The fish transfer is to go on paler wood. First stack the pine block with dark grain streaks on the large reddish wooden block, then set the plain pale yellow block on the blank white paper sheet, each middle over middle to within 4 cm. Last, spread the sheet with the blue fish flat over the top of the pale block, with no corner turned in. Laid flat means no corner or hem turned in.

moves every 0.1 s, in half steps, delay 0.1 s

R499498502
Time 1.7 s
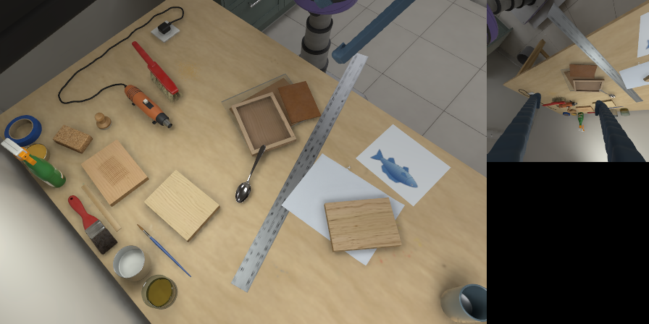C563 R546680447420559491514503401190e618514485

R501498498499502497500
R501500492498506495500
R501502485495512492500
R501504481494516487500
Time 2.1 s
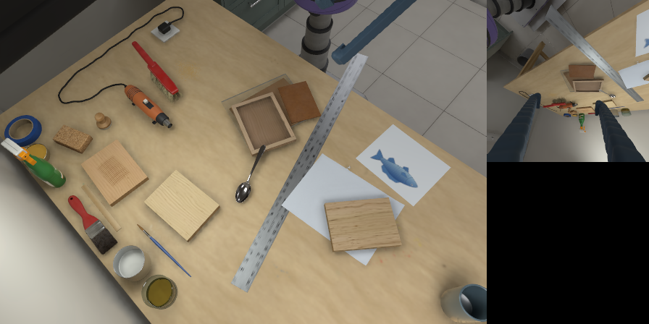C563 R547680446420560492512502401190e616514485

R502506477491518484500
R503508474490522481500
R505510468489526479500
R505510463489526477500
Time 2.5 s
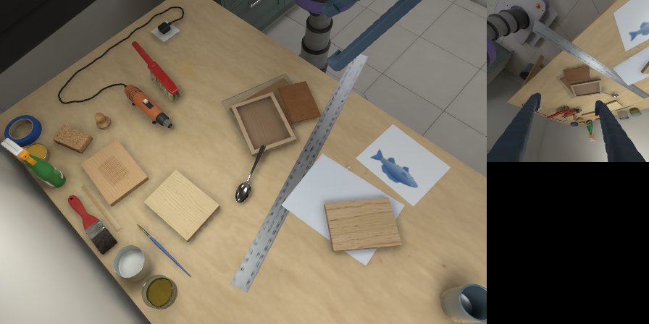C563 R548682440428570500494495400190e609512484

R505510463488524474500
R506510462488524474500
R506512460488524474500
R508514456486524474500
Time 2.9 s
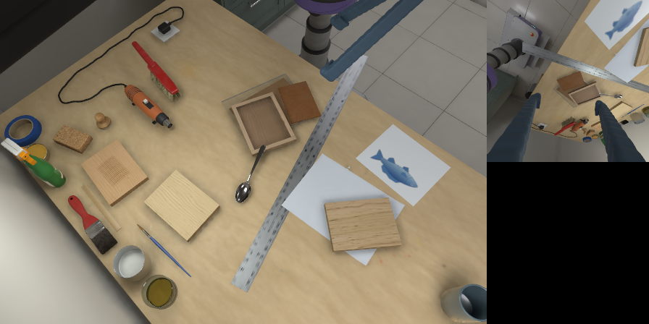C563 R550685431443582508473490404190e597510483

R508512456486522474500
R508510456486522474500
R509514452486522474500
R510516450486522474500
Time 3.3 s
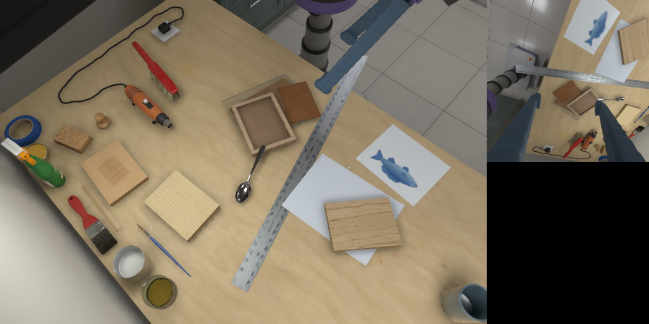C563 R552688421461592509454489412190e586509482

R510514448484522473500
R509514446484522473500
R510514444484522473500
R511516442482522472500
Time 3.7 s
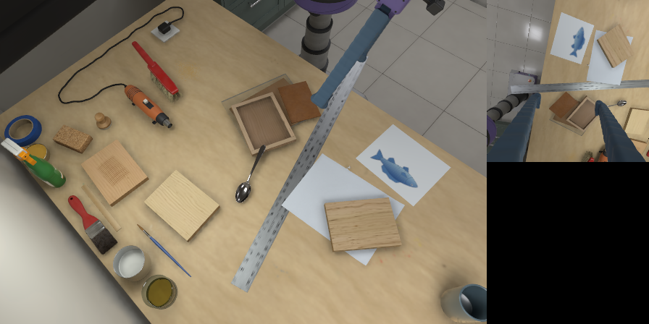C563 R554692409480598505438492422190e576510479

R512516438482522474500
R511518436482522474500
R512520432479522475500
R514520428479522475500
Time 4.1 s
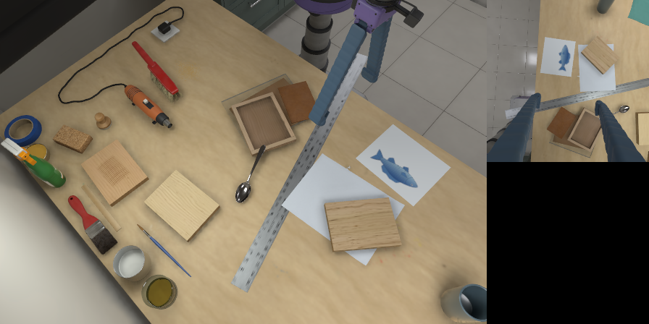C563 R557696395499600495425496434190e566513476

R514518426479522477500
R516522421478524479500
R516524414477524481500
R518524411476524483500
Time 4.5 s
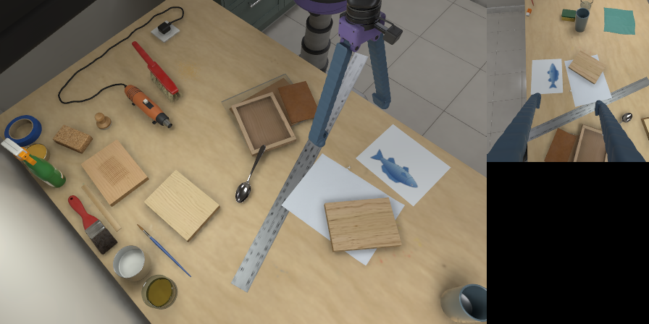C563 R560701378512597481414501449190e559518472

R517524408476526485500
R516524410477526487500
R516520416479524492500
R515520425481524495500
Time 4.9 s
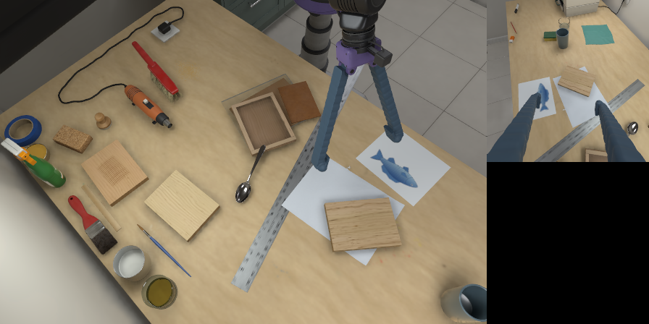C563 R563707358516592464406503466190e557526465

R513518435484524498500
R511516440485524499500
R513516435487522502500
R513524424489518502500
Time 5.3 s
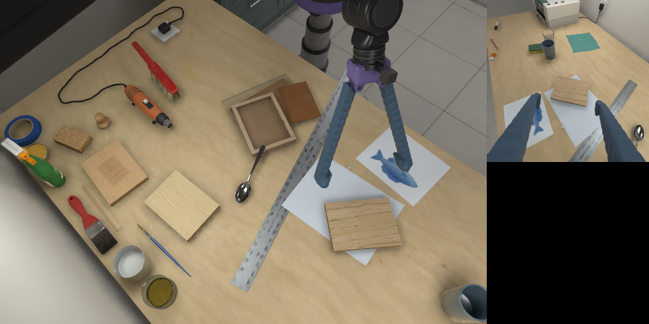C563 R566712345510588453401502484190e562532460

R516530414490510503500
R515534414493504502500
R512532421494500500500
R511530436
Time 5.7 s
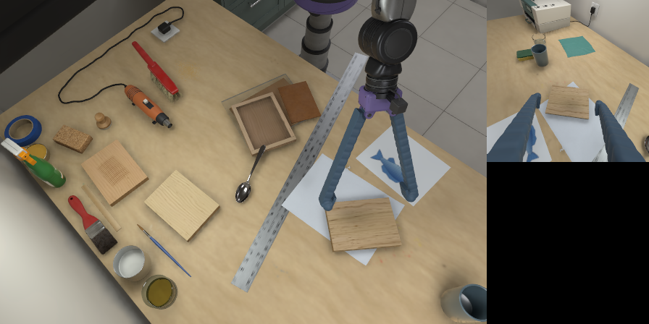C563 R568719331505586449400500490190e567543451

R509524452
R506514466
R504506478
hold
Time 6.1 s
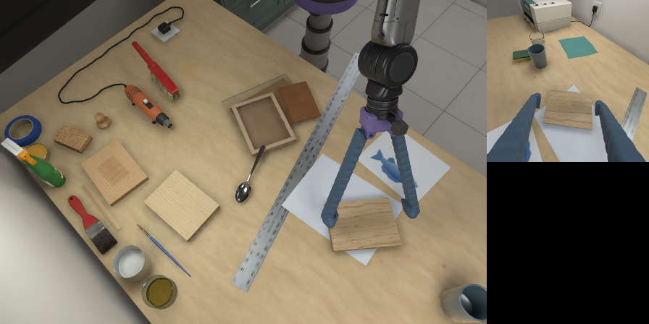C563 R570726321506585448401500490190e568553446

hold
hold
hold
hold
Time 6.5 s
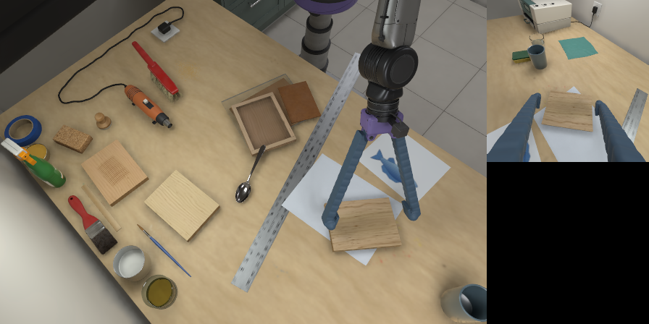C563 R570726320506585447401500490190e568554445

R500496500
R500494500
hold
R499494502
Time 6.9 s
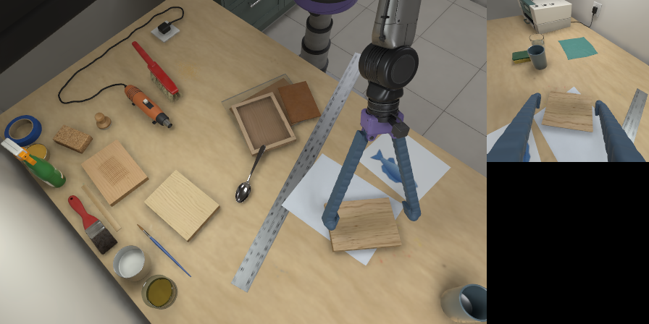C563 R570726320506585447401500490190e568554445

hold
hold
R498498499
R497500497
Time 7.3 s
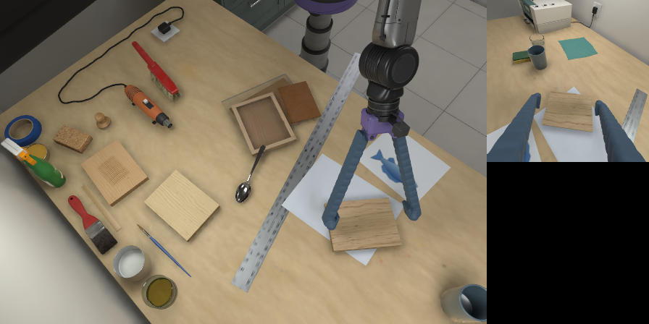C563 R570726320506585447401500490190e568554445

R495502496
R493502495499502502500
R494502493
R496502494
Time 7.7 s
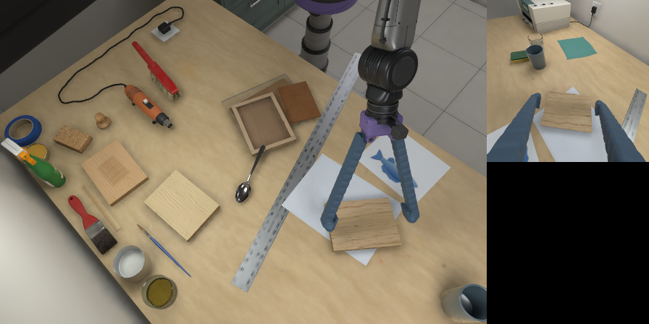C563 R569727318505585447400500491190e568555445

R494502493
R494500493500502500500
R496502494
R498504495
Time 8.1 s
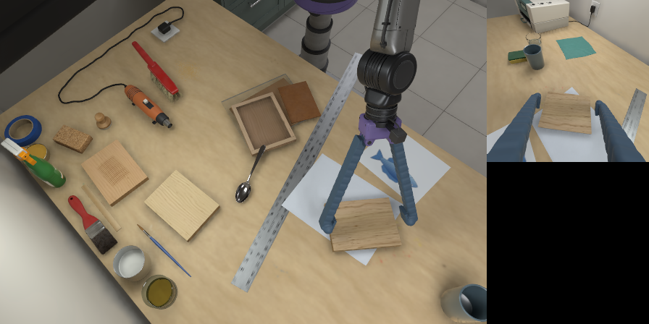C563 R568728317504585447400500491190e568557444

R499506497
R500506500
R499508502
R499508502
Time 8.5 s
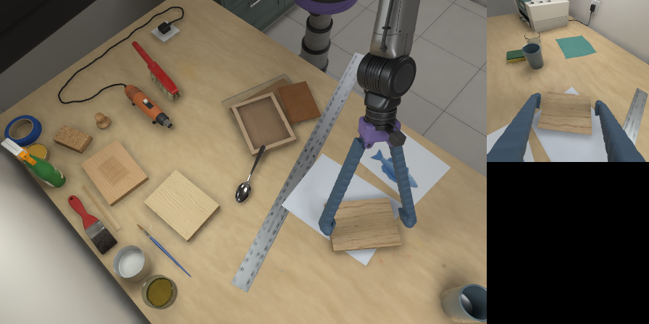C563 R568730317504585447400499492190e568558443

R498508499
R500506500
R500506500
R500506500
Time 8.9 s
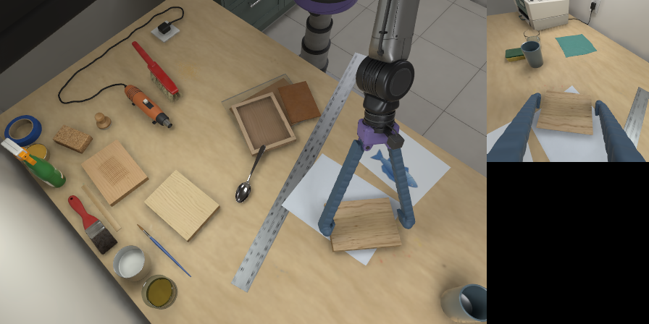C563 R568733317504585447400499492190e568560442

R497508501
R498508499
R500508500
R500506500
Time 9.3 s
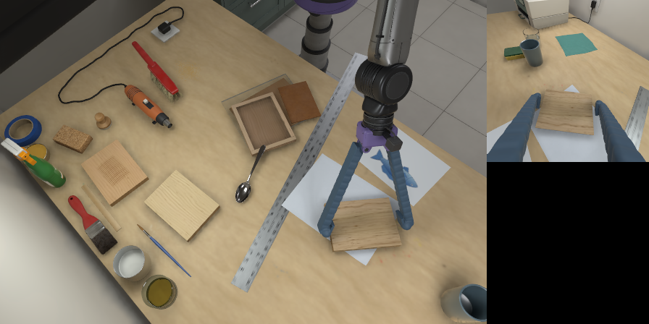C563 R568735316504585447400499492190e567562441

R500506500
R497508501
R497508501
R498506499498500499500
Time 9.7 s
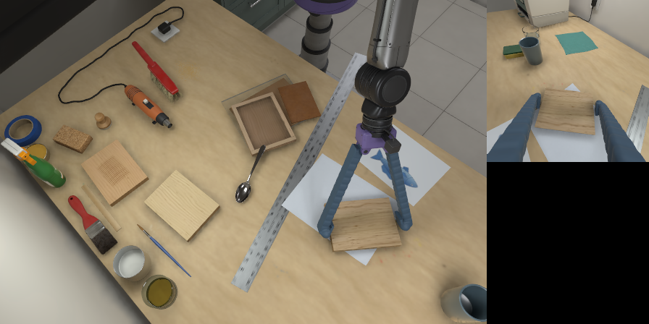C563 R568737317504585447400499492190e568564441

R500506500
R500506500
R500506500
R500496500
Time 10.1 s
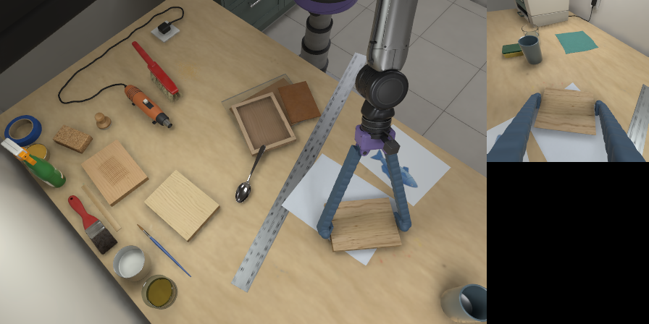C563 R568739317504585447400499492190e568565440

hold
hold
hold
hold
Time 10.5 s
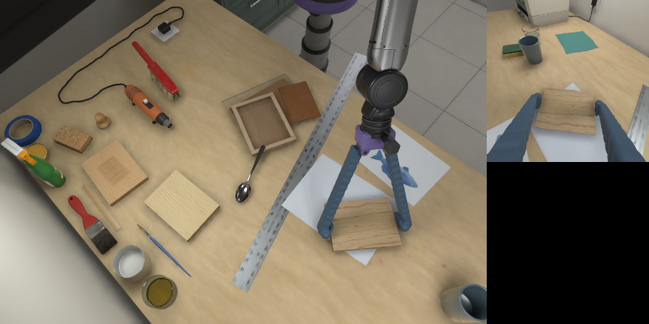C563 R568739317504585447400499492190e568565440

hold
R497494501
R497492501500500500460
R499492502500500500460
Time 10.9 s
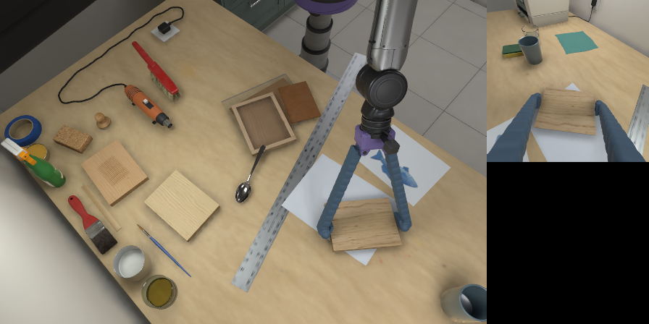C563 R568738317504585447400499492190e567565440

R499494502500500500460
R500496500500500500490
R500496500500500500490
R499496502500500500490
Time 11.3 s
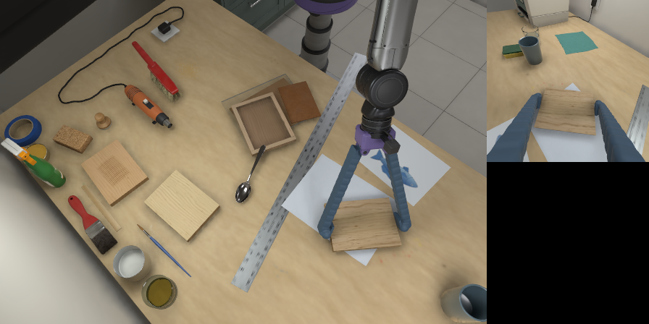C563 R568738317504585447400499492186e568564440

hold
hold
hold
hold
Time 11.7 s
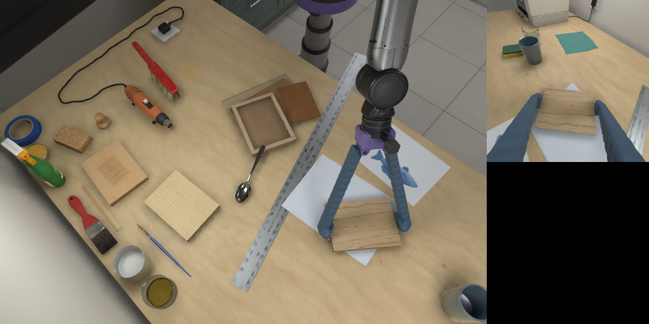C563 R568738317504585447400499492186e567565440

R499494502
hold
R499488502
R499482502501500498500
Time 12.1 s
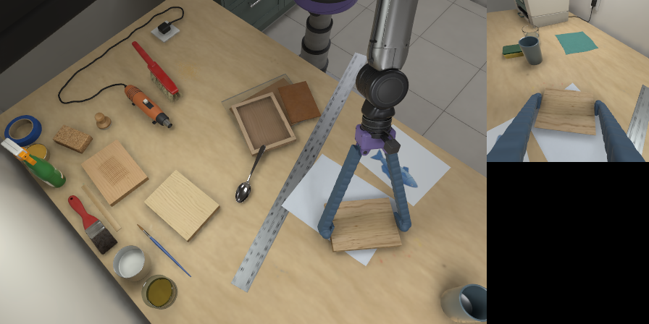C563 R568738316504585447400499492186e568564440

R499472504
R497464503
R495460507
R489456507
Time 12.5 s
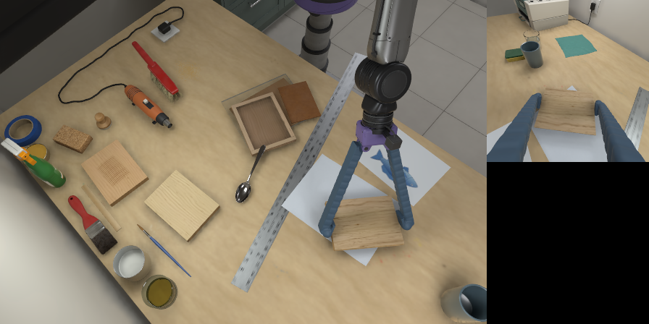C563 R568733316505584446400500492186e567561442

R474452512503502499500
R456454516503506499500
R429458519504510499500
R409470526504512499500
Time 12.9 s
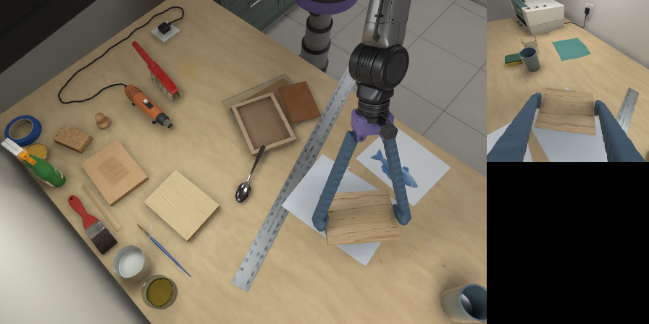C563 R563724317504585447400501494186e564554445

R395478530505514498500
R393486531505516498500
R394494534505516498500
R395498530504516499500
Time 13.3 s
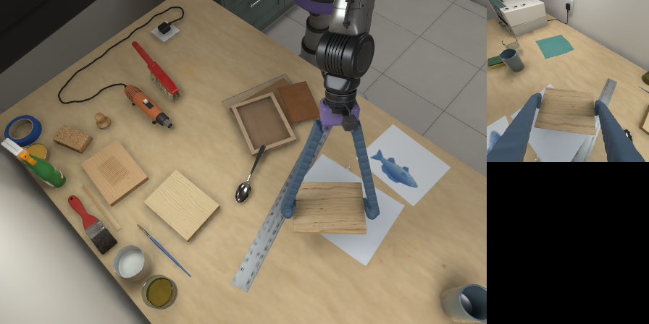C563 R542719323501586450400503503186e554550449

R393498531504516499500
R393498531504516499500
R395498530503516499500
R395498530502516501500
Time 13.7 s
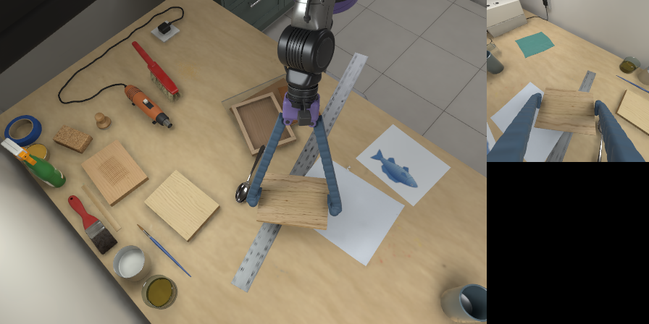C563 R516719329496588453401505516186e542550452

R395498530502516501500
R395498530502516501500
R395498530502516501500
R393498529502516501500
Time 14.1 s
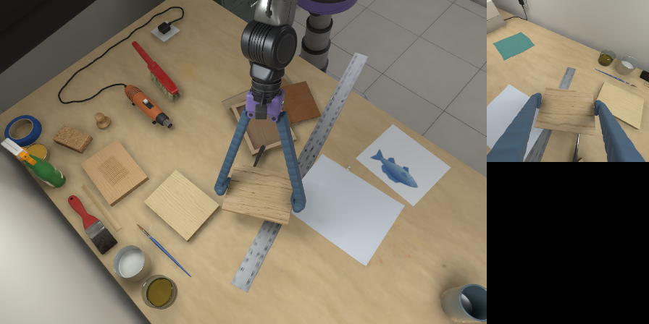C563 R494720335492589454404506527186e531550455

R395496530502516501500
R396496528501516503500
R396496528501514503500
R394498527501516503500
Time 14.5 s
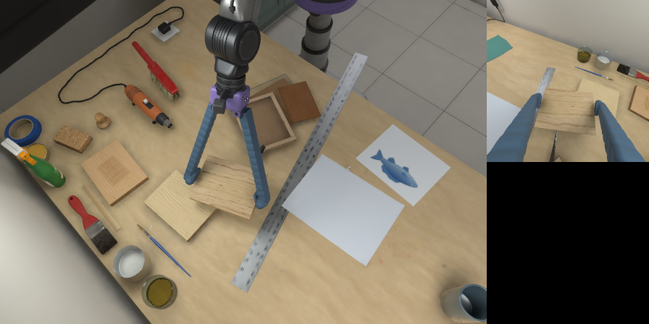C563 R471720340488589456408506538186e520553458

R394498527501516503500
R394498527499516504500
R396496528499516504500
R396496528499516504500
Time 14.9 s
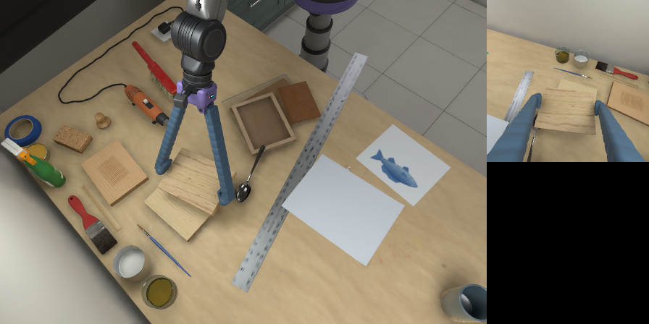C563 R451720345483589458412505547186e510557461

R394498527501514504500
R396498528500514506500
R396496528498516506500
R395496530498516506500
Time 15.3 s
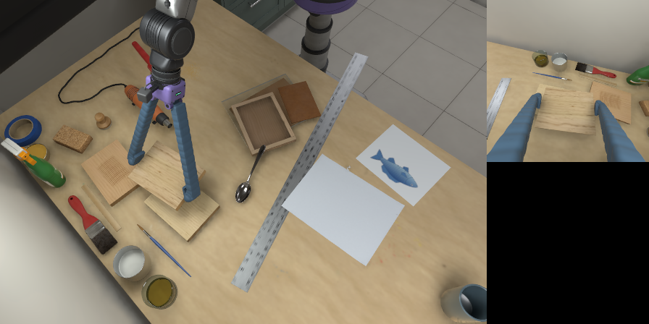C563 R425720351476589460418504557186e501562464

R394498527498516506500
R394498527500516506500
R396502528499516508500
R396506528499518508500
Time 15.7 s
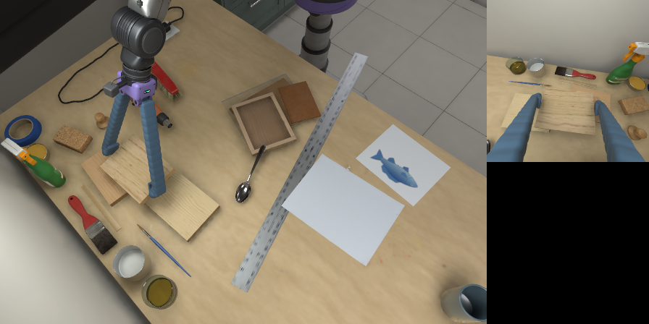C563 R402720357470588463425502566186e492569467

R404514524497516508500
R413520521497510509500
R434530516495506507500
R457534512496506505500
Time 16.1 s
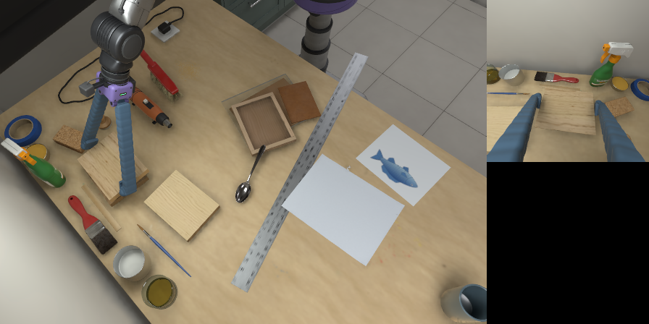C563 R383725362463586465431500573186e484580469

R476532506
R495526502
R502510501
hold
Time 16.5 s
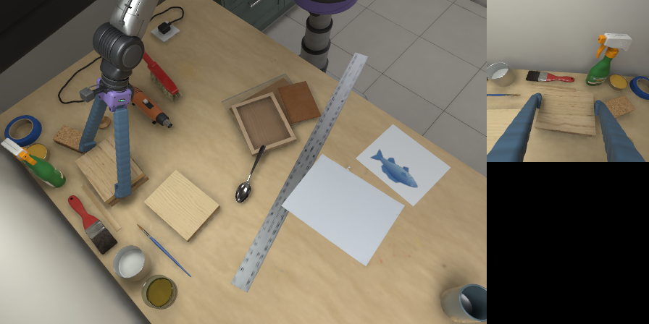C563 R378731363461585464433500574186e481587469

hold
hold
R500498500
R500500500
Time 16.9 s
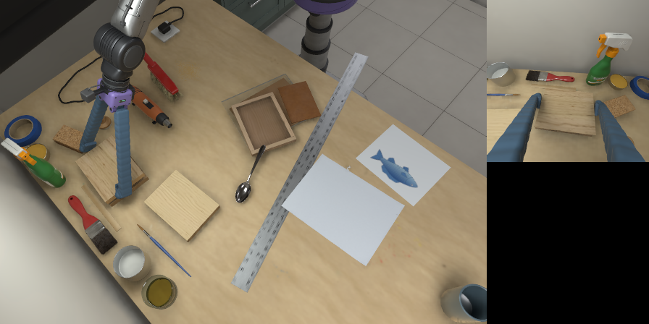C563 R378732363461585465433500574186e481587469

R500502500499500502500
R500502500
R502502501
R502502501
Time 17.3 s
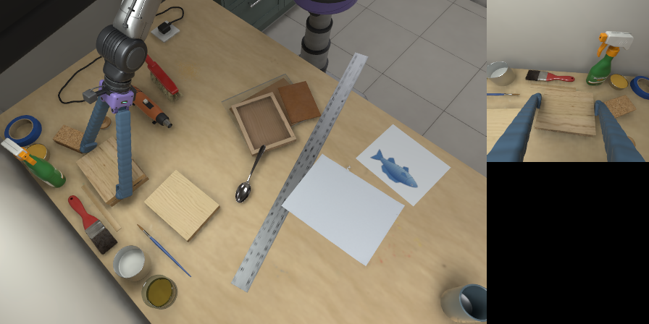C563 R378733363460585464433500574186e481587469

R500504500
R500504500
R500506500
R500498500
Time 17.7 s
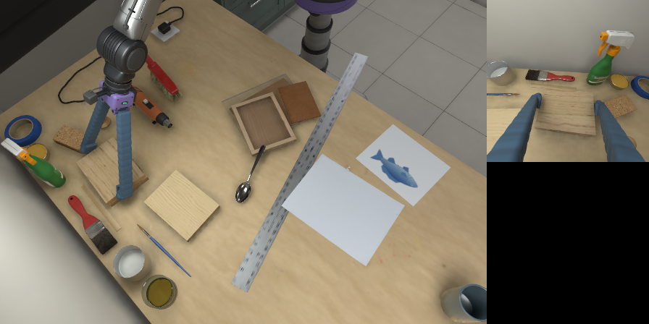C563 R378733362461585464433500574186e481588469

hold
hold
R501498503
hold
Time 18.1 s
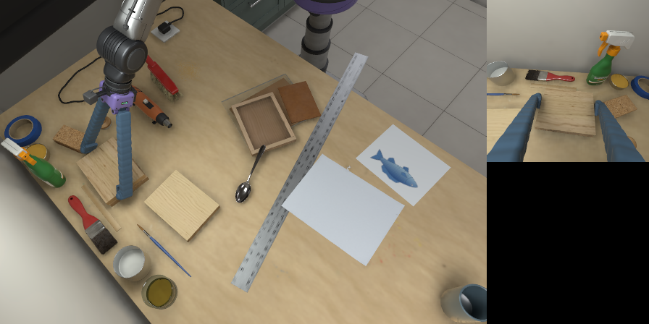C563 R378733362460585464433500574186e481588469

hold
R500498500500500500510
hold
hold
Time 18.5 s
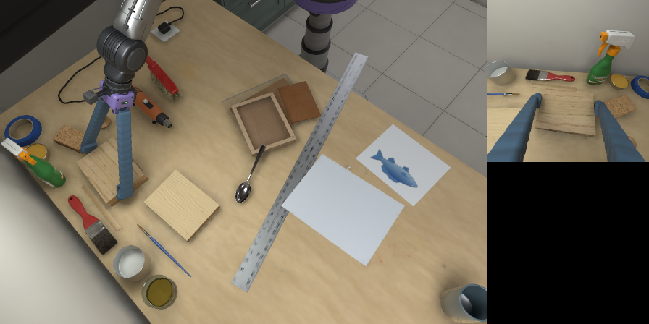C563 R378733363460585464433500574190e482588469

hold
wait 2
R499488502
R499474502
R500456500
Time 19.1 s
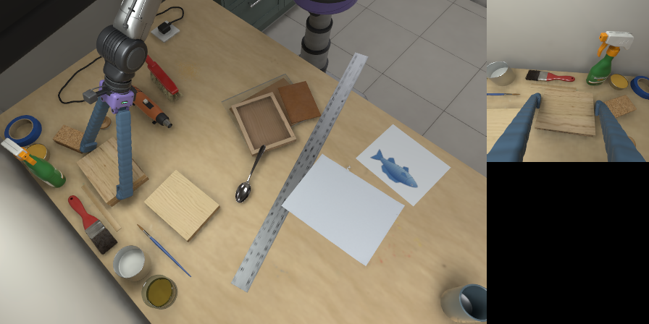C563 R378732363460585464433500574190e482587469

R503446499
R521442490501498498500
R541446481503496499500
R565460468503494499500
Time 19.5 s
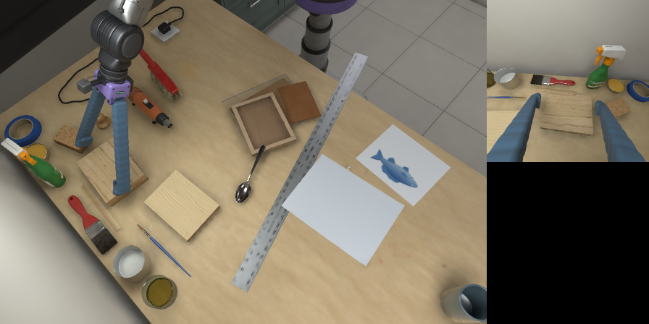C563 R381721361461585463432500573190e483579470

R583478460503494499500
R591490457501494498500
R591492457501494498500
R592498459501492498500
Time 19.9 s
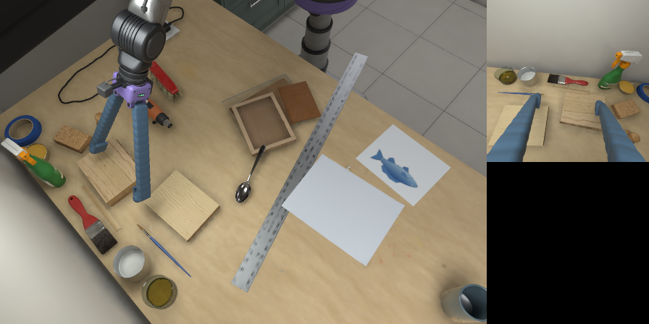C563 R396717354462585463429500571190e492571466

R592502457501492498500
R591506457500492500500
R590512458500492500500
R583524460499494497500
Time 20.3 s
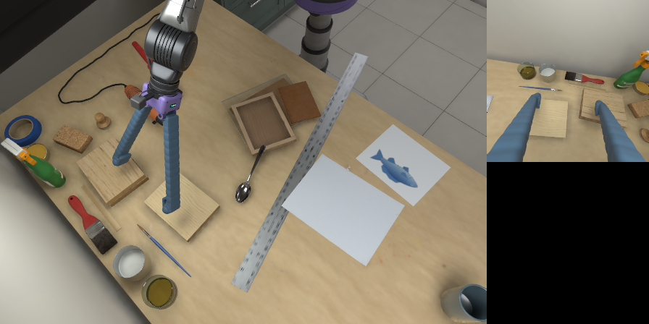C563 R419718343464585461425499566190e502567461

R570534466499494497500
R551540476
R538538484
R524532492
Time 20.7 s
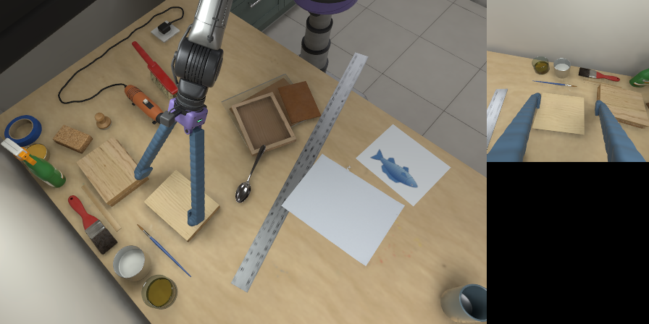C563 R433726337466585459423500564190e509570455

R512524496
R505510498
hold
hold
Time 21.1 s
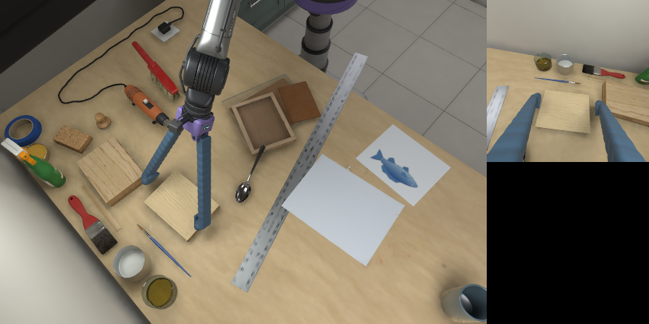C563 R435731336466585459423500564190e511573453

hold
hold
R500498500
hold
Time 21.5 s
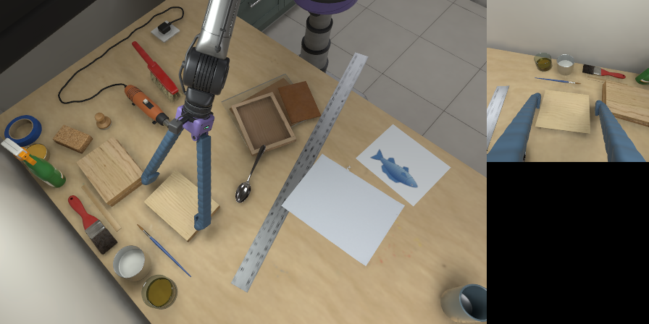C563 R435731336466585459423500564190e510573453

R499500502
hold
hold
hold
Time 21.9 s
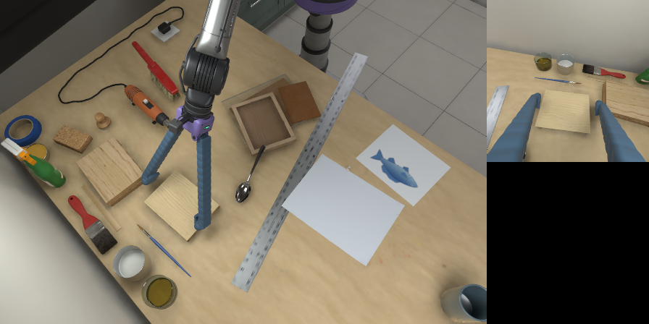C563 R435731336466585459423500564190e510573453

R501498498
R501500496
R501502496
R501502496503500499500
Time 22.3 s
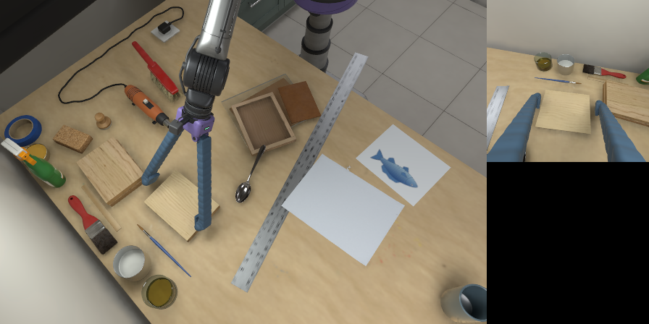C563 R436731335467585459423500564190e510574453

R502502494
R502504494
R501504496
R500504500
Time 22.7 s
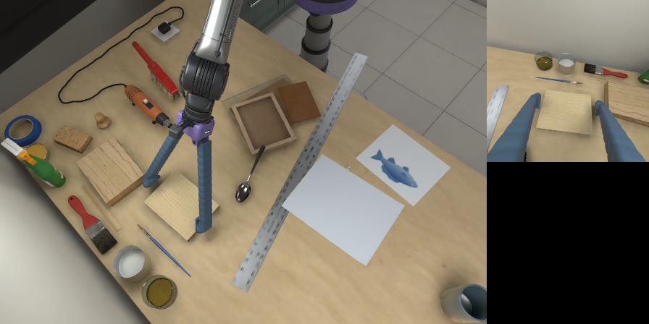C563 R436733334467586460423500564190e511576452

R500508500
R500508500
R500508500
R499508502
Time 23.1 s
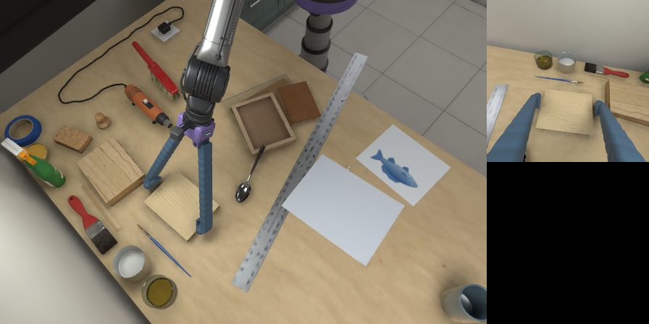C563 R436735334467586460423500564190e511578452

R499508502
R499510502
R501510503
R500508500
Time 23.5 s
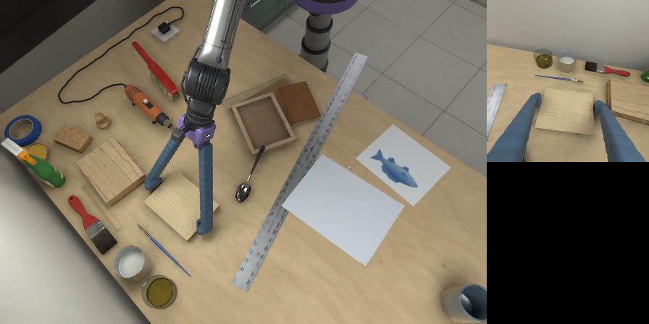C563 R436737334467586460423500564190e510579451

R500508500
R499508502
R499508502
R500498500
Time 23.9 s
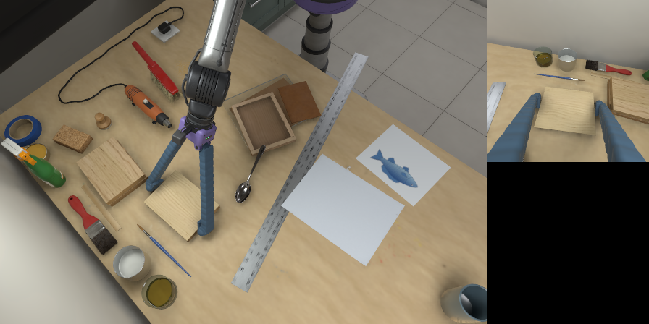C563 R436739334467585460423500564190e510581451

hold
hold
hold
hold
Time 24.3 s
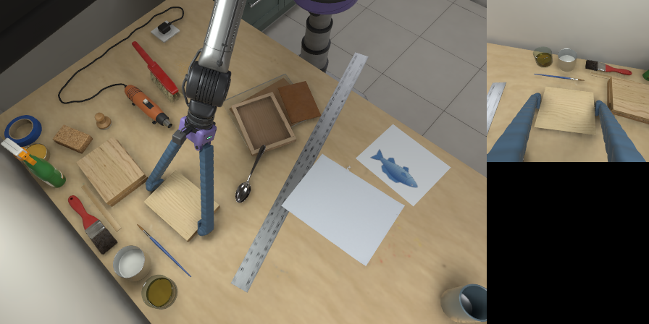C563 R436739334467586460423500564190e510581451

hold
R497494501
R497492501500502500460
R500492500500502500460
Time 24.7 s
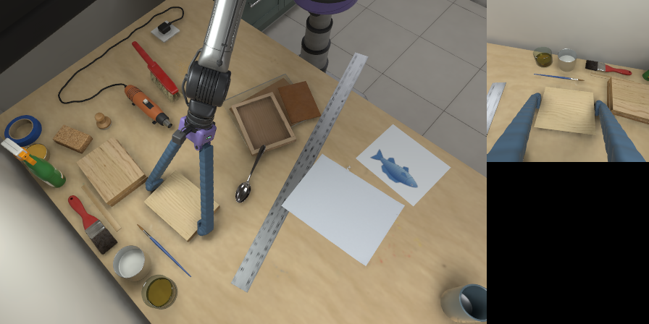C563 R436739334467586460423500564190e510581451

R500496500500500500460
R500496500500500500490
R499496502500500500490
R499496502500500500490
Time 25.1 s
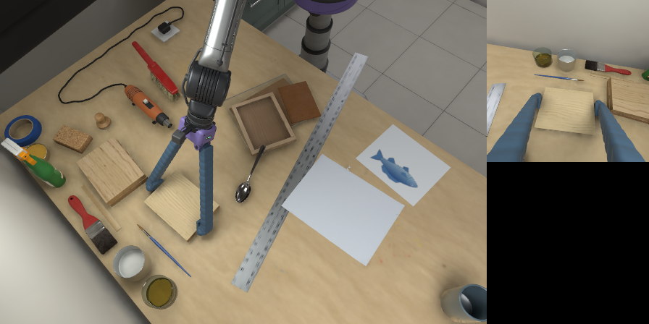C563 R436738334467586460423500564186e510580451

hold
hold
R500496500
hold
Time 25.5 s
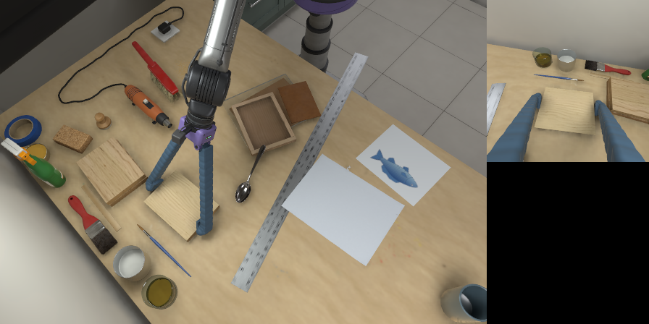C563 R436738334467585460423500564186e510580451

hold
hold
hold
hold
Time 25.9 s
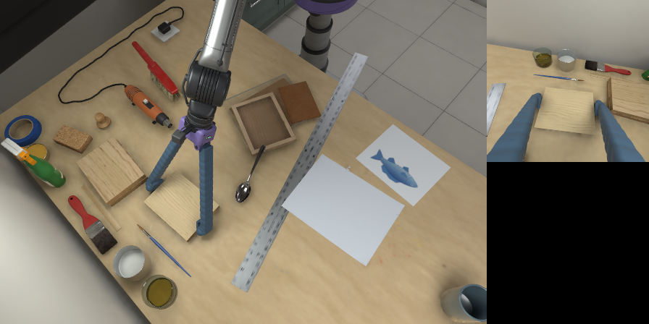C563 R436738334467585460423500564186e510580451

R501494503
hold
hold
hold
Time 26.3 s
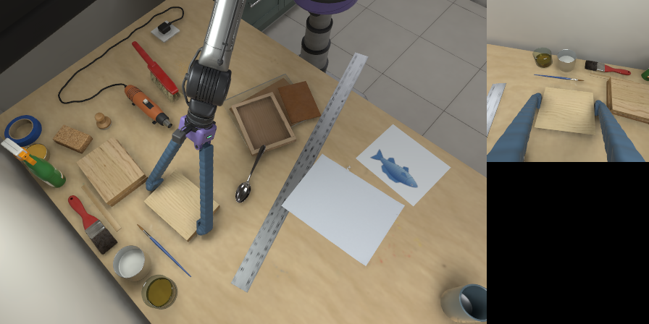C563 R436738334467585460423500564186e510580451

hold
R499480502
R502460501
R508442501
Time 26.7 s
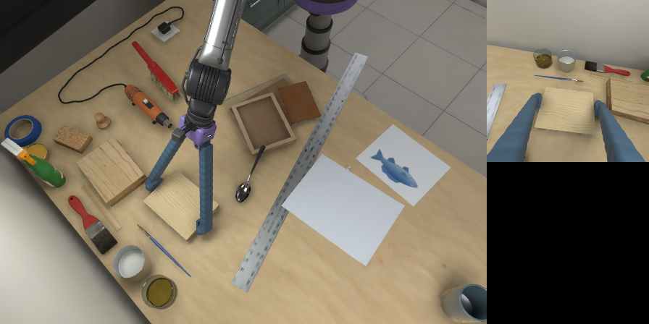C563 R436736334467585460423500564186e510579451

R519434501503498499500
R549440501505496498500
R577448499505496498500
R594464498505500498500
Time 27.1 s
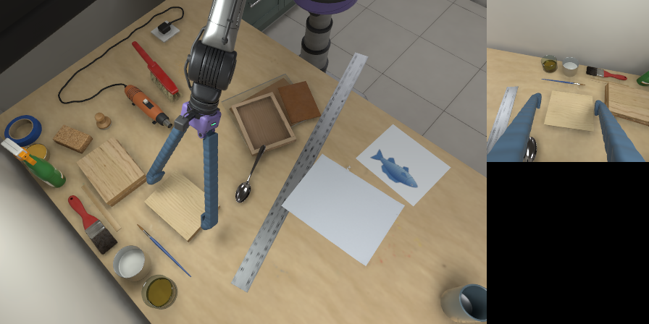C563 R444723334468586460422500563186e514568453

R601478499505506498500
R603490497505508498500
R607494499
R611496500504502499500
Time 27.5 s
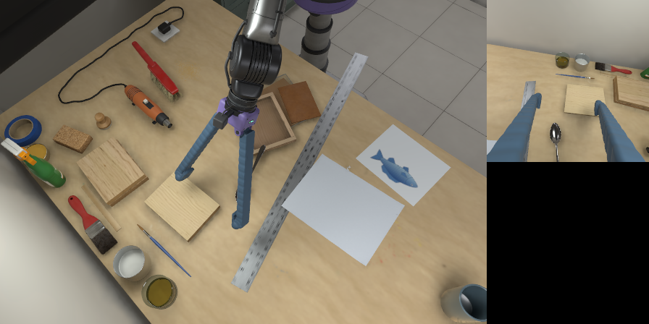C563 R466719334467587463424499565186e528560451

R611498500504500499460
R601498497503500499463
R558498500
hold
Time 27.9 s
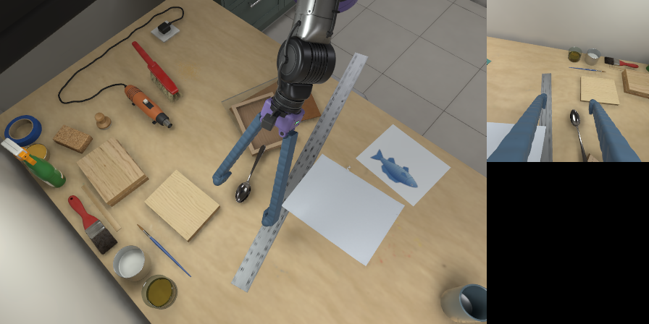C563 R488719333467587464424498566140e542555449

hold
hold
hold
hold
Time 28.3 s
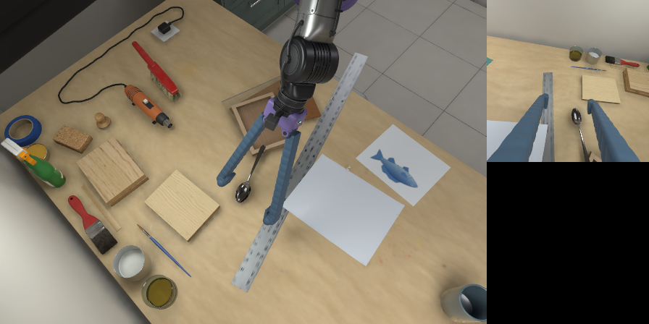C563 R489719334467588465425498566139e543555449

hold
R487496502500500500503
R471496502500500500511
R452496502498500499500
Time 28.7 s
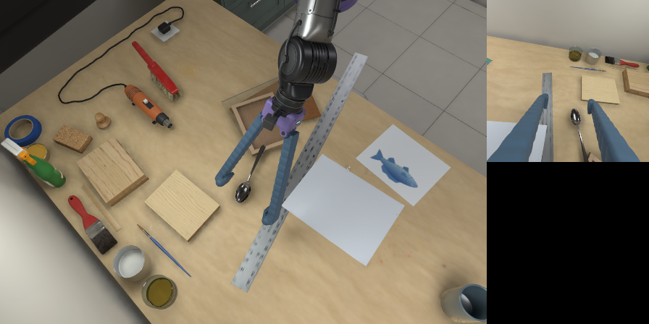C563 R487719334467588465425498566148e542555449

R442494502498500499511
R428492504
R416494503497498501513
R408496502
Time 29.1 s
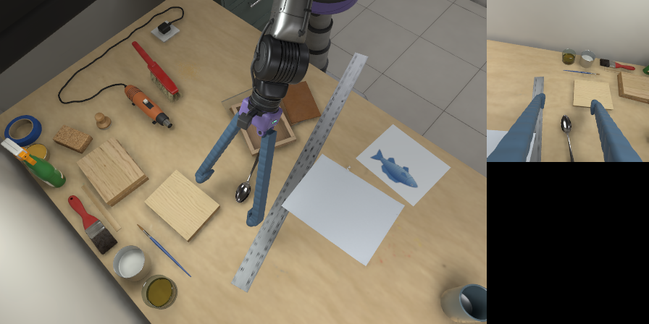C563 R475719334468588465425498566161e535557450

R407500504496498501516
R406504502495496502500
R406510502
R414518502497498503500
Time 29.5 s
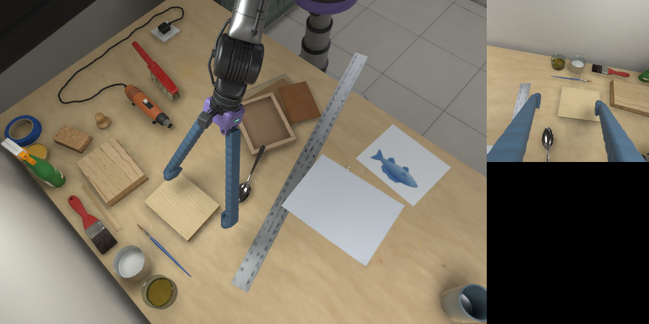C563 R453719334468587462423500564190e523561452

R427526503495502502500
R444532501
R463534501497502503500
R477528500
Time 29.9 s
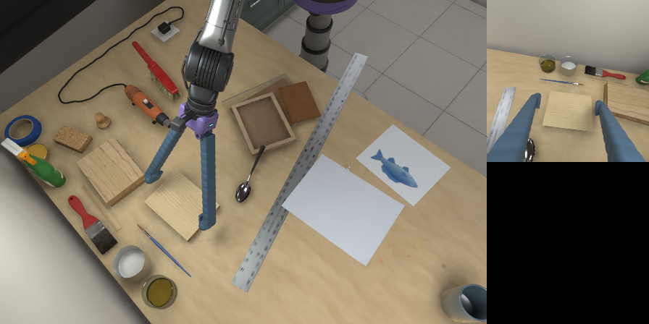C563 R439726334468586461423500564190e513570453

R487522502
R493508502
hold
R500498500
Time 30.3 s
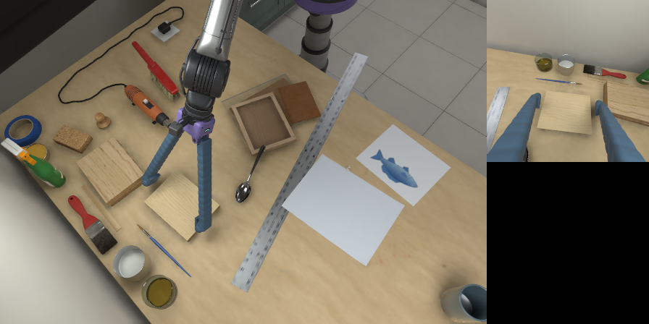C563 R436730334467585460423500564190e511574452

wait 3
R500498500
hold
hold
R500500500
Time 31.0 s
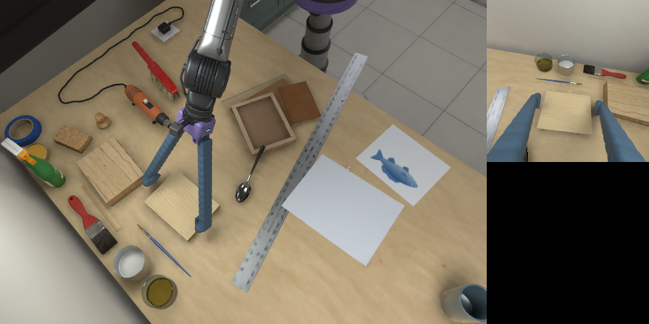C563 R436730334466585460424500564190e511574452

R500504500
R501506498
R501504498
R502504501
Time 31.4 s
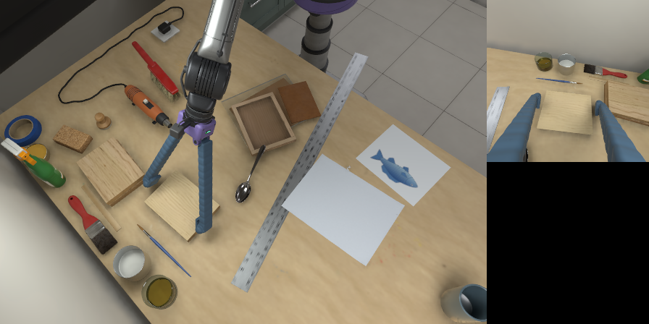C563 R436732334466585460424500564190e511575452

R500506500
R500508500
R500508500
R499508502
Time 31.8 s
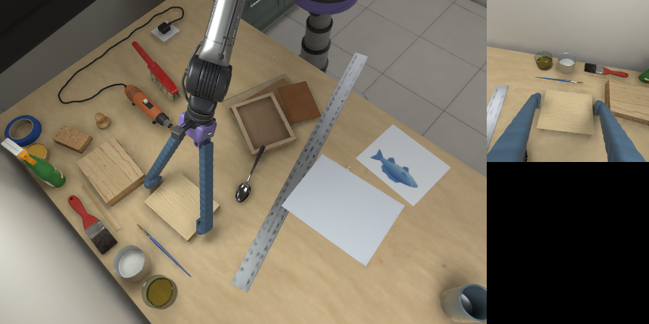C563 R437734334466585460424500564190e511577451

R499508502
R499508502
R500508500
R500508500
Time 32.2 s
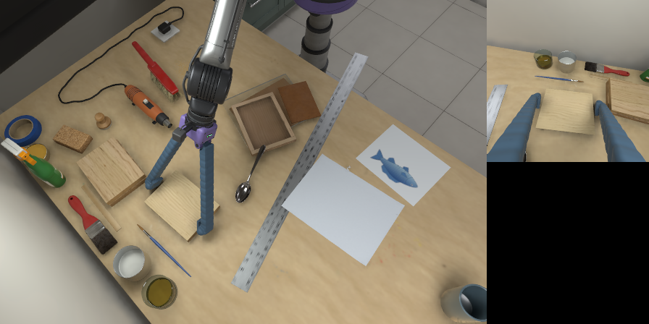C563 R437736334466585460424500564190e511578451

R499510502
R499510502
R499508502
R500508500
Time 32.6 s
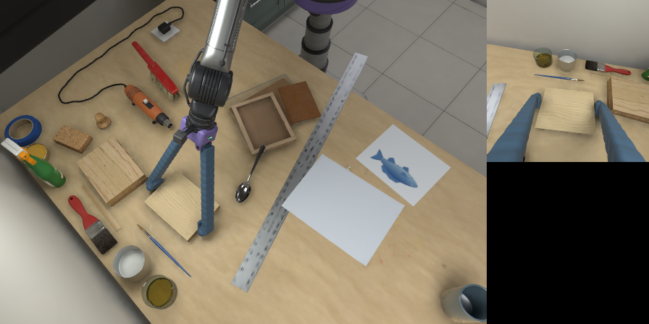C563 R436739334466585460424500564190e511580451

R500510500
R500496500
R500496500
hold
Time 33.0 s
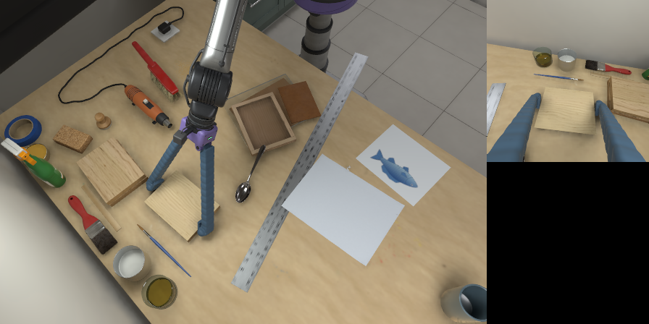C563 R436739334467585460424500564190e511581451

hold
hold
hold
hold
R500496500499500502460
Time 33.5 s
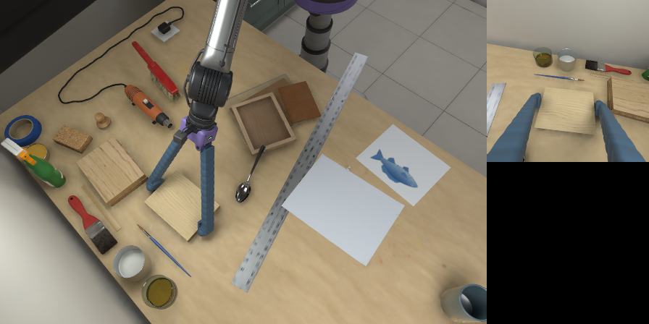C563 R437739334466585460423500564190e511581451

R500496500497500501460
R500496500498500499490
R497496501500500500490
R499496502500500500490
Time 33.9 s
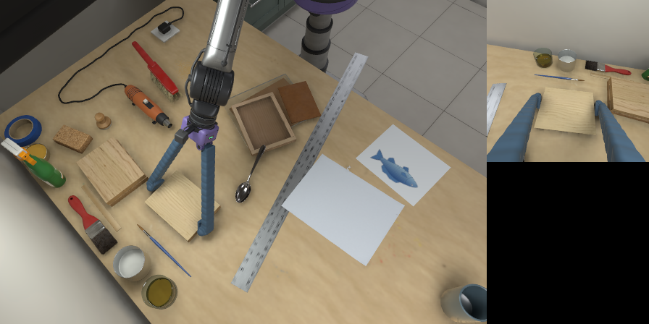C563 R437739334466585459423500564187e511580451

hold
R500496500
hold
hold
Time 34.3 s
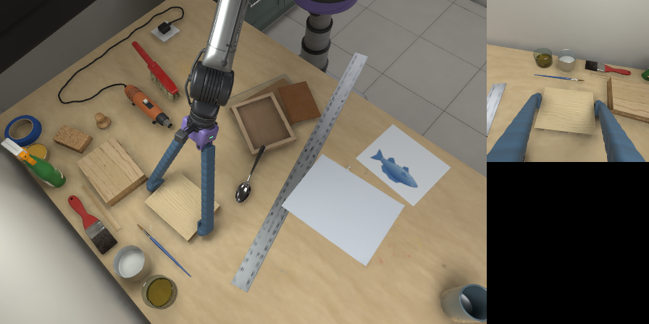C563 R437739334466585459424500564187e511580451

hold
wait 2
R500488500
R500480500
R501468503
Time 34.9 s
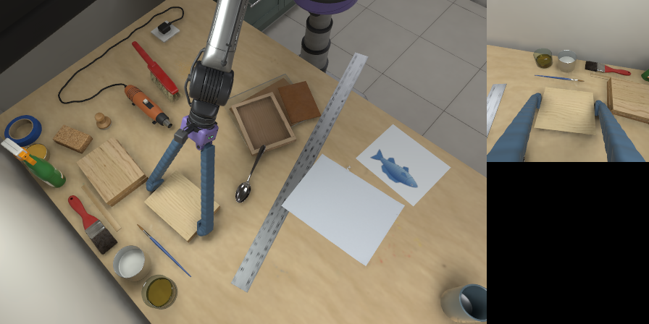C563 R436737334466585459423500564187e511580451

R503458503503500499500
R512446502
R526440499503498499500
R549446499503496497500
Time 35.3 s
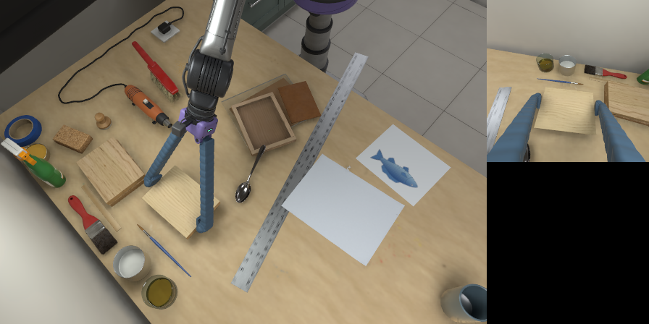C563 R437730334466585460423500564187e512573452

R571454498505496498500
R590468499505500498500
R601478499503506497500
R605486498503506497500
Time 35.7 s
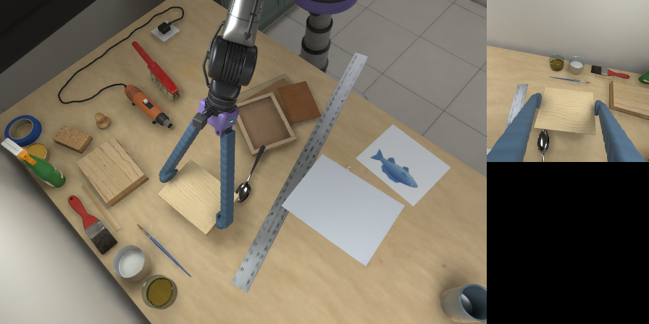C563 R455720333468586461423500563187e521563452

R607494499505504498500
R609494499505502498500
R609496499
R609496499
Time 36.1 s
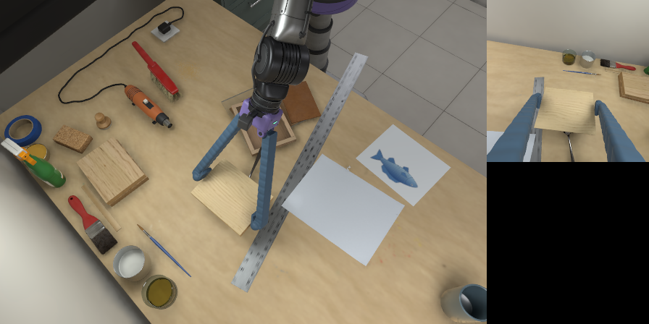C563 R478720333467587464425499566187e535557450

R609496499
R610496498503498499500
R611498498
R609496499
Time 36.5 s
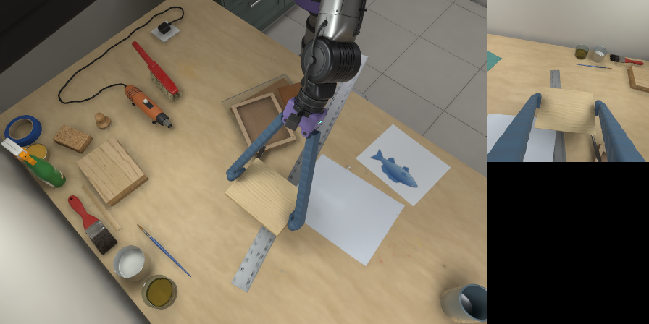C563 R502719332467587464424498565187e549553448

R609496499500498500500
R610496498497500501500
R609502499496502501500
R604506500496502501500
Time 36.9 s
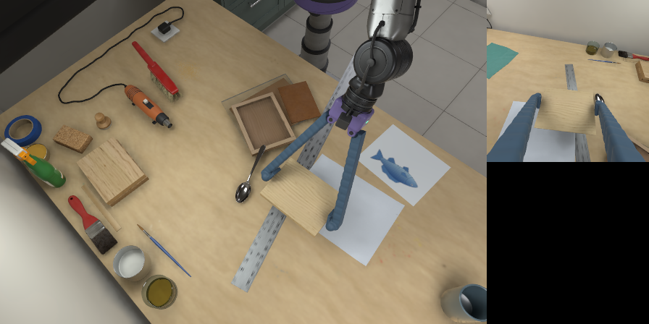C563 R526720332466587463424498566187e565551447

R598512500496500499500
R590524499496496499500
R580536497499492497500
R558544500
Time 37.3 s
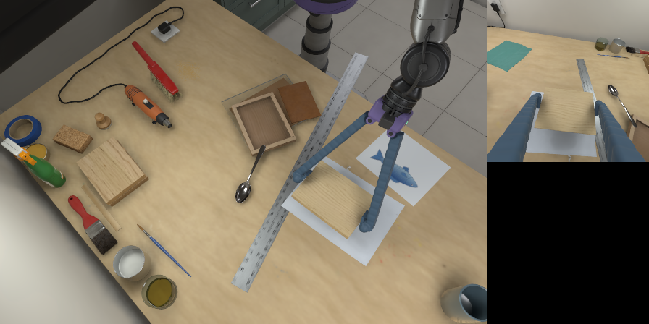C563 R547724332466585461424500565187e579553446

R533548502501496498500
R513538500
R501526503
R499510504
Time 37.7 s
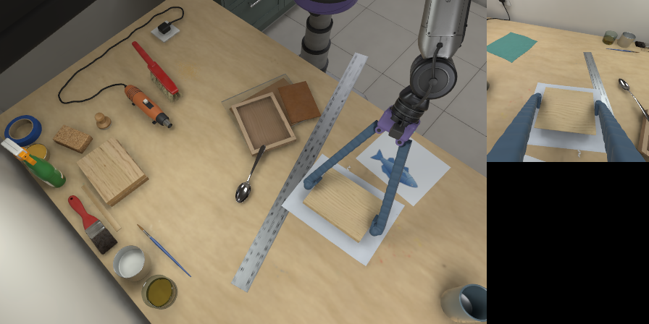C563 R554734332467586460422500563187e584560442

hold
hold
hold
hold
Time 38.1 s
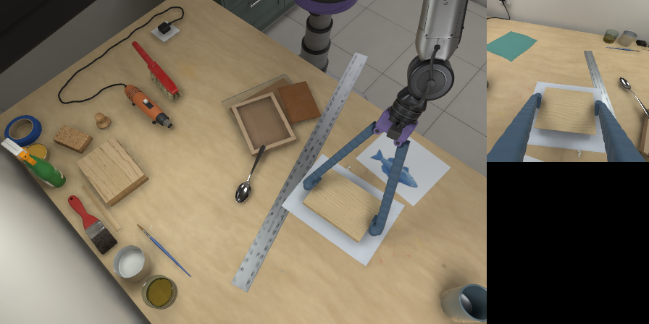C563 R554736332468586460422500563187e583561442

hold
hold
R497494501
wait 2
R499496502
hold
R499498502
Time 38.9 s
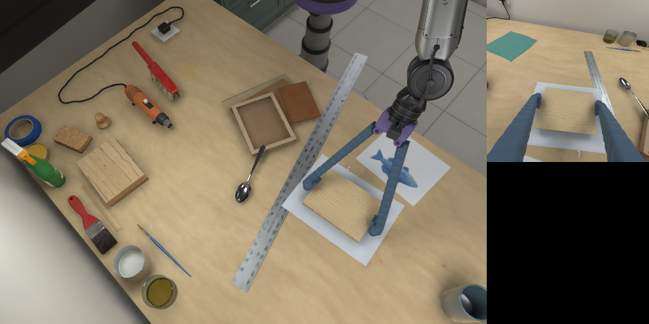C563 R554735332468586460422500563187e583561442

R499500502
R499500502497500501500
R499500502
R499502502
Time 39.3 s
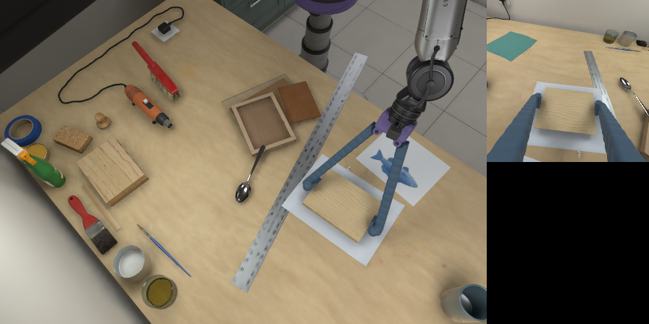C563 R554736332467585459422500563187e583561442

R499504504
R499502504
R499502502
R499502502
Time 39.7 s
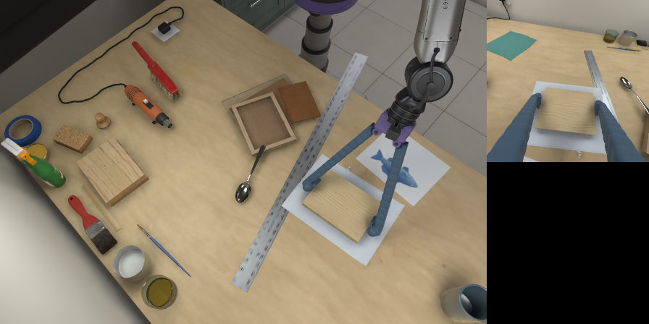C563 R554737332467585459422500563187e584562441

R499504502
R501502503
R499500502
R499502502500498500500
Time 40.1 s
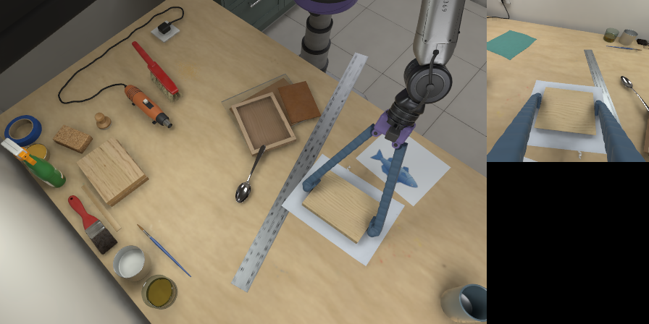C563 R554739332467585459422500563187e584563441

R499496502500500500500
hold
hold
hold
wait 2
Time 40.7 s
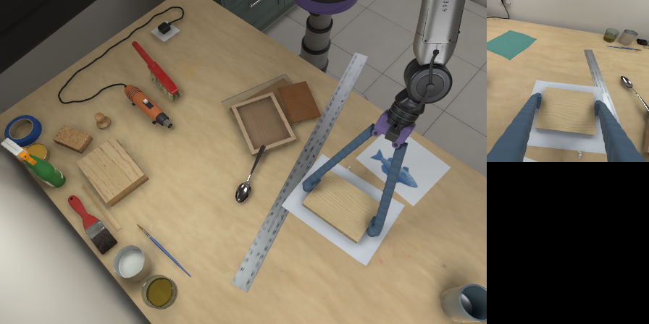C563 R554739332467585459422500563187e584563441

R499498502500500500510
hold
hold
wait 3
R498484499
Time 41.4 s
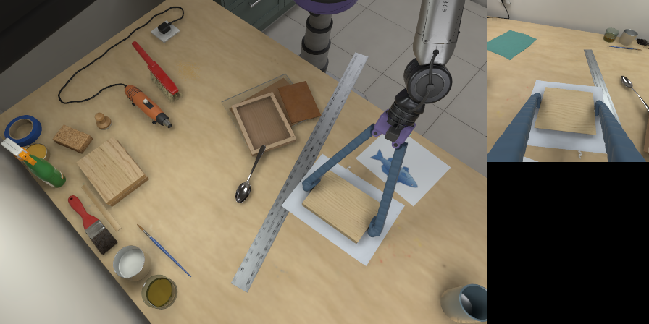C563 R554739332467585459422500563190e584563441

R498470499
R499454502
R502442505
R512430513502498501500
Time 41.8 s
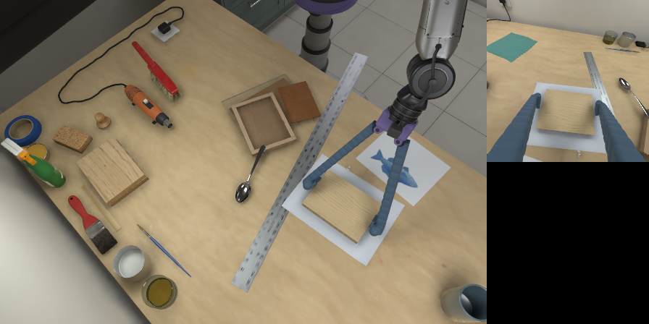C563 R554734332467585459422500563190e584559443

R527426525504498501500
R553438541504504499500
R574458555503510497470
R584476563503514497500
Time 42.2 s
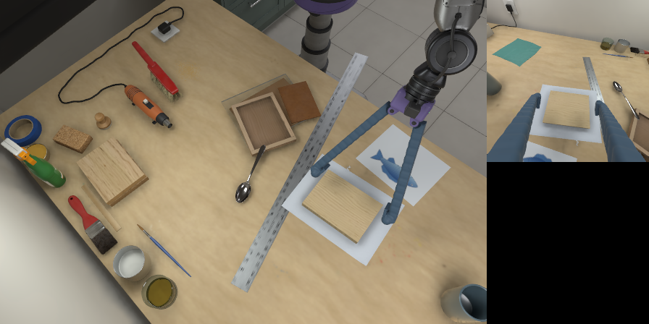C563 R560720337467585460422500563190e588547449

R587488566503514499460
R589496567503512499460
R588504568503512499460
R585510565503516499465
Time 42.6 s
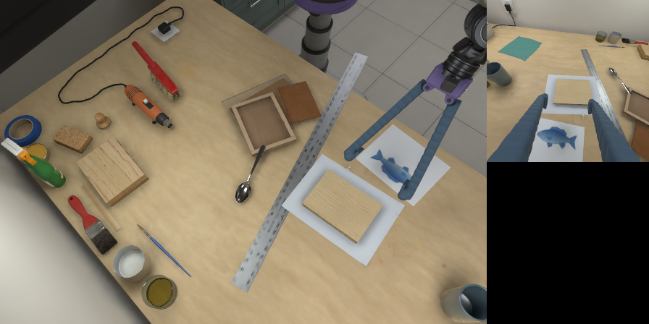C563 R577717349465586462427501569143e601541455

R583518564501516498500
R577530558503506499500
R563540549
R545546535503496499500
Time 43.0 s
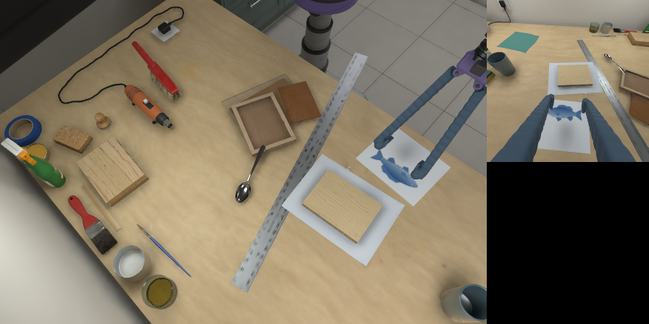C563 R597721364462586466434501575099e616542459

R532546524
R518536515
R509526512
R502512505
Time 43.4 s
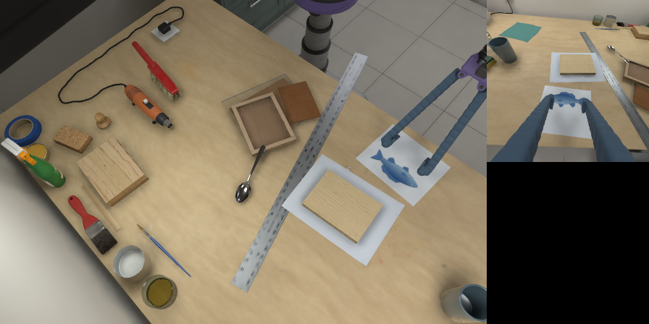C563 R605731370462586466433500574099e623548458

hold
hold
hold
R500500500
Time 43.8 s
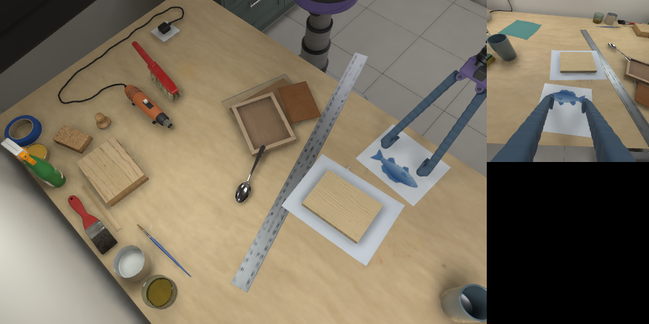C563 R605733371463586466433500574099e623549457

R501502498
R501502498
R501500498
R503500499
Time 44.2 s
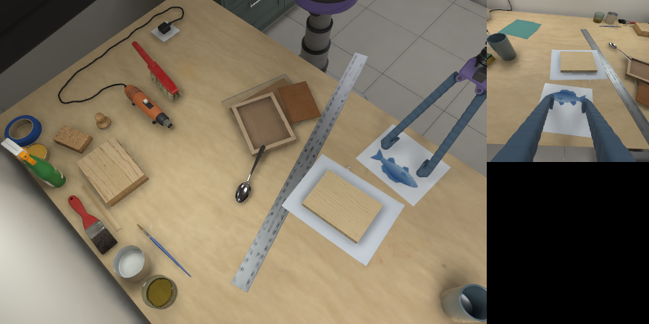C563 R606734370463586466433500574099e623550457

R501502496501500498500
R501504498
R500506500
R499506502
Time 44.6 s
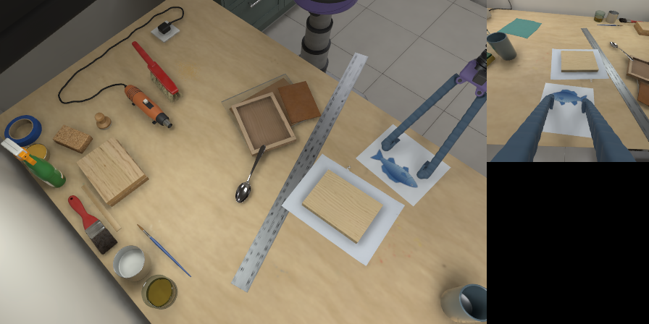C563 R606735369463587467433500574099e623551456

R499506502
R497504501
R499504502
R499504502
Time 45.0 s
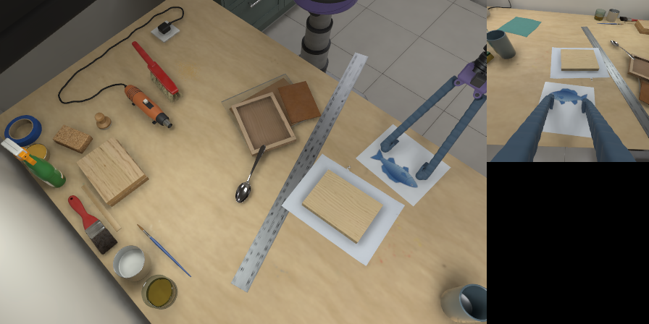C563 R606737369463587467433500574099e623552455

R497496501
hold
hold
hold
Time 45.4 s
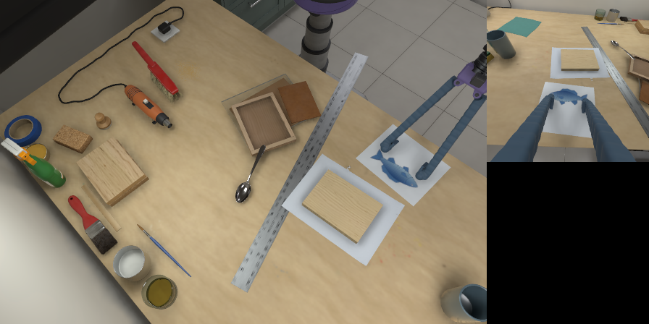C563 R606737369463587467433500574099e623552455

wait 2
R499500502
R500502500500500500490
R500502500500500500490
R499502502500500500490
R499504502500500500490
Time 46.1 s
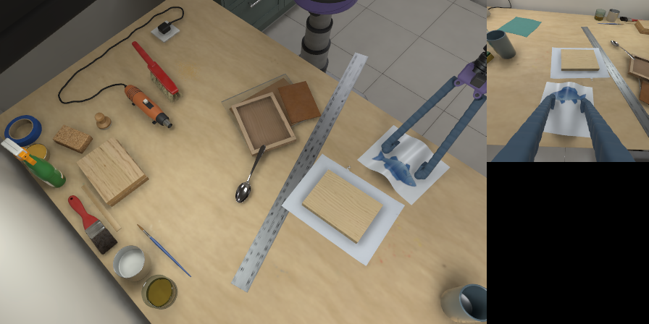C563 R606737369463587467433500574091e623552455

R499504502500500500490
hold
R497504501500500500497
hold
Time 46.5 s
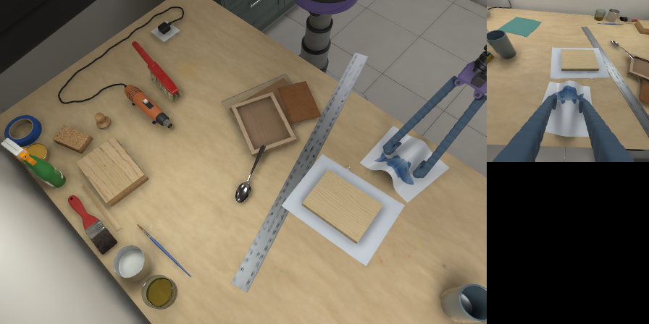C563 R606737369463587467433500574079e623552455

R497504501500500500490
R497504501500500500490
R497504501500500500490
R497504501500500500490
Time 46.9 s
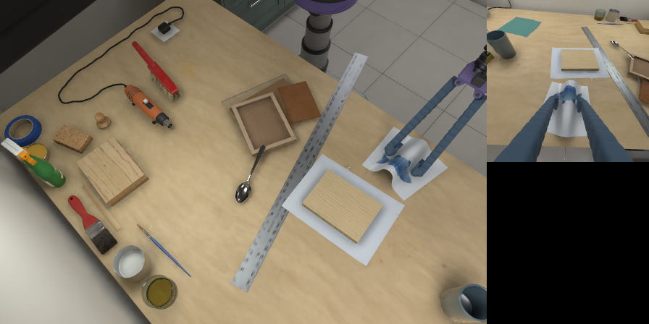C563 R606737369463587467433500574067e623552455

R499504502500500500490
R499504502500500500490
hold
hold
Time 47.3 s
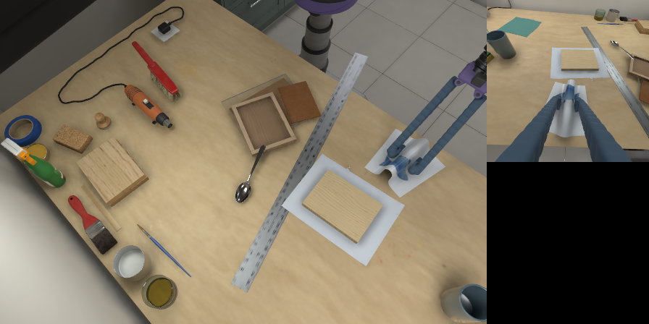C563 R606737369463587467433500574048e623552456

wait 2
R497500501500500500497
R497492501500500500493
R497484501
R499476502
R499468502
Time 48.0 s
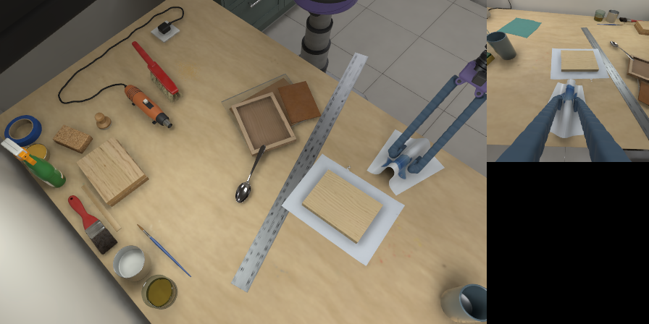C563 R606735369463587467433500574041e623551456

R499462502
R497450501
R497438501501500503500
R491426497501502503500
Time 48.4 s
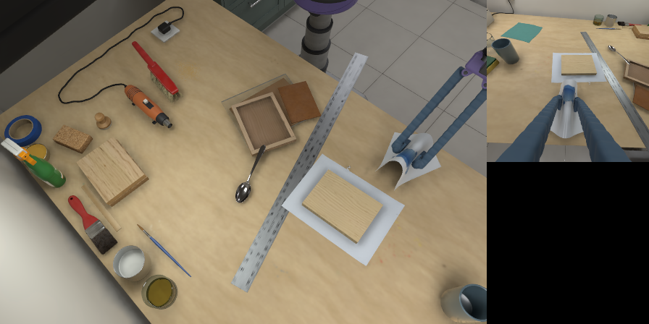C563 R606726369463587467433500574041e622545459

R481424489
R455444473503500499500
R429468457503496499500
R417486446503494499500
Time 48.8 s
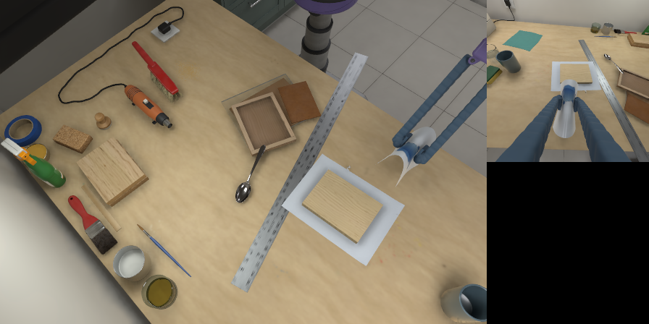C563 R600713365463587467433500574041e617537463

R417492446501492498500
R419494447500492500500
R417494446499492502500
R419498447497492501500
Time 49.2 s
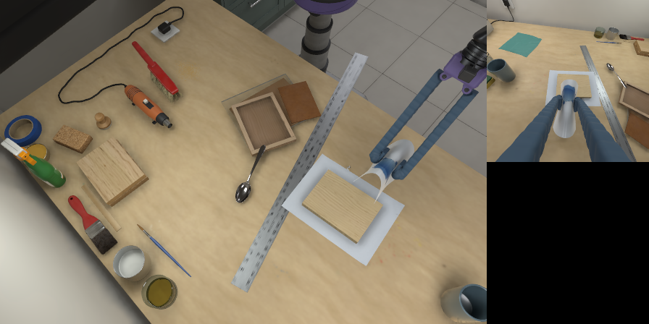C563 R582712353466588467429499570041e603538458

R422500450497490501500
R425500453497488501500
R434500454497488503500
R442506462497492503500
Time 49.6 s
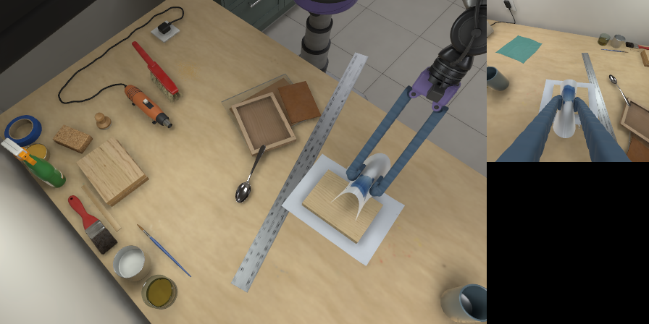C563 R566712342468588465424498565041e591541454

R448510466
R460520477496500501500
R472524483
R488528493495500502500
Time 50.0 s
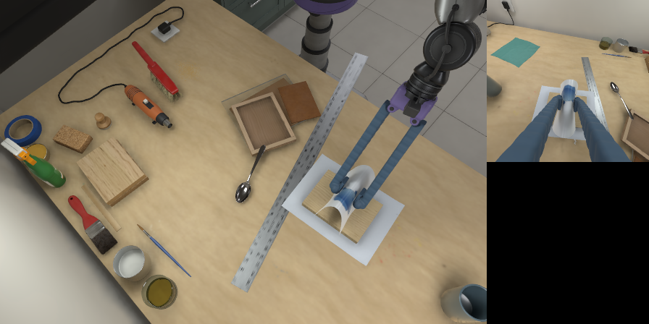C563 R556716335469587463422499563041e584546450

R496528499
R500520500
R500512500
R499506502
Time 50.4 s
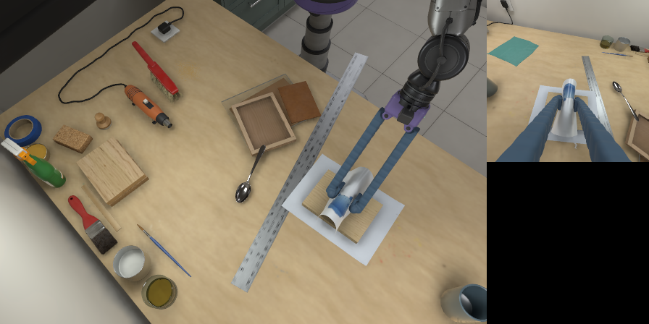C563 R555722334468587462422499563041e584550447

hold
hold
hold
hold
R500498500501500498511
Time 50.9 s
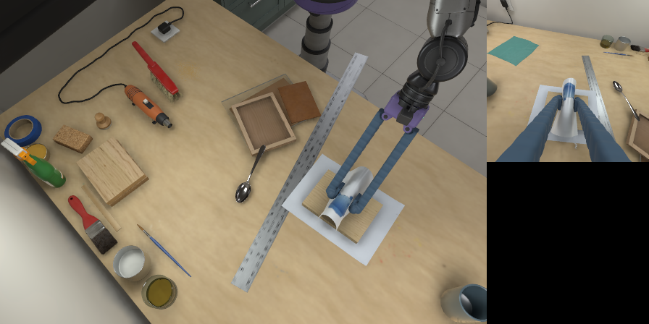C563 R555723334468586461422499563041e584551447

hold
R497496501
hold
R499496502500500500512
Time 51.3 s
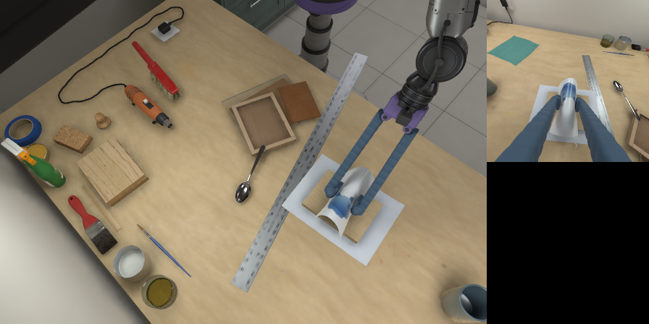C563 R555723334468587462422500563052e583551447

hold
hold
hold
R497496501500500500516
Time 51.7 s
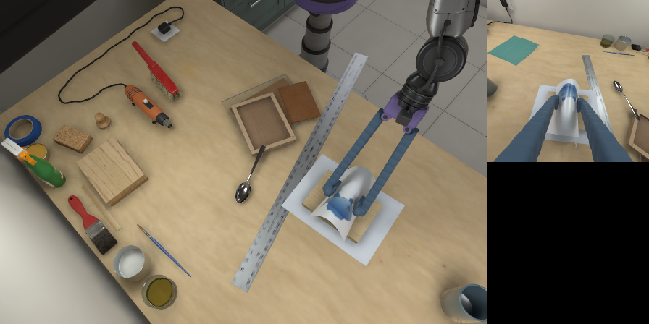C563 R555723334468587462422499563064e583551447

hold
hold
hold
R499496502498500499530
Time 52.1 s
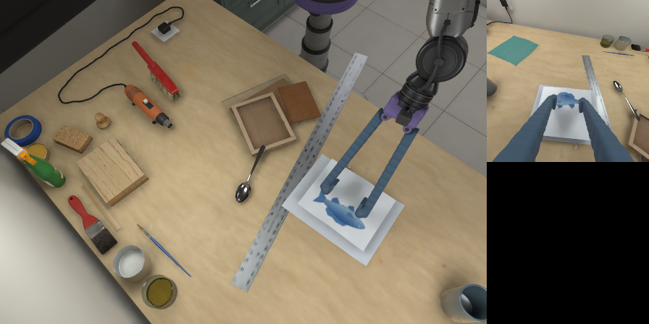C563 R555723334468587462422499563080e583551447

hold
hold
hold
R498494499500500500532
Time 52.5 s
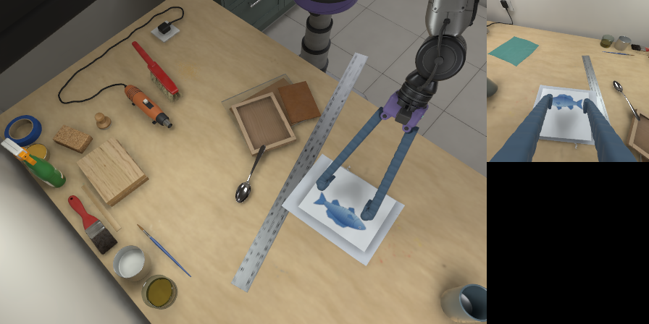C563 R555723334469587461422500563110e583550447

R499484502
R499470502500500500540
R499454502
R502442505500500500532
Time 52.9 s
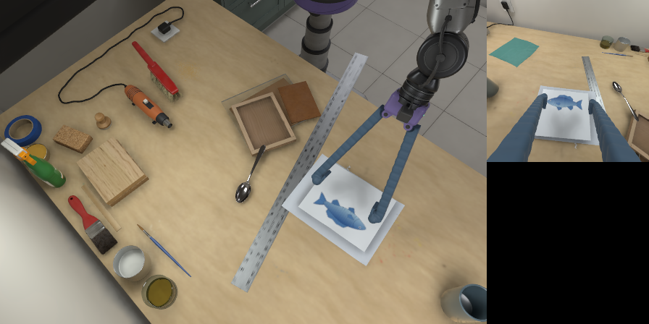C563 R555720334468587461422500563158e583549448

R511432517
R521428529
R529434538
R531444543
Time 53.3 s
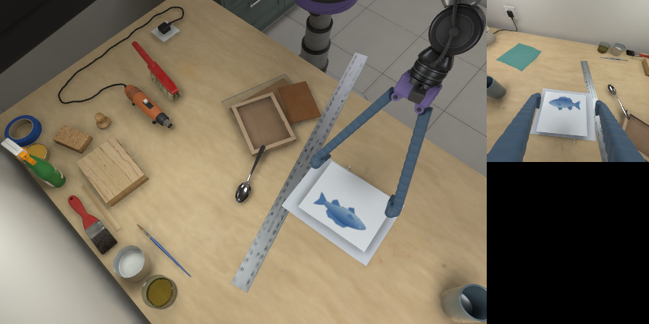C563 R558706337469586460422500563190e584538455

R529458538
R526468533
R520478527
R512484519
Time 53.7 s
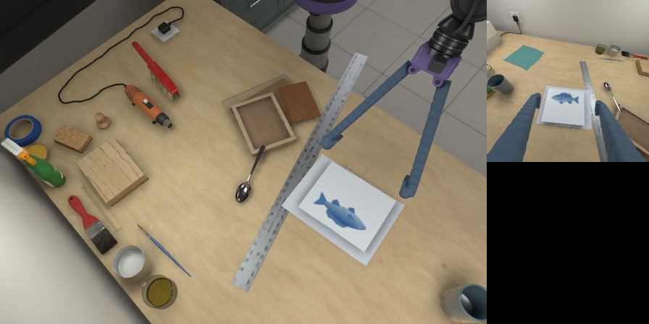C563 R564697345469586460422501563190e588529462

R505492510
hold
hold
R499496502
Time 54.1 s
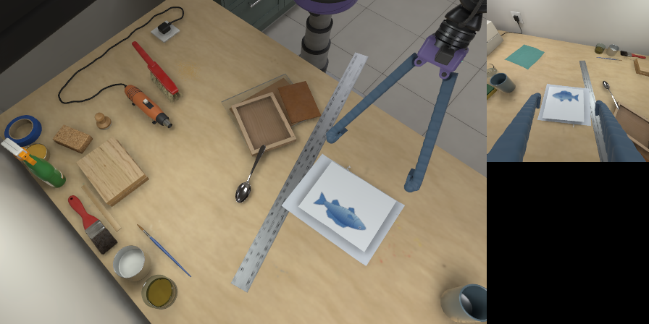C563 R566695348468586461422500563190e589527464

hold
hold
hold
hold
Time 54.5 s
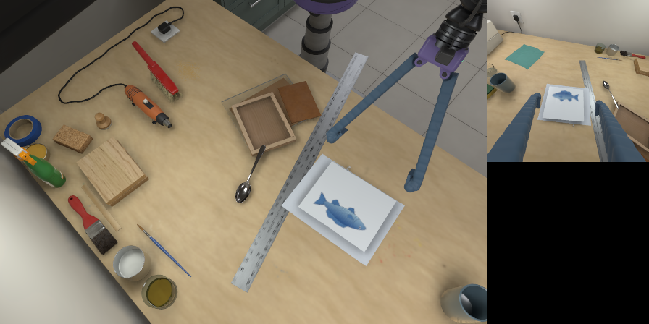C563 R566695348468587461422500563190e589527464

hold
hold
hold
hold
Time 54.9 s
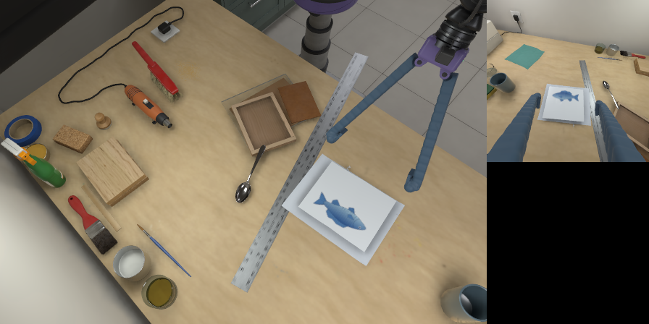C563 R566695348468587461422500563190e589527464

hold
hold
hold
hold
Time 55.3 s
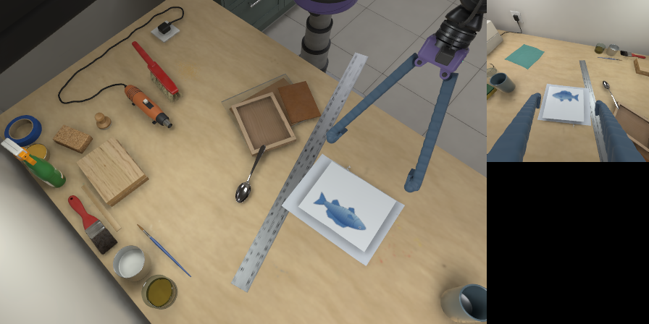C563 R566695348468587461422500563190e589527464

done
